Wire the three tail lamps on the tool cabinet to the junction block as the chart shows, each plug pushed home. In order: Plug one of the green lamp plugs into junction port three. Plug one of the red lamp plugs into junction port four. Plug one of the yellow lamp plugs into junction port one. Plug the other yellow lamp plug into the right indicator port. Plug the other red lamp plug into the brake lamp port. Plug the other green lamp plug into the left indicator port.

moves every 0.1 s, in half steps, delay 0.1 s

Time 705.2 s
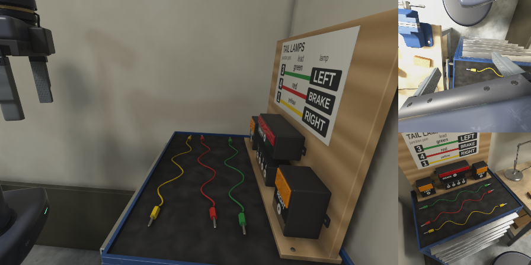C520 R432524334500600500472500596110e350473351

hold
B503503500
B510512500
B519524500
B528535500
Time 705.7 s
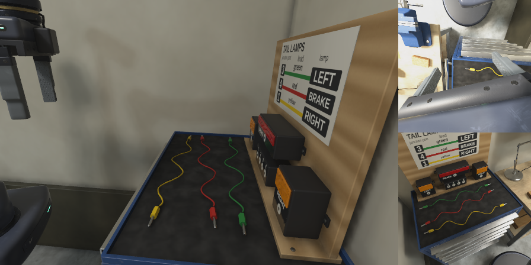C520 R433524337500600500472500596110e351473353

B533541500
B535544500
B534543500
B531538500
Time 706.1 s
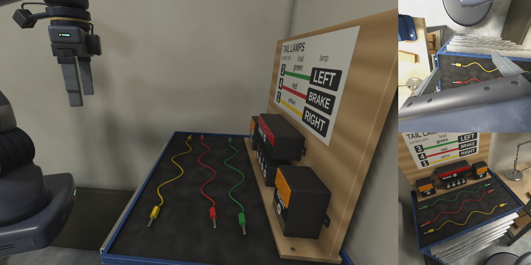C520 R442524359500600500472500596110e359473373

B524529500
B516519500
hold
hold
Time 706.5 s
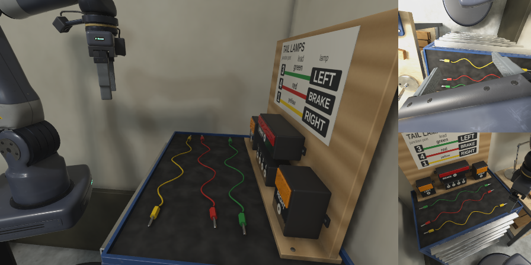C520 R448525373500600499472501596110e366473389

hold
hold
hold
hold
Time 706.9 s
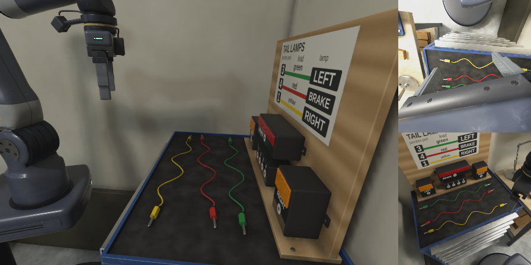C520 R448524372500600500472500596110e366473389

hold
R514508494501510498494
R531518489502520494482
R550530482502532492500
R562536477502540488483
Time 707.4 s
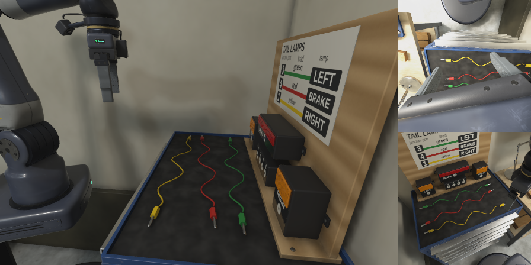C520 R451526371502600500479500598099e368472389

R568540475500546485500
R568542475500548485490
R570542476498548487500
R568542475496546486491
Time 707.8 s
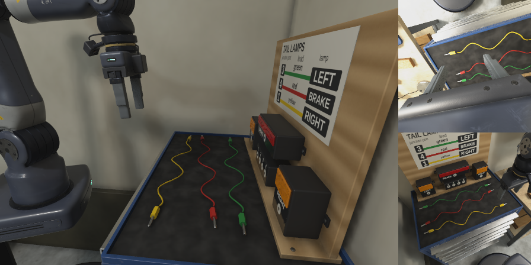C520 R465535366511599499512500599074e378471387

R568542475494546486500
R568542475494548486493
R570542476494548486500
R568542477492546487493
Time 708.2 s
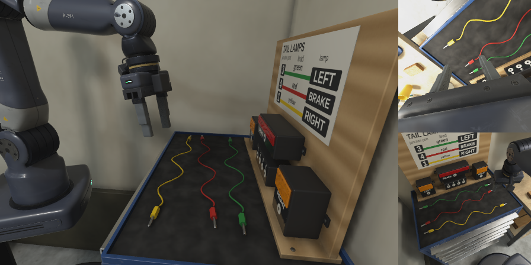C520 R482545359519597488550501586058e392472384

R568542477490546486500
R568540477489548488494
R568542477488548490500
R568542477488548490495
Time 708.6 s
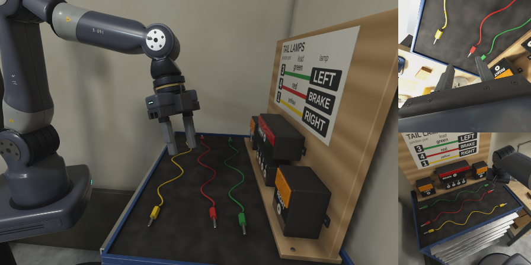C520 R495553355521595476574501567045e404474383

R565542478488546490500
R565542478488546492496
R565542478489548496500
R567542479489548496497
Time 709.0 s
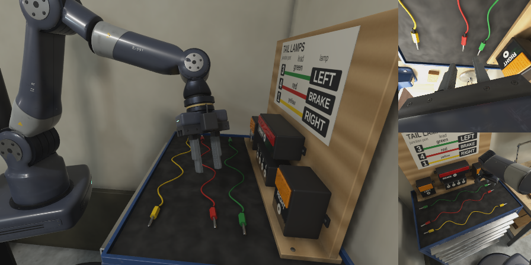C520 R510562350515591461593500536036e423481382

R565540478489546496500
R561536479490544497500
R547528483494536498500
R533518489496524499500
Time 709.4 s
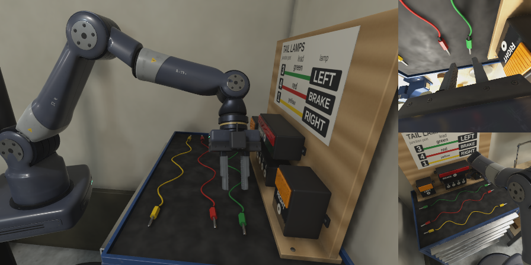C520 R524571345500587451600500501033e444496381

R514508494498512499500
R503502499
hold
hold
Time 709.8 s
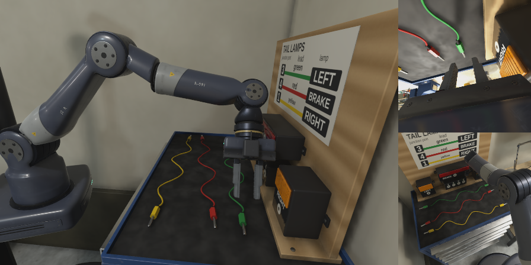C520 R529574343495587450599500489033e451503381

hold
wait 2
R496496499
hold
hold
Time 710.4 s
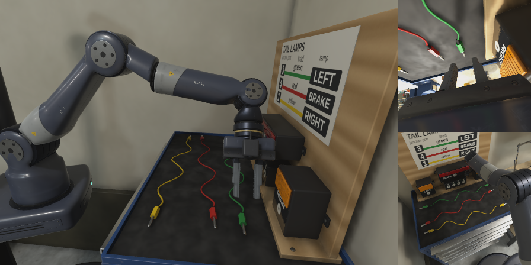C520 R529574343495587450599500490033e450502381

hold
R497520497
R493544496
R493554496500498500500
R495550496
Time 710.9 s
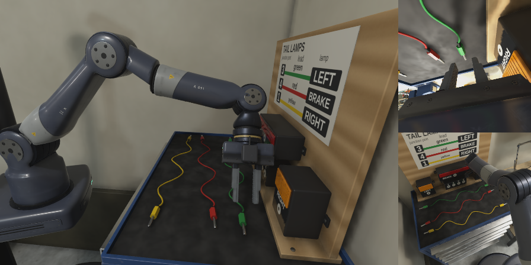C520 R528578343495587450599500490033e451503380

R497540497
R498530499
R498516499
hold
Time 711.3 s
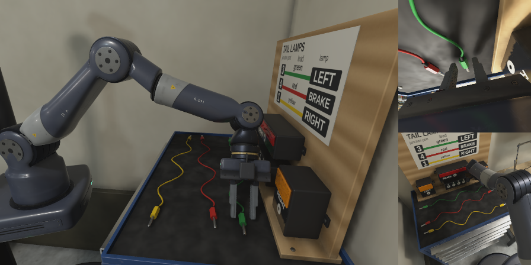C520 R528588342495586450600500490033e453506380

hold
R498498499500500500467
hold
hold
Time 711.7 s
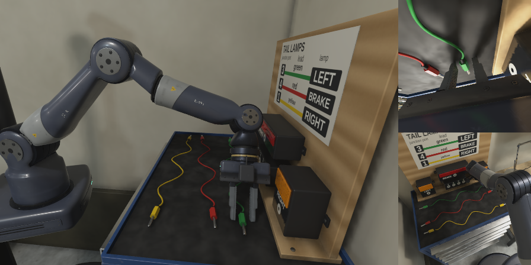C520 R528589342495586450600500490024e453506380

hold
hold
hold
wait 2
R494482500500490500500
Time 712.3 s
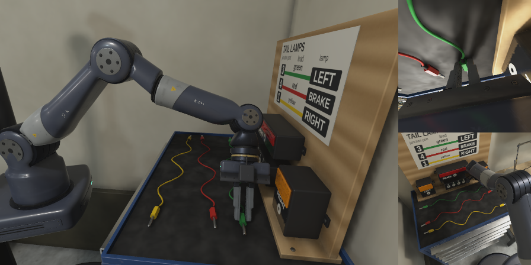C520 R528589342495586450600500490014e453506380

R491464501501478498500
R490448505501464498500
R489442509500454500500
R489442515500450500500
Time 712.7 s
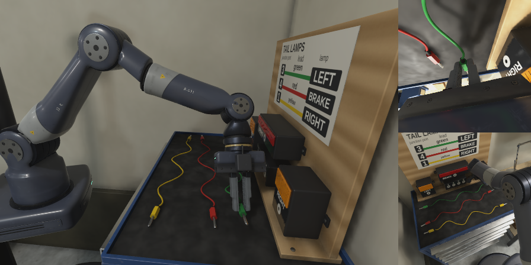C520 R526581343506586450599500511014e447499380

R492448520500450500500
R493454523500448500500
R494458527500448500500
R492464533500448500500
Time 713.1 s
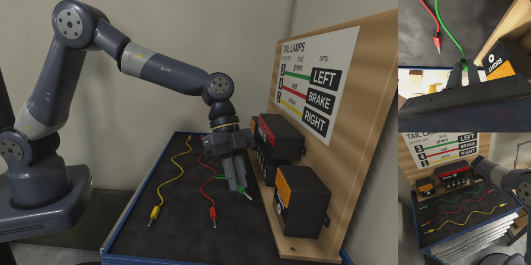C520 R525570348524586456588500548014e435488382

R494472540502450501500
R494478546503450499500
R494484553501448498500
R495492563500448500500
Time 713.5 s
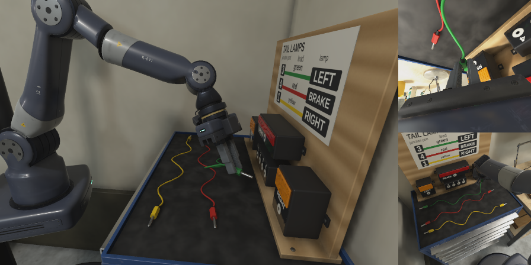C520 R524564357539586469563500578014e425482383

R496502574500448500500
R500518588500450500500
R505532600500452500500
R515548601502462501500
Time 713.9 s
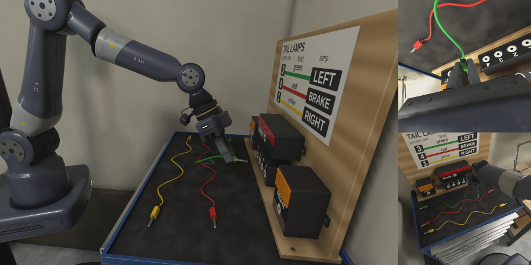C520 R524567375548586485529500596014e420480385

R524556591503474499500
R533550563503484499500
R531536535
R517520514
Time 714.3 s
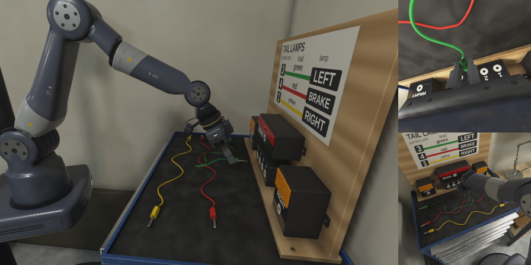C520 R530578392550586495511499599014e428484390

R503504503
hold
hold
R511500491498498499500
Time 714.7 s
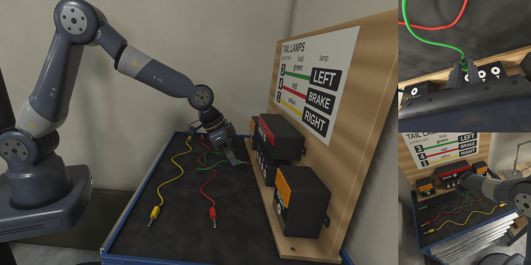C520 R532579393550586495511499599014e431485390

R523502486
R528504486499498502500
R529502488
R526500491
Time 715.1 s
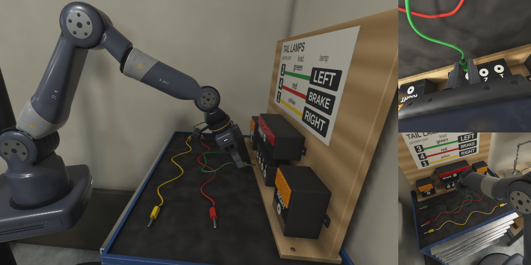C520 R538580390550587495509500600014e435488389

R522498496499500497500
R521498498
R524498497
R528498496
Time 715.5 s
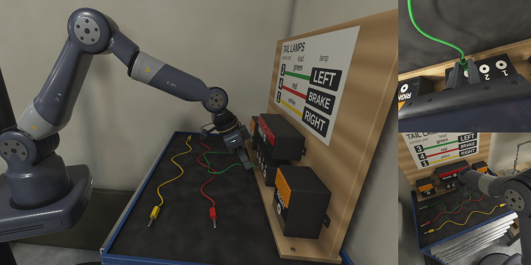C520 R543580389550586495509501600014e438490389

R530498497501500498500
R535498496500500494500
R537496497
R528496496
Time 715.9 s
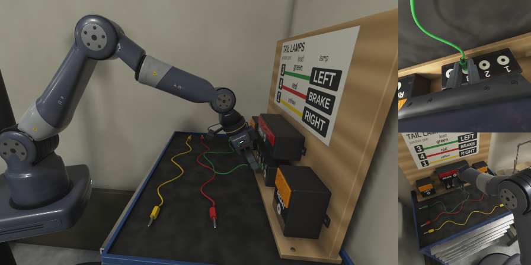C520 R548580389551586495509501600014e442494389

hold
hold
R507496498499500496500
R496498499501500498500
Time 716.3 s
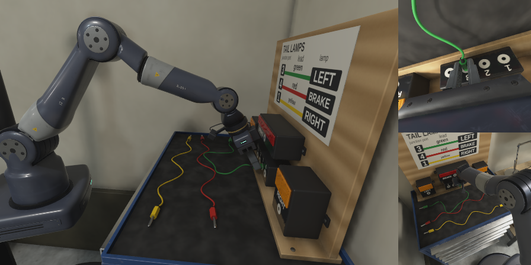C520 R548580389550587495509501600014e443495389

R494498498
hold
hold
R497498497500500500517
R499498497
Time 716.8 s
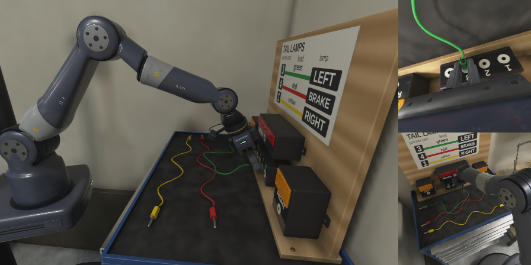C520 R548580389550586495509500600014e442494389

hold
hold
hold
hold
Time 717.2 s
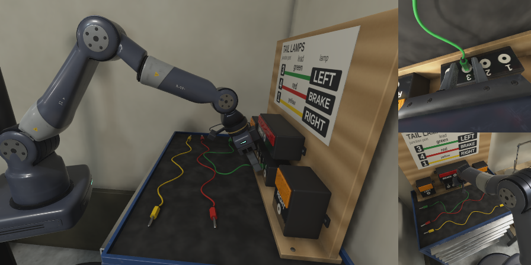C520 R548580389550586495509500600031e442494389

hold
R485486495500510500500
R471474491500520500500
R462468480500532500500
R456472465500542500500
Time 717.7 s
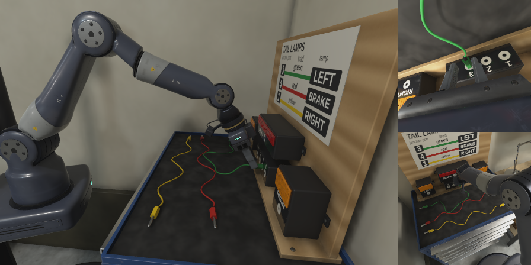C520 R544577387550586490519500598031e440492390

R455476457500548500500
R457480451499550502500
R459486450499548502500
R458490447500548500500
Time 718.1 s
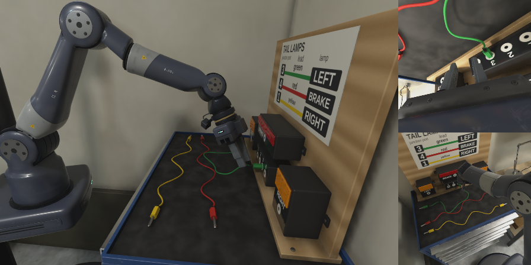C520 R535572378543586473553500585031e434487390

R458494445500550500500
R459496443500550500500
R460498441500550500500
R459500443499548502500
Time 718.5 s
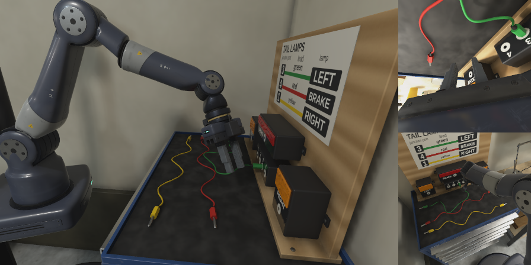C520 R525571364529586459583500556031e431486388

R461504444499548502500
R461506444500550500500
R460510446498548499500
R462514448498544499500
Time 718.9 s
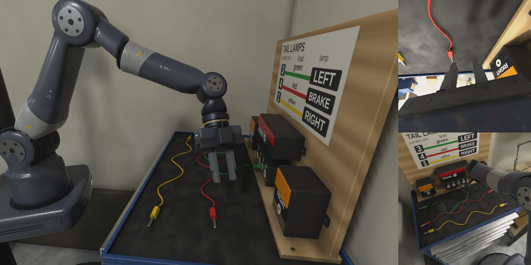C520 R517572354514586452596500526031e433487386

R471516459500536500500
R479512473500524500500
R487506488499512502500
hold
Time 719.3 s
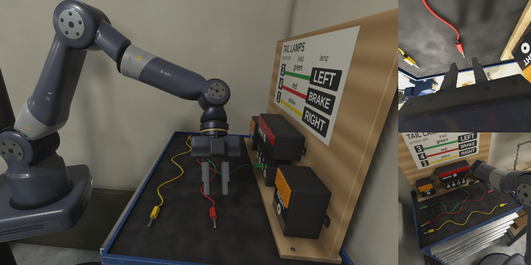C520 R512575346502586449600500503031e435488383

hold
hold
R500520500
R499540502503500499500
R497548501
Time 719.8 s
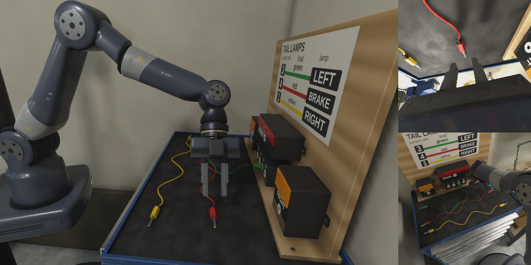C520 R512578346501586449600500503031e437490382

R497544501
R498536499
R498526499
R498514499
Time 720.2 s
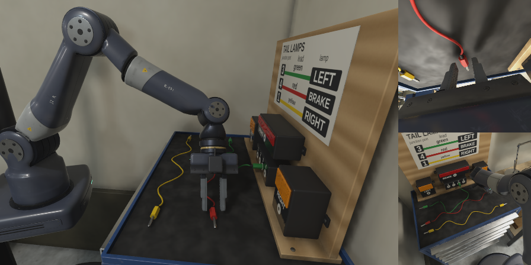C520 R512587347501587450600500502031e440492382

hold
hold
R498498499500500500468
hold
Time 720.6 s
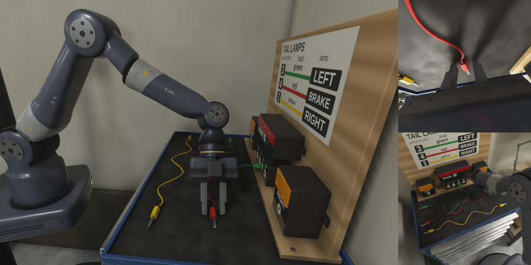C520 R512589347501587450600500503031e440492382

hold
hold
hold
hold
R500484500500490500500
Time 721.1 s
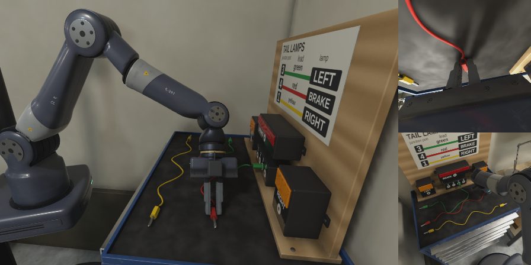C520 R511589347501587450600500503014e440492382

R500466500500480500500
R501452503501468498500
R505444506501458498500
R505442510500454500500
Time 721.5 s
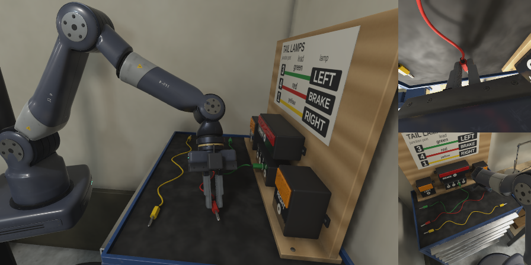C520 R512583347509587451599500517014e435488382

R507446513500452500500
R507454517500452500500
R509460519500452500500
R511466524500452500500
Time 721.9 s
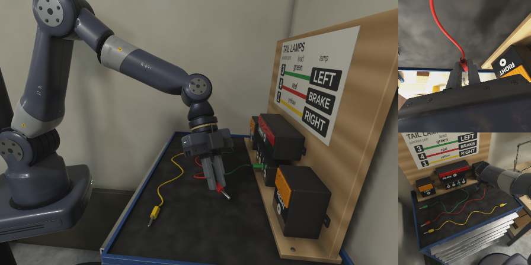C520 R514571350526587457586500551014e424482382

R512472529501452498500
R510478535501450498500
R512486537500450500500
R515494545500452500500
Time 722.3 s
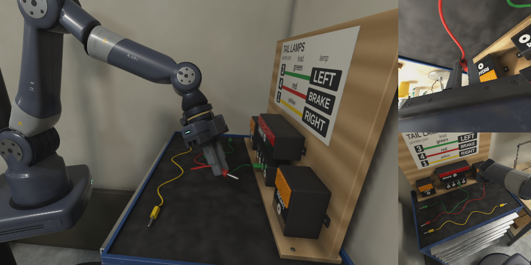C520 R517565357541586471558500581014e417478383

R519504554500452500500
R525520567500452500500
R533536575500454500500
R545552571500464500500
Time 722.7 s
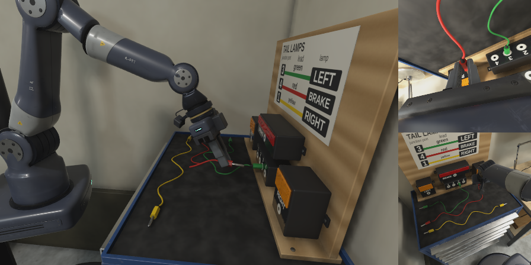C520 R521566368548587485530500596014e418479383

R552558560503476499500
R548550542503488499500
R537534522
R519516508500498500500
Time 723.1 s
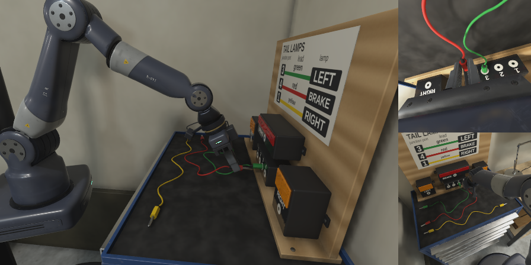C520 R533579381550587495510500599014e432486386

hold
R499498497
hold
hold
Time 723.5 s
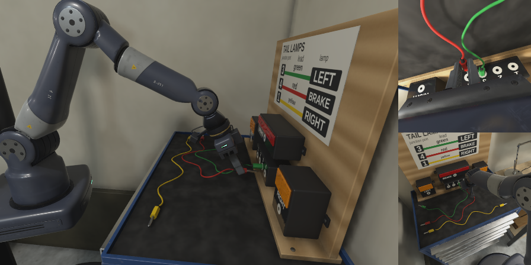C520 R535580382550587495509500600014e433487386

R506498494
R517496486
R521496488
R521498494
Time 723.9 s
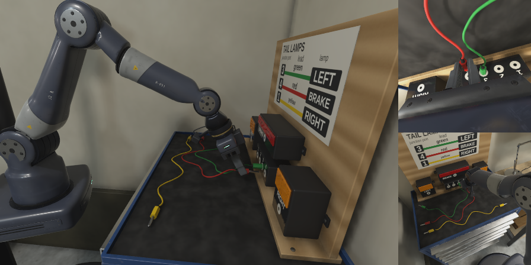C520 R537580380550587495509500600014e434488385

R521500498
R524498497
R526498496499500497500
R530498497499500496500
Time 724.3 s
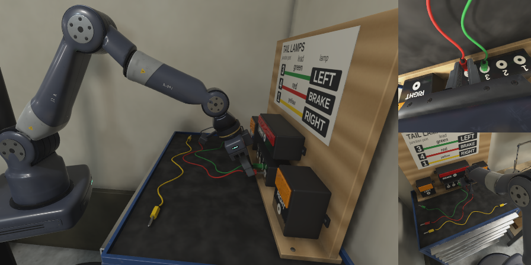C520 R542580379549587495509500600014e439491385

R537498497500500494500
R537498497
R533496496500500494500
R520496498
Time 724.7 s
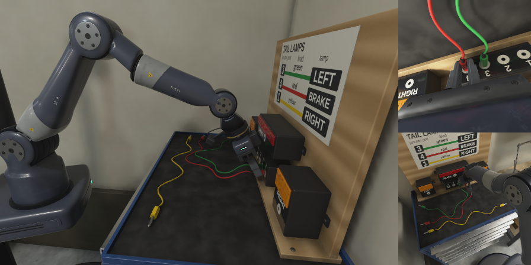C520 R547580379550586495509500600015e442494385

hold
hold
R507496498499500496500
R496498499501500498500
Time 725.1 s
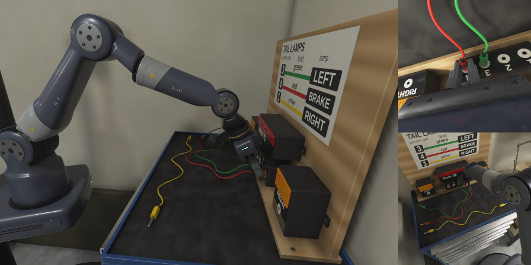C520 R547580379550587495509500600014e442494385

R496498499500500500500
R496498499
hold
hold
R498498499500500500517
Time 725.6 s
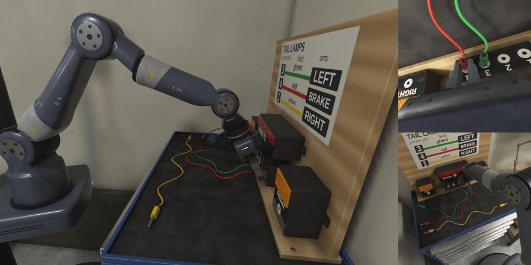C520 R547580379550587495509500600014e442494385

hold
hold
hold
hold
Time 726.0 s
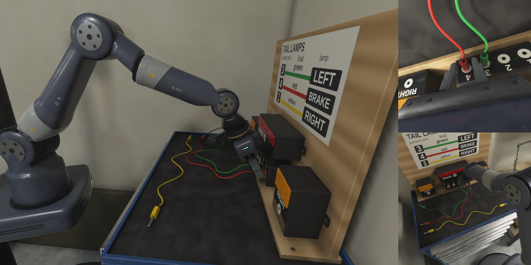C520 R547580379550587495509500600031e442494385

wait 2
R478490504500496500500
R453480510500488500500
R428470528501476498500
R416468547500468500500
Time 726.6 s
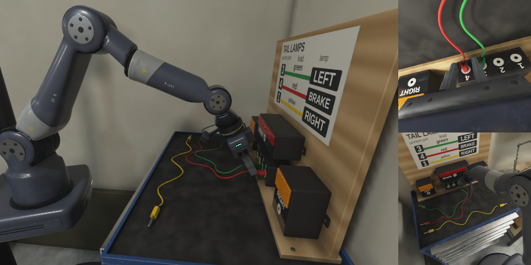C520 R541577381550587499503500600031e438490385

R413468565500462500500
R416472576500456500500
R419476586500452500500
R425478592499452502500
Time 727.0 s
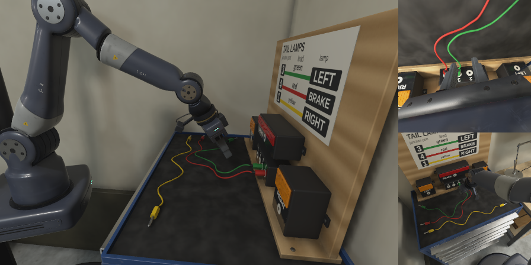C520 R522571396549586513473501596031e422481387

R430480596499452502500
R436484597502450501500
R439490601502450501500
R444492600500452500500
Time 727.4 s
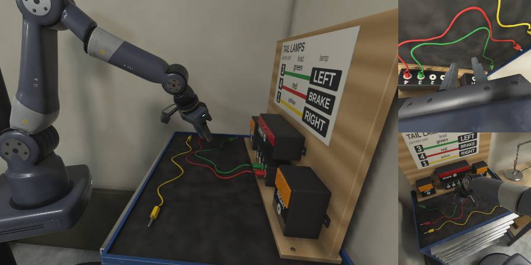C520 R508568417541586530440501580031e412476390

R447496603499450502500
R453500605501450503500
R460506603502450501500
R465512600502450501500
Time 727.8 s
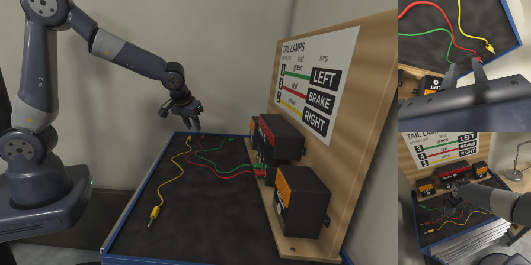C520 R497568442525587543413501549031e412477396

R472520598502452501500
R483528589500456500500
R494532567500466500500
R502530542502476501500
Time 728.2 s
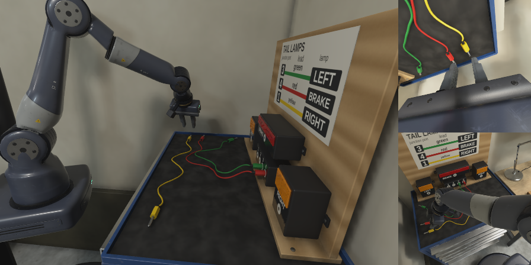C520 R493572460511587548402501522031e418480402

R503516518502488501500
R501504504
hold
hold
hold
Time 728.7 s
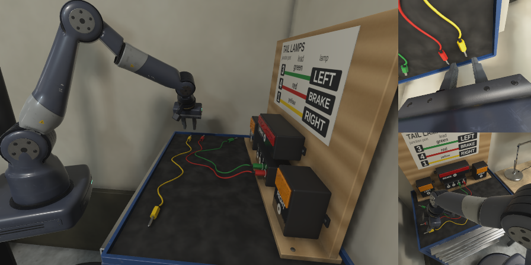C520 R494576464507587549401500514031e423483405

hold
R499500496
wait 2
R501498498
hold
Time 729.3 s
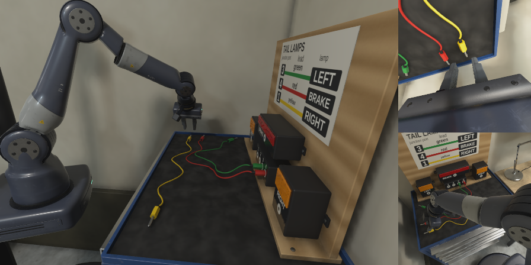C520 R494576464507587549401500514031e423483405

hold
R497518497
R495538496500498500500
R495546496
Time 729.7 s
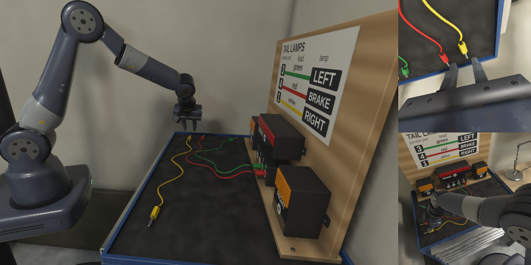C520 R494579464507587549401500514031e424484405

R495542496
R497534497
R497526497
R499514497
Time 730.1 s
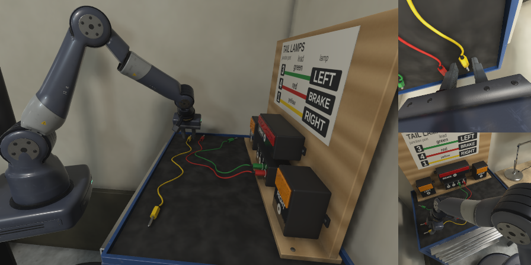C520 R493588463507587549401500513031e428486407

hold
hold
R499498497500500500468
hold
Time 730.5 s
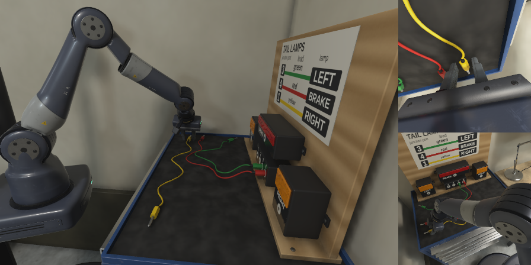C520 R493589463507587549401500513031e428487407

hold
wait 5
R498498499500500500510
R498498499500500500507
hold
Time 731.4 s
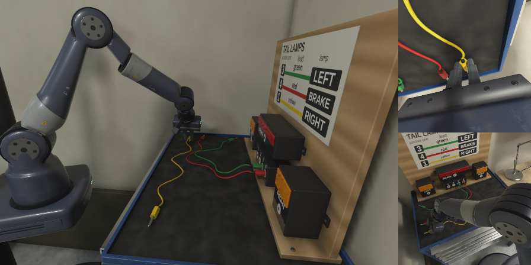C520 R493589463507587549401500513014e428487407

hold
hold
hold
R500500494500498500500
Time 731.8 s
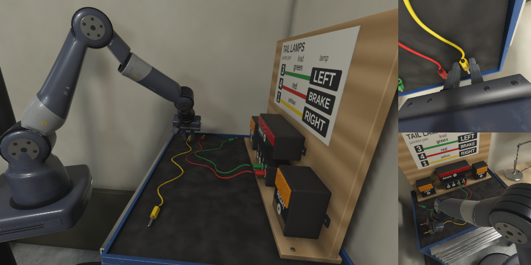C520 R493589463507587549401500513021e428487407

R498498485500492500500
R496498478502490501500
R497498476502490501500
R495500482500492500500
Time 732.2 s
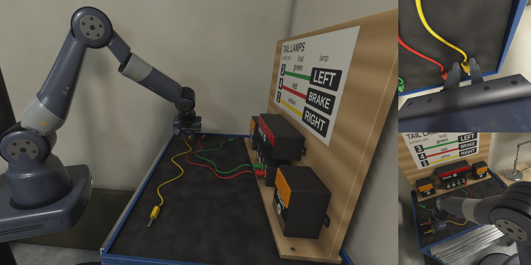C520 R493589460504586550400500508021e429487406

hold
R499498497
R499498497500500500478
hold
hold
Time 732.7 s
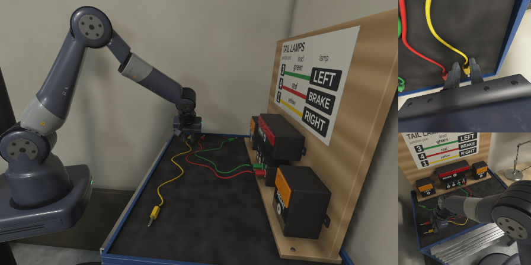C520 R493589459502587550400500505021e429487405

hold
hold
hold
hold
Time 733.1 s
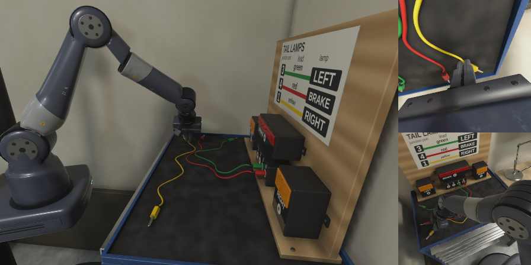C520 R493588459503586550400500505003e429486405

hold
R499500497500500500510
R499496497500498500516
R496480499500488500500
R493462502500476500511
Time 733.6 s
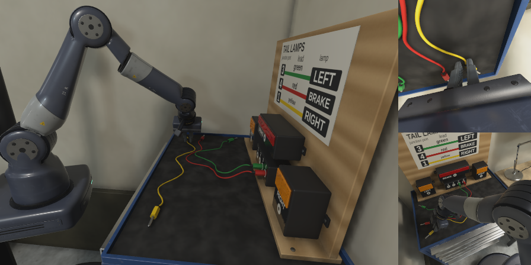C520 R492588458502586550400500505016e429486405

R490460512500464500500
R490468520500454500505
R490482520500456500500
R491492516500466500500
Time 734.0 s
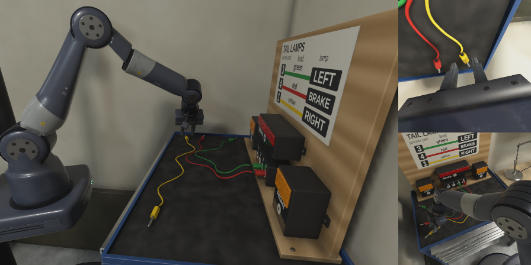C520 R491580462487587548403500475032e431488407

R495496509500482500500
hold
hold
R500510500502510501500
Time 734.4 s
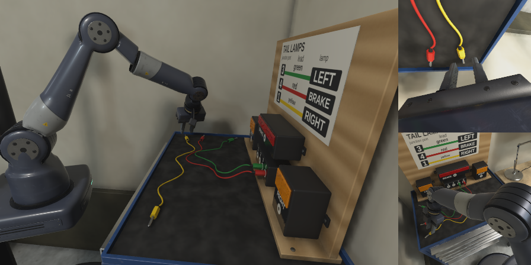C520 R490580463482587546407500464032e432489408

R501522503502518501500
R501528503500516500500
R500528500500510500500
R498526499
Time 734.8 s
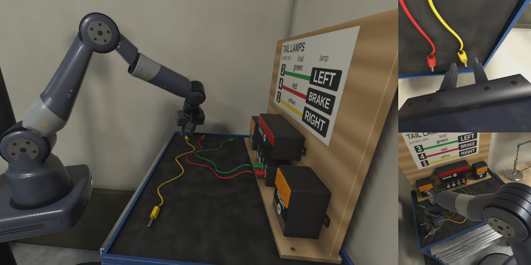C520 R490584464486586548404500472032e432490408

R499520497
R499512497
hold
hold
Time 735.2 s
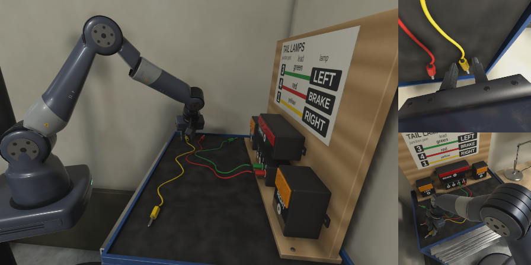C520 R490589464487586549403499474032e434491409

R498498499500500500468
hold
hold
hold
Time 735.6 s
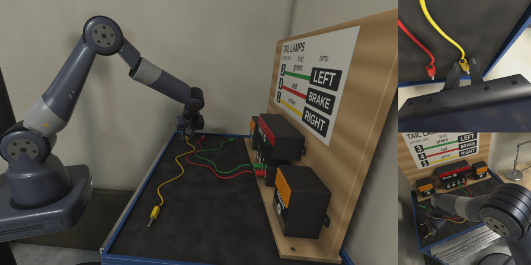C520 R490589464486586549403499474017e434491409

R499498497
hold
hold
R501484498501510498500
R503470499501524498500
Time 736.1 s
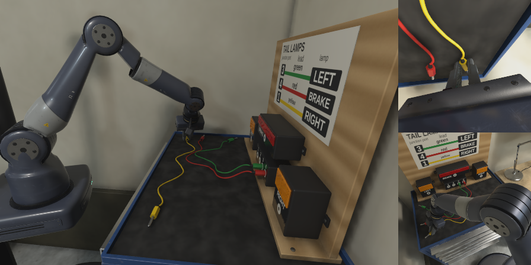C520 R491588464488586549403500477014e433490408

R504456495500536500500
R506450494500546500500
R509450490500552500500
R510452486500552500500
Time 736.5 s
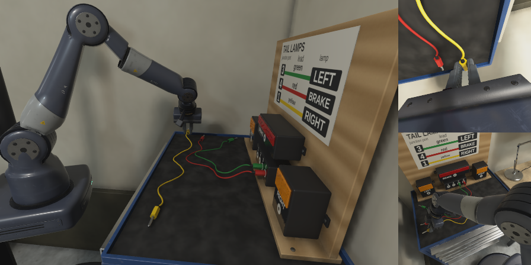C520 R492579463502586550400500505014e426485406

R514458481500552500500
R517462478500554500500
R520466477500552500500
R521470473500552500500
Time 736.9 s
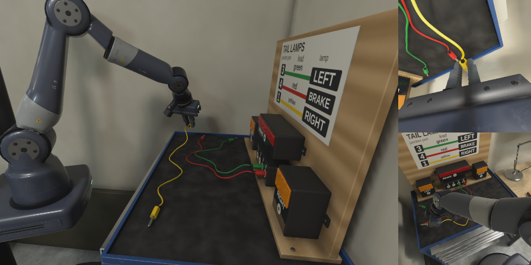C520 R495571459522586546410500544014e417480402

R525474468500554500500
R526478464500554500500
R528482458500552500500
R531486453500554500500
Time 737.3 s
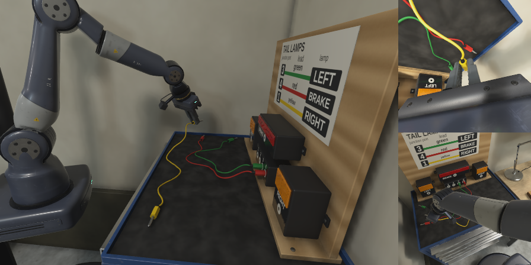C520 R501565452538586534434500575014e411477401

R537492447500554500500
R541500442500552500500
R550508432500552500500
R558516420498554499500
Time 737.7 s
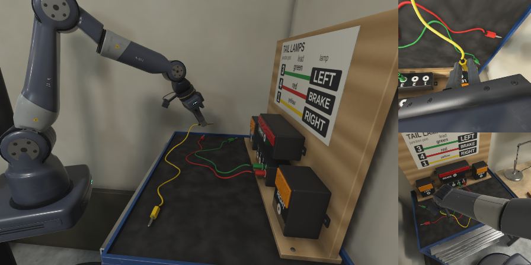C520 R509565440548586516468499595014e411477400

R567530412498548499500
R574538410501540498500
R581546416501532498500
R578548426498522499500
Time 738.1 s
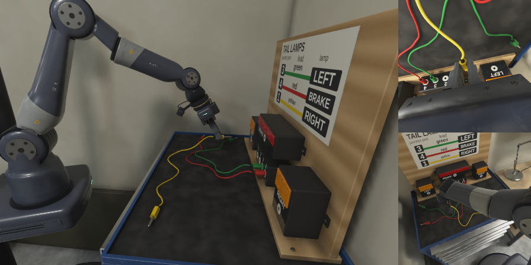C520 R524571421551586499502500600014e421481400

R565542447
R547530469500504500500
R523514486
R506502495501500498500
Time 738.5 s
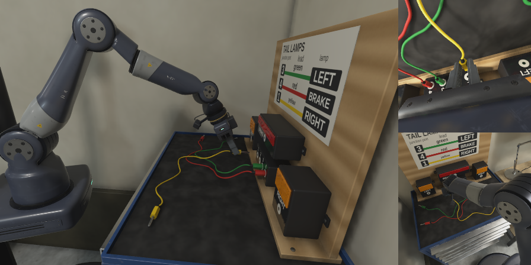C520 R537580411550586495510500600014e435489399

hold
hold
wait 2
R497500501
hold
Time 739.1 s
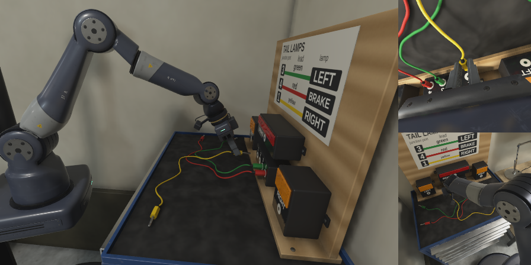C520 R537580411551586495510500600014e435489399

hold
hold
R509498492
R521498486499500502500
R524498489
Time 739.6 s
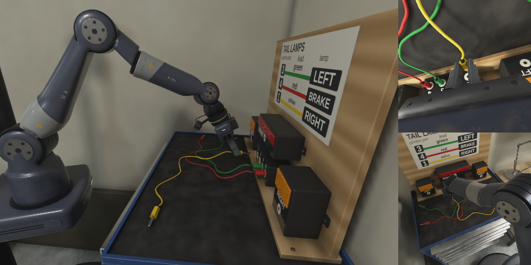C520 R538580411551586495509500600014e436490399

R521500494
R520498496
R525498495
R530498497501500496500
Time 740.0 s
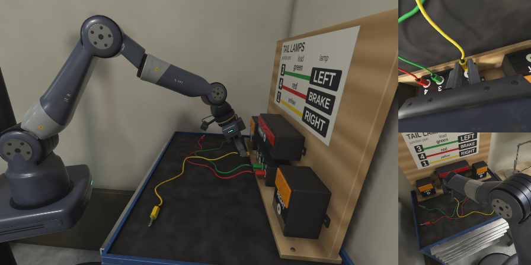C520 R543580409550587495510501600015e440493398

R534500498
R536498499501500496500
R537498497500500494500
R528498498
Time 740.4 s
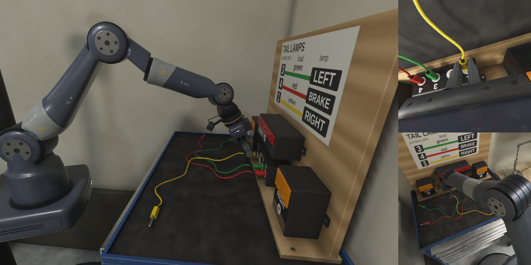C520 R549580409550586495510500599014e444496398

R517498499
hold
hold
R504498499501500498500
R496498499502500501500
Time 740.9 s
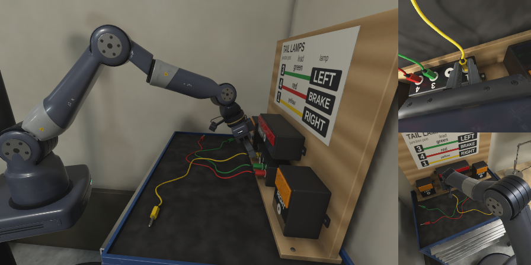C520 R550580409550586494510500599014e445498398

R494498498
R494498498
hold
hold
R496498499500500500517
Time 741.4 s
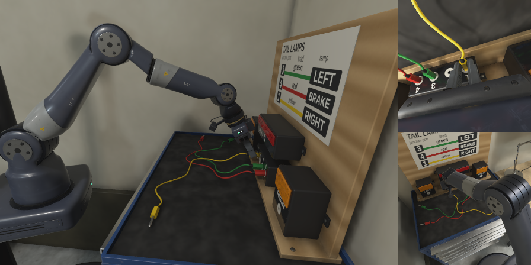C520 R550580409550586495510500599014e444497398

hold
R498498499
hold
hold
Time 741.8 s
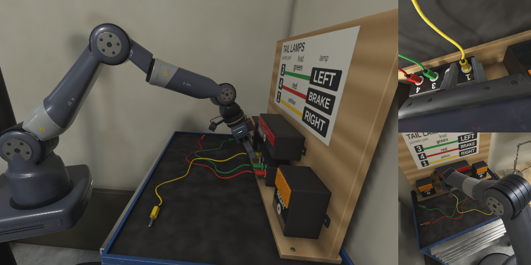C520 R550580409550586495510500600031e444497398

hold
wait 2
R479488493500508500500
R458476487500520500500
R439468473500532500500
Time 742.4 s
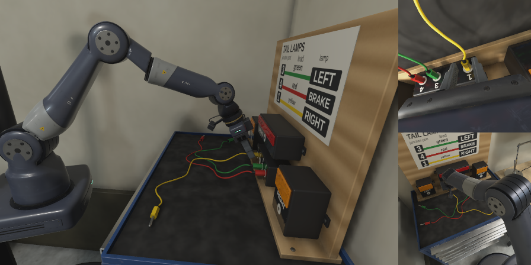C520 R547578408550586493514500599031e443496398

R429470459499542502500
R422474447499546502500
R420480440500548500500
R420484433500550500500
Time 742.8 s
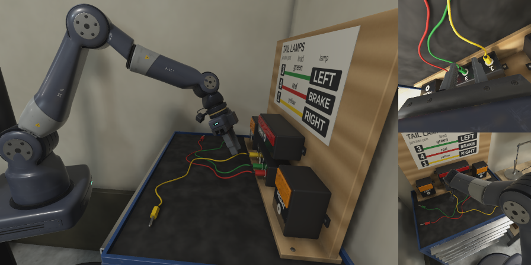C520 R530572397544586476548499588031e429485396

R421488431499550502500
R422490428499548502500
R422492428499548502500
R423494426499550502500
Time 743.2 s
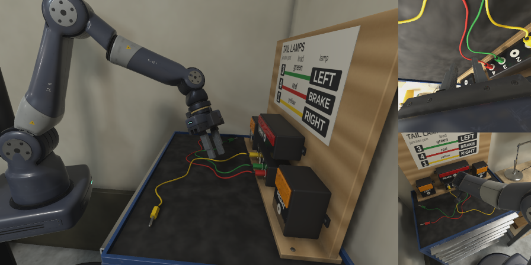C520 R512570383533587462576499564031e420480393

R424498426499550502500
R425500424499548502500
R425502424499548502500
R427504425499550502500
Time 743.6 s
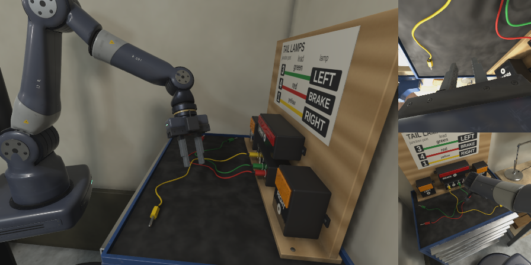C520 R498570369518587454593500537031e415478390

R429508426499548502500
R430514428500548500500
R437518434498544499500
R453518448497534501500
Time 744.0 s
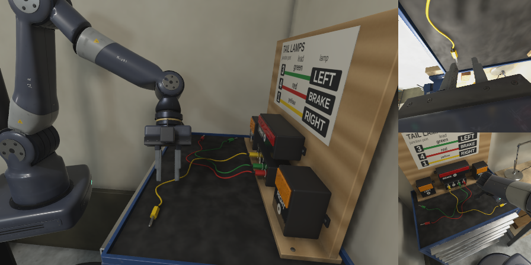C520 R482573353501587451600500501031e411476386

R469514465499524502500
R484510483500514500500
R495504494500504500500
hold
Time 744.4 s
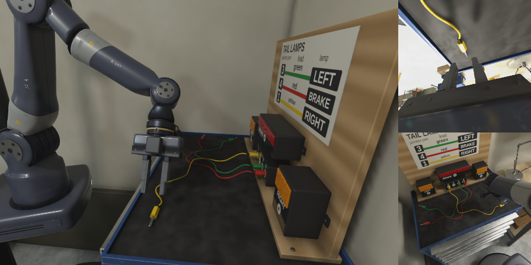C520 R476575347493587451599500486031e412476383

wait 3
R500500500
hold
hold
R502520501500496500500
R502540501500492500500
R500546500500492500500
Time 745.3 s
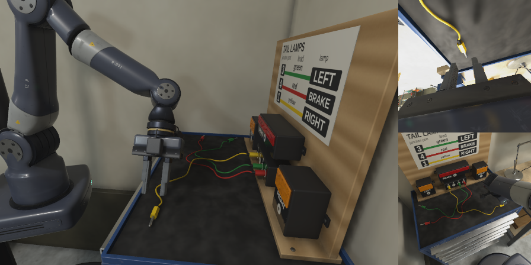C520 R477577347493587451599500487031e413477383

R500544500500494500500
R500536500
R500528500
R498514499
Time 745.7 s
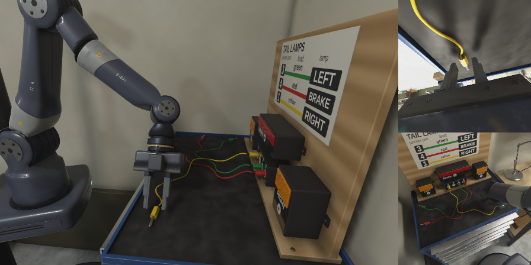C520 R477587347495587450600500491031e420479383

R498504499
hold
R498500499500500500468
hold
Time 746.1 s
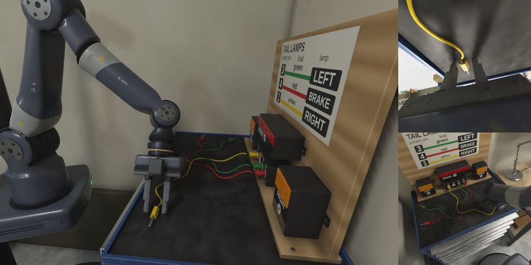C520 R477589347495587450600500491031e420480383

R500498500
R500498500
hold
hold
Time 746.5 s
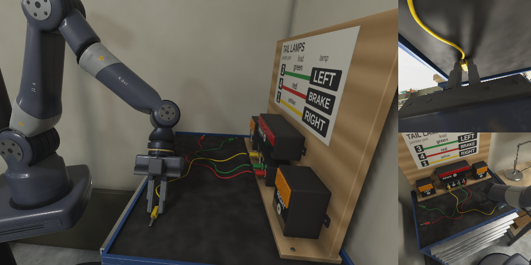C520 R477589347495587450600500491014e420480383

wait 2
R504482499500490500500
R511464499500476500500
R521456498501464498500
R534458498501454498500
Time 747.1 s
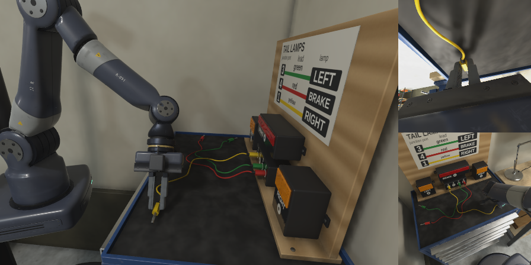C520 R479585347499587450600501500014e417478383

R545468497500450500500
R551476497498448499500
R553484498501448498500
R555488498501448498500
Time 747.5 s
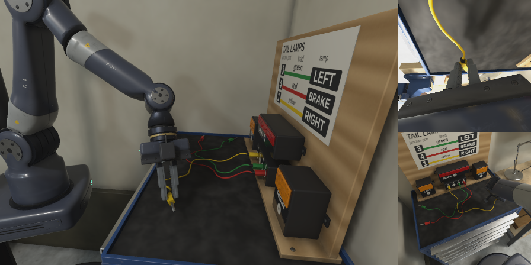C520 R488578346518586453593501536014e411476383

R558492497501448498500
R561496498500448500500
R563498499498446499500
R565502499499446497500
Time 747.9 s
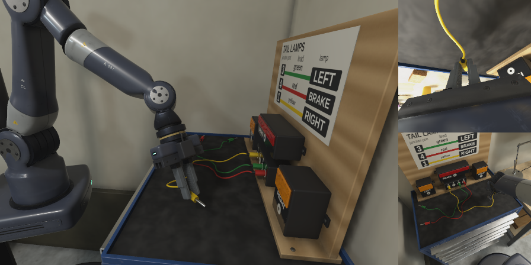C520 R500576346534587464572500569014e413477380

R566504497501448498500
R570506497500448500500
R576510497500448500500
R576512498500450500500
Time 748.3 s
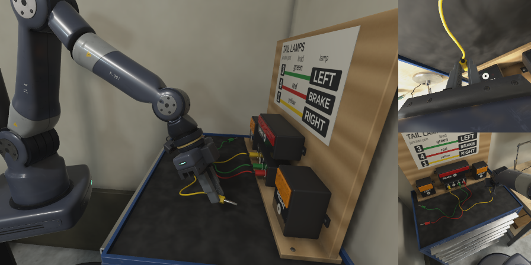C520 R515577345546586480540500592014e421480376

R565512499501460498500
R549510498501474498500
R526504498498486499500
R506500500
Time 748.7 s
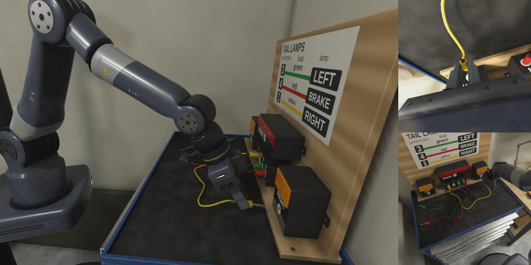C520 R530580345550586495512499599014e431487371

hold
hold
hold
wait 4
R509498492502498501500
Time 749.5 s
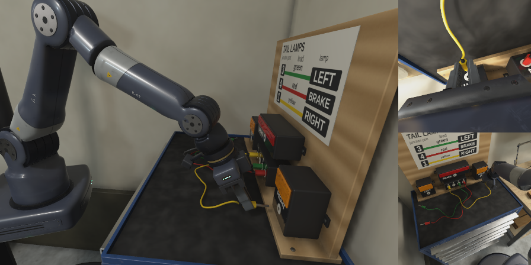C520 R531580345550586495510500600014e432488371

R519498487
R521500488
R520498496
R521498498
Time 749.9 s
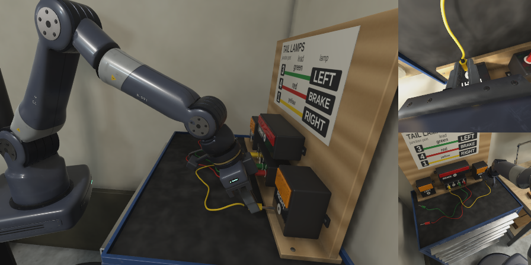C520 R534580343550587496509500600014e435490369

R523500499
R528500498501500498500
R532498497499500496500
R537498497499500496500
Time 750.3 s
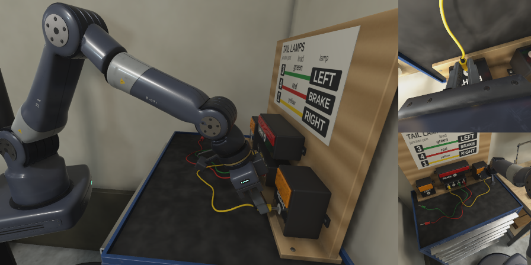C520 R539580342550587496509499600014e438493368

R539498497500500494500
R532498497
hold
hold
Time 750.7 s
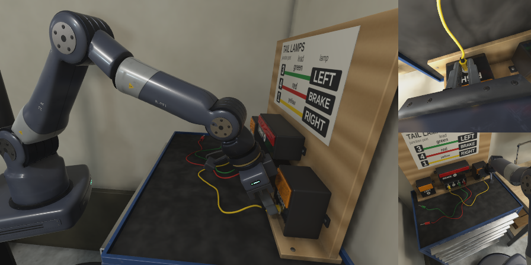C520 R543580342550587496509499600014e442496368

R506498500499500496500
R496498501499500497500
R494498500
R494498500
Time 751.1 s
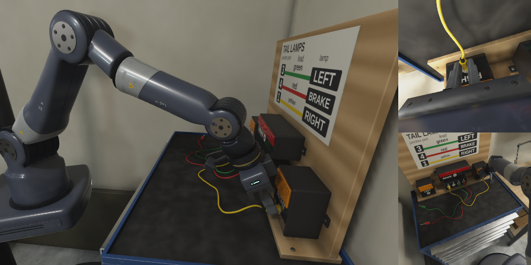C520 R543580342550587496509500600014e441495368

hold
hold
R496498501499500502517
hold
R498496499
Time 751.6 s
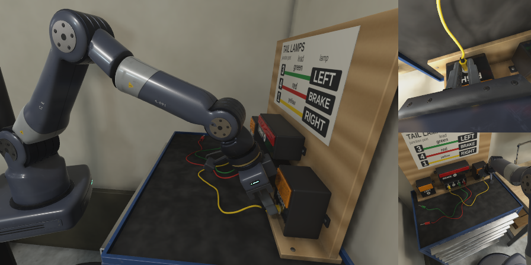C520 R543580342550587496509500600018e441495368

hold
hold
hold
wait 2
R477488512501492498500
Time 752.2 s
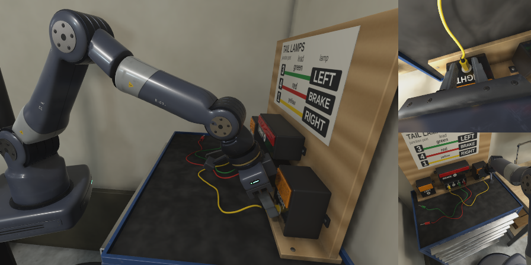C520 R543580342550587496509500600031e441495368

R456476526501482498500
R443468556500472500500
R438470585500464500500
R441474603500460500500
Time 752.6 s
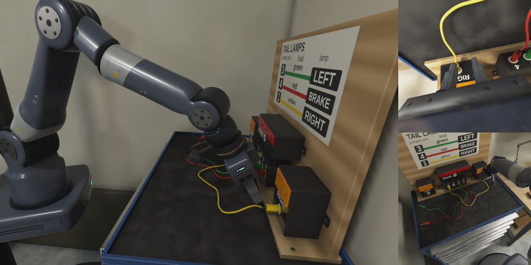C520 R534575351550586504493500600031e434489370

R447478611502458501500
R453482617502460501500
R459486619500462500500
R461488620499462502500
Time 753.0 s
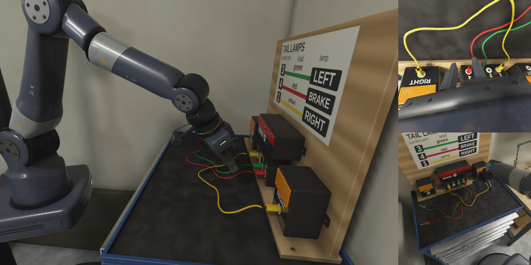C520 R523570379547586520460500592031e422481380

R463490620501462503500
R467492620502462501500
R468496622500462500500
R470498623500462500500
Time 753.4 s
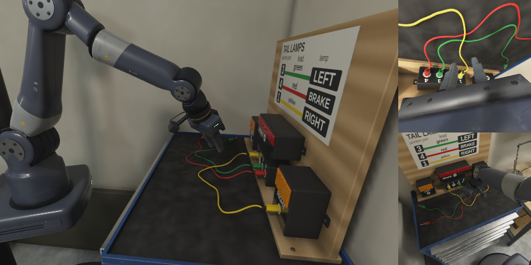C520 R517569402540587531439500579031e419479385

R471498621502462501500
R473500621502464501500
R475502622503464499500
R477508621502464501500
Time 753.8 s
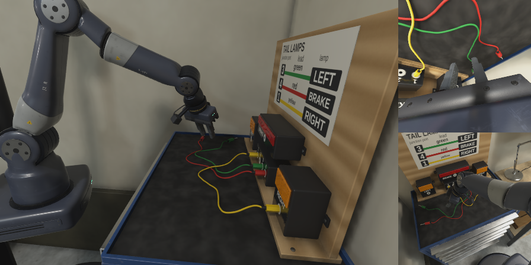C520 R511569429530587540420500560031e420480392

R478510619500464500500
R482514618501464498500
R485520610502466501500
R492522587502472501500
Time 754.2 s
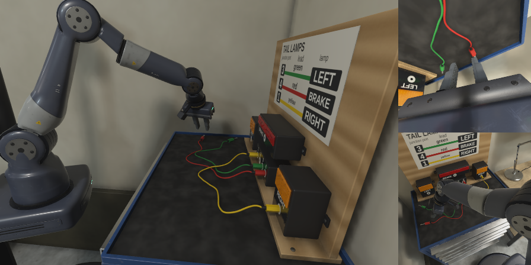C520 R507572455518587547407500536031e425483401

R497518556502482501500
R498510527503490499500
hold
R499498497500500500500
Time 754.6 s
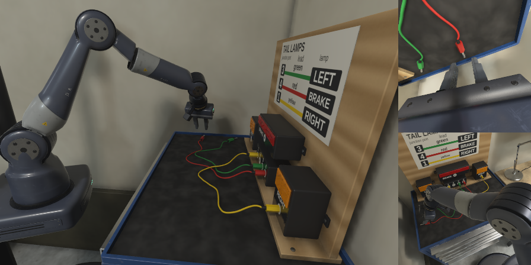C520 R507576466512586549403500524031e430488407

hold
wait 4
R499498496
hold
hold
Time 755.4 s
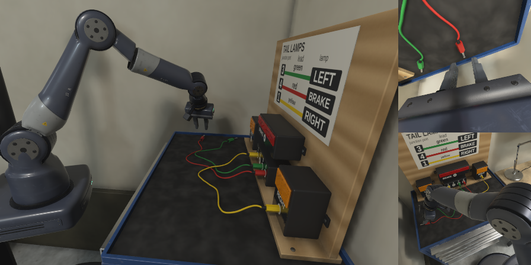C520 R507576465512586549403500524031e430488407

hold
R501518498
R501538498500502500500
R501546498
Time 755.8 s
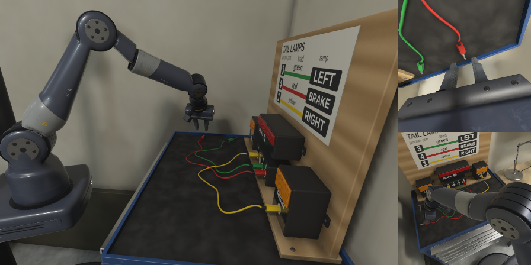C520 R507580465512586549403500525031e432489408

R501542498500502500500
R501536498
R499526497
R497512497
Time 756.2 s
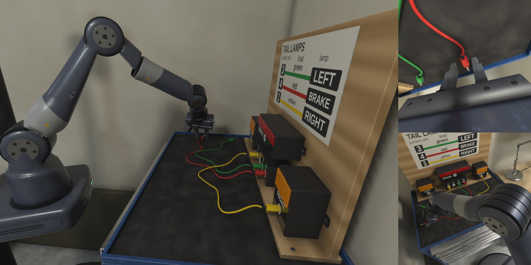C520 R508587465513587549403500525031e435492409

hold
R499500497
R499500497501500498468
hold
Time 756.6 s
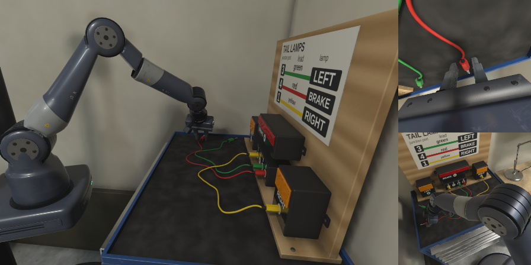C520 R508589465513586549403500526031e435492409

R498496499500500500500
hold
hold
R499500497
hold
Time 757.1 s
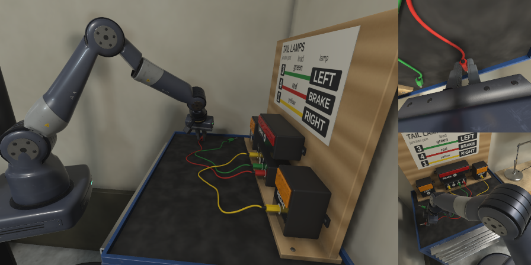C520 R508588465513586549403500526014e435492409

hold
hold
R500476494500508500500
R504454487500518500500
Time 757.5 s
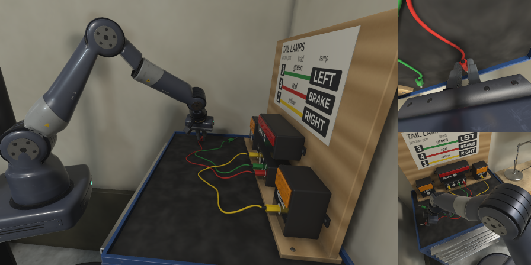C520 R508588465513586548404500526014e435492409

R508438467500530500500
R514432448500540500500
R519434433500546500500
R523444426500548500500
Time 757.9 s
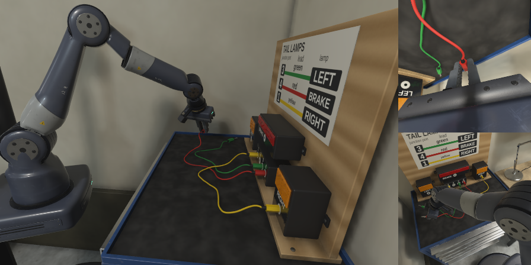C520 R510575457525586544413500549014e428486405

R525452420500548500500
R526458418498548499500
R529460415498548499500
R529466413500548500500
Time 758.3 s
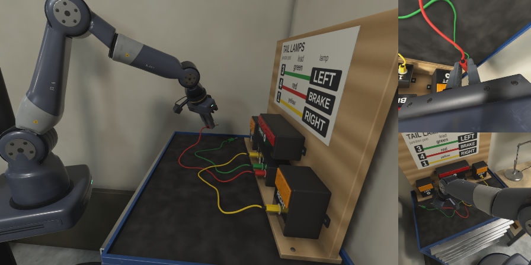C520 R515565439539586532437500577014e420480399

R532470410500548500500
R534474410500548500500
R537478409498548499500
R541484410498548499500
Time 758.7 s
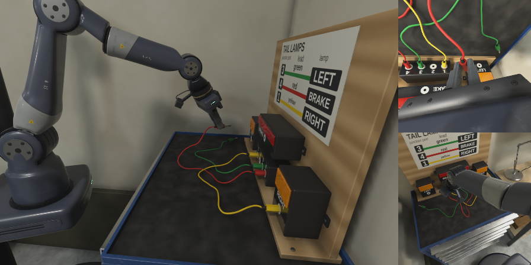C520 R524558417548586514473500596014e418479394

R544490411500548500500
R547496416500544500500
R543502436500534500500
R534506458498522499500
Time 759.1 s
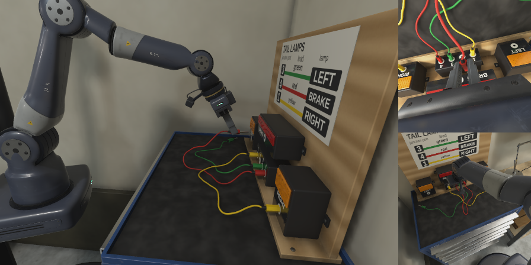C520 R532557401550587499502500600014e422481392

R517504478498512499500
hold
hold
hold
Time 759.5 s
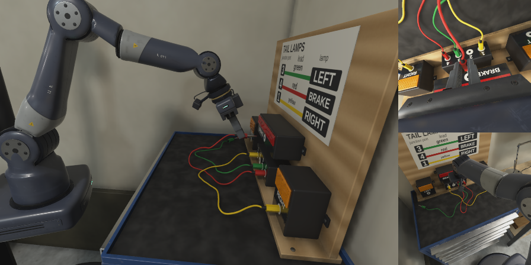C520 R536558397550586495510500600014e426483391

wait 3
R498500499
hold
hold
R498498499
hold
R504498495
R514498488503498499500
R522498484
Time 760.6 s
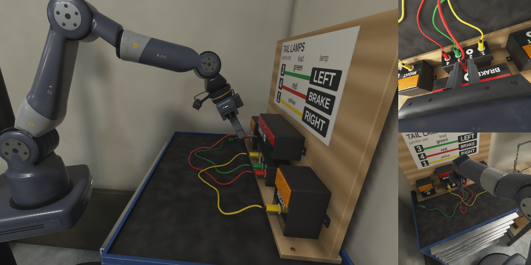C520 R537558396550586495509500600014e427483391

R524498491
R522500496
R522500496
R526498496
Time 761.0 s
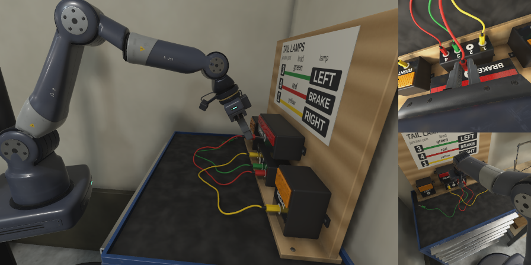C520 R542558394550586496509499600014e431485391

R532498497499500497500
R536498499499500496500
R537498497500500494500
R537498497
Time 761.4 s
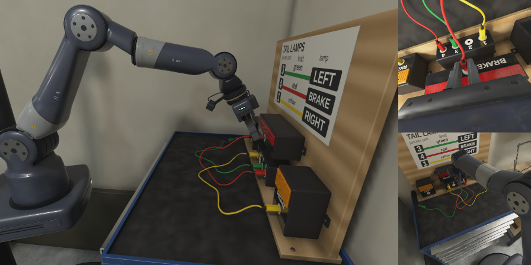C520 R547558394550586495509500600014e436489391

R521498498
hold
hold
R506498500501500496500
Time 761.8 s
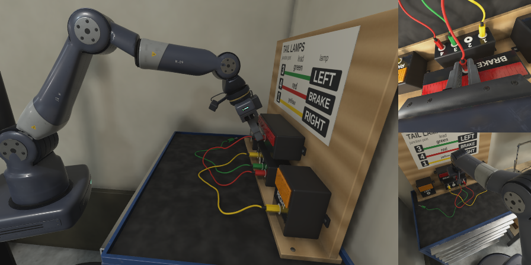C520 R548558394550587495509500600014e438490391

R496498501501500498500
R494498500
hold
hold
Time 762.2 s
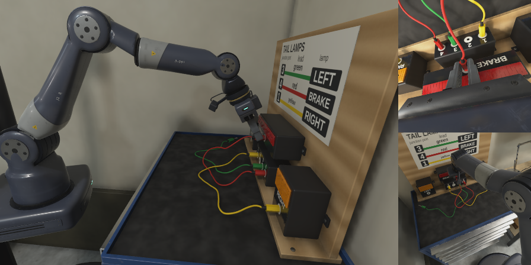C520 R548558394551586495509500600014e437489391

R496498499500500500517
R498498499
hold
hold
hold
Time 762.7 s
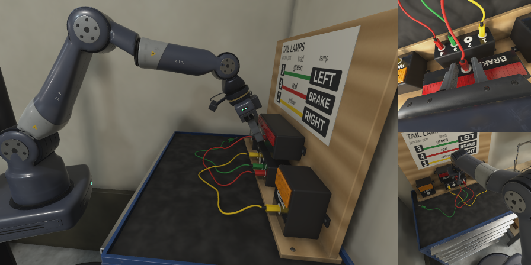C520 R548558394550586495509500600031e437490391

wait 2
R477488507500494500500
R456478522500486500500
R443480556500476500500
R443492589500466500500
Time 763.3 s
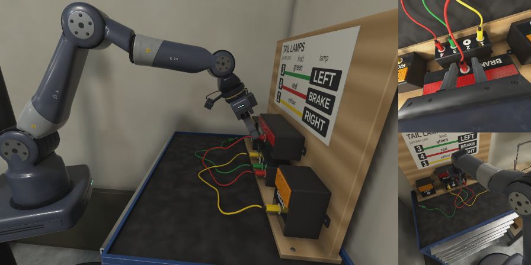C520 R542555397551586499502500600031e430485392

R455506612500462500500
R470516618500462500500
R483528621502462501500
R491534617501464503500
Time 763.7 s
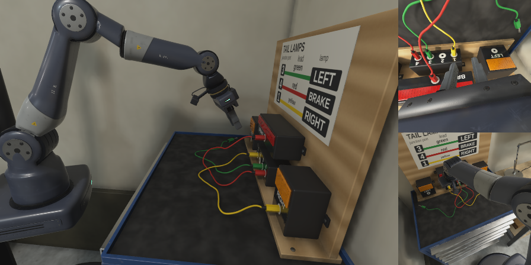C520 R535557419550586511478500597031e427483396

R497538616500464500500
R502542616500464500500
R510548610502466501500
R513550598502470501500
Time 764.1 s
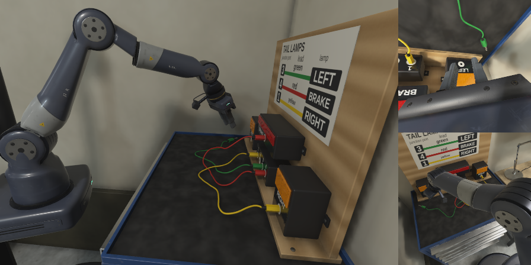C520 R535565445544587524452500588031e433489405

R515544574501478498500
R512534548501484498500
R506516521
R501504504
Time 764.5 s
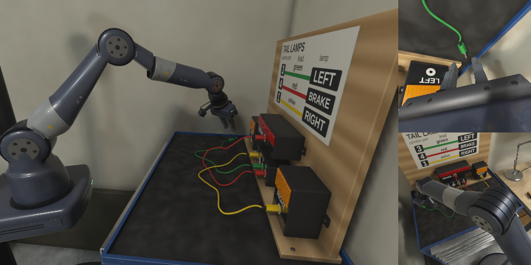C520 R538575462539587531437500578031e441498412

hold
hold
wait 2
R499496496
hold
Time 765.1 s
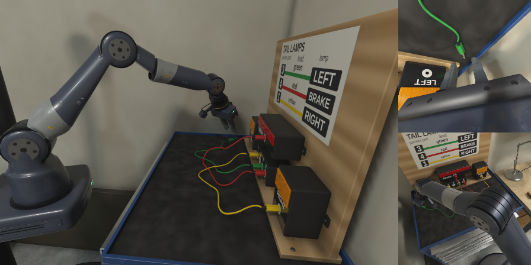C520 R539576463539586532437500577031e442499413

hold
hold
R503518499
R505536497
R505546497
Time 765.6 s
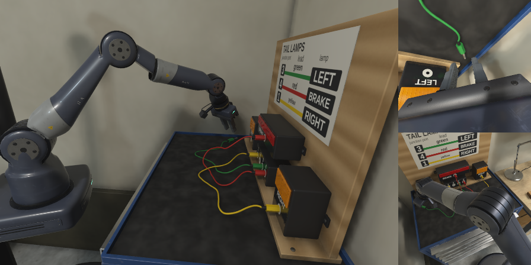C520 R539577462539586532437500577031e443500413

R501540496502502501500
R499534497
R499526497500500500500
R499514497
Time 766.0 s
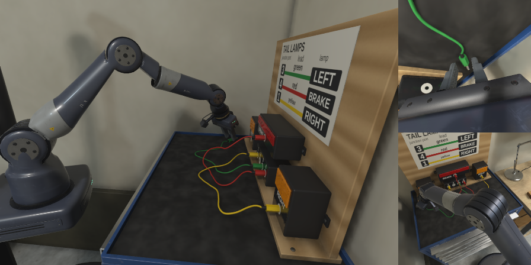C520 R540587462539586532437499578031e445503414

hold
hold
R498498499500500500468
hold
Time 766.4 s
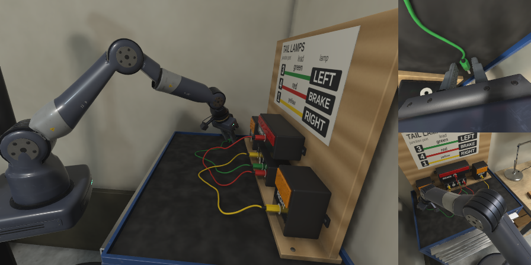C520 R540589462539587532437500578031e446504414

hold
hold
hold
hold
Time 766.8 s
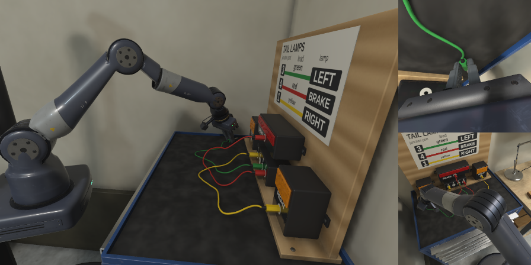C520 R540589462539587532437500578014e446504414

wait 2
R494478494500510500500
R488460490500522500500
R488456484500536500500
R493466475500546500500
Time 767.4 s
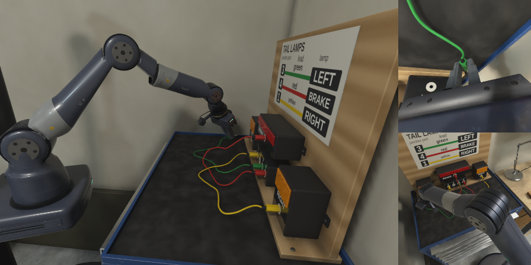C520 R539583461542587527447499584014e443501414

R497476468500552500500
R502486465498554499500
R507494463498552499500
R514500462500550500500
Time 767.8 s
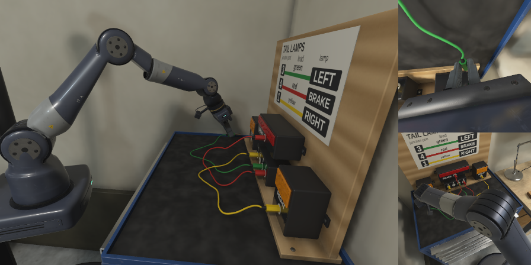C520 R539579454549587509482500598014e439497415

R516502469500540500500
R517502478500528500500
R510500488500514500500
hold
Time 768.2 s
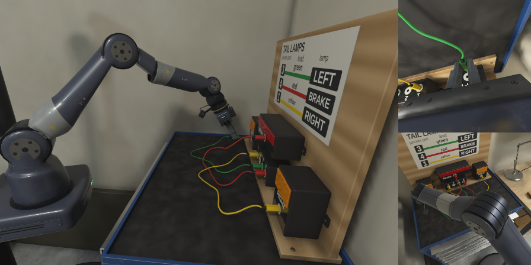C520 R542580448550587495509500600014e442501417

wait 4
R498498499
hold
hold
hold
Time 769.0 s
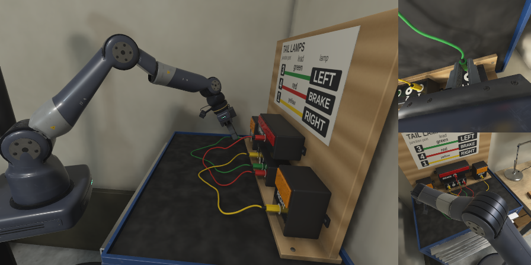C520 R542580449550587495509500600014e442501417

R509498490
R517496484
R521498488
R521498494501502498500
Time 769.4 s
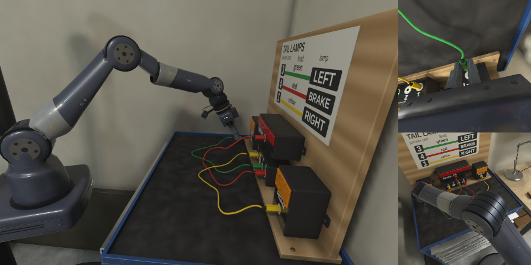C520 R546580447550587495509500600014e444502416

R520498496
R523496494
R531498495501498498500
R533498496499498496500
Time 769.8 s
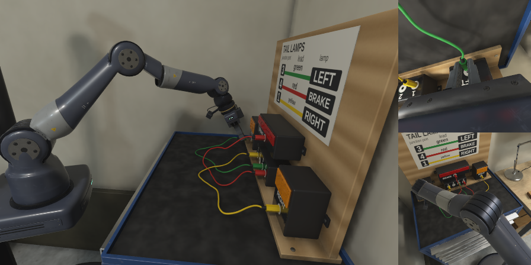C520 R551580446550587495510500600014e447506416

R537498497
R539498495500500494500
R528498496
hold
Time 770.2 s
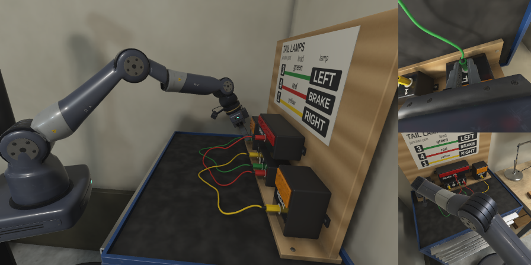C520 R554580446550587494510501599014e450510417

hold
R507498498501500496500
R496498499503500499500
R494498500
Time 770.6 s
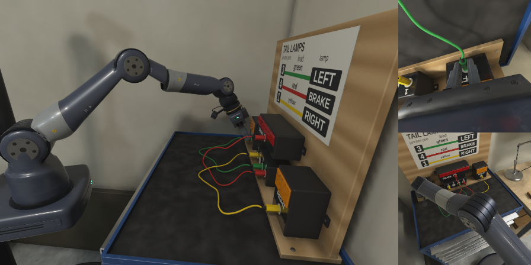C520 R554580446550587495510500599014e450510417

R494498498
hold
hold
R497498497500500500517
hold
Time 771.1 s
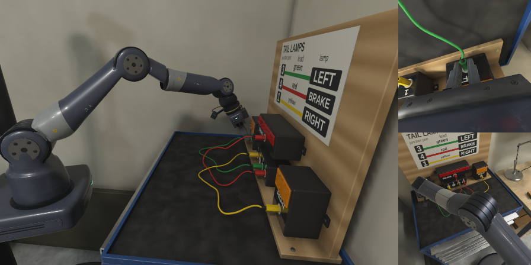C520 R554580446550586495510500599014e449509416

R498498499
hold
hold
hold
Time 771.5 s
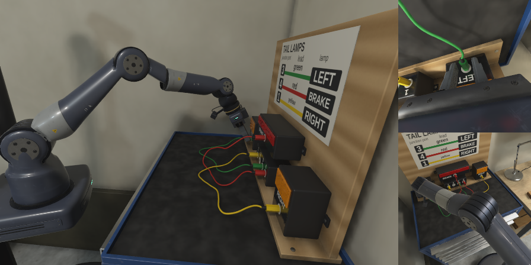C520 R554580446550586495510500600031e449509417

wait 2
R483478495
R465456491
R445434483
R427424471
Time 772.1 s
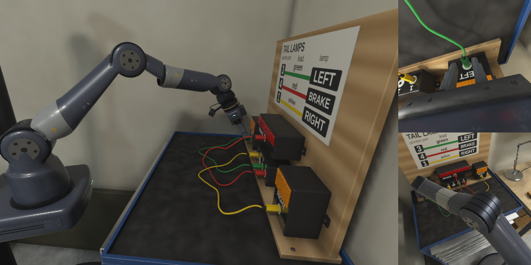C520 R549574445550586495510500600031e443501414

R418420462
R419430458
R434446463499500502500
R454464473
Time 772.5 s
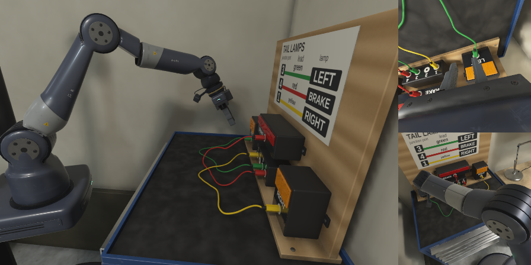C520 R534560439551586496510499600031e430488408

R478482485
R492494493
hold
hold
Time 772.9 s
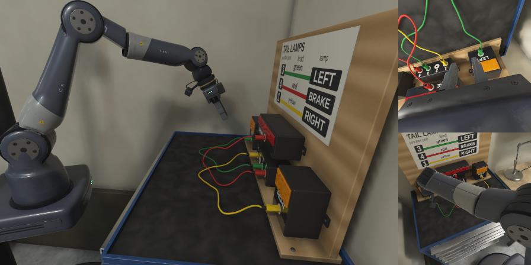C520 R528555435550586495510500600031e424484405

hold
hold
hold
hold
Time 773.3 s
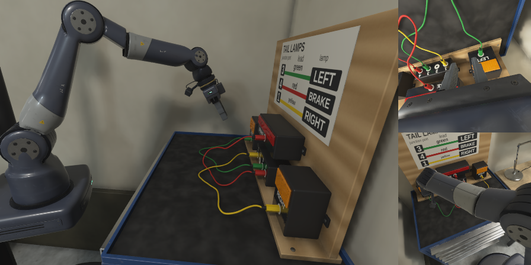C520 R528555435550587495510500600031e424484405

hold
hold
hold
hold
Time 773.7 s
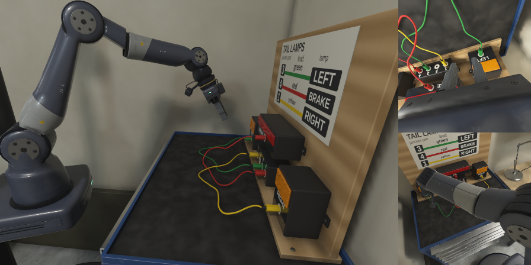C520 R528555435550587495510500600031e424484405

done
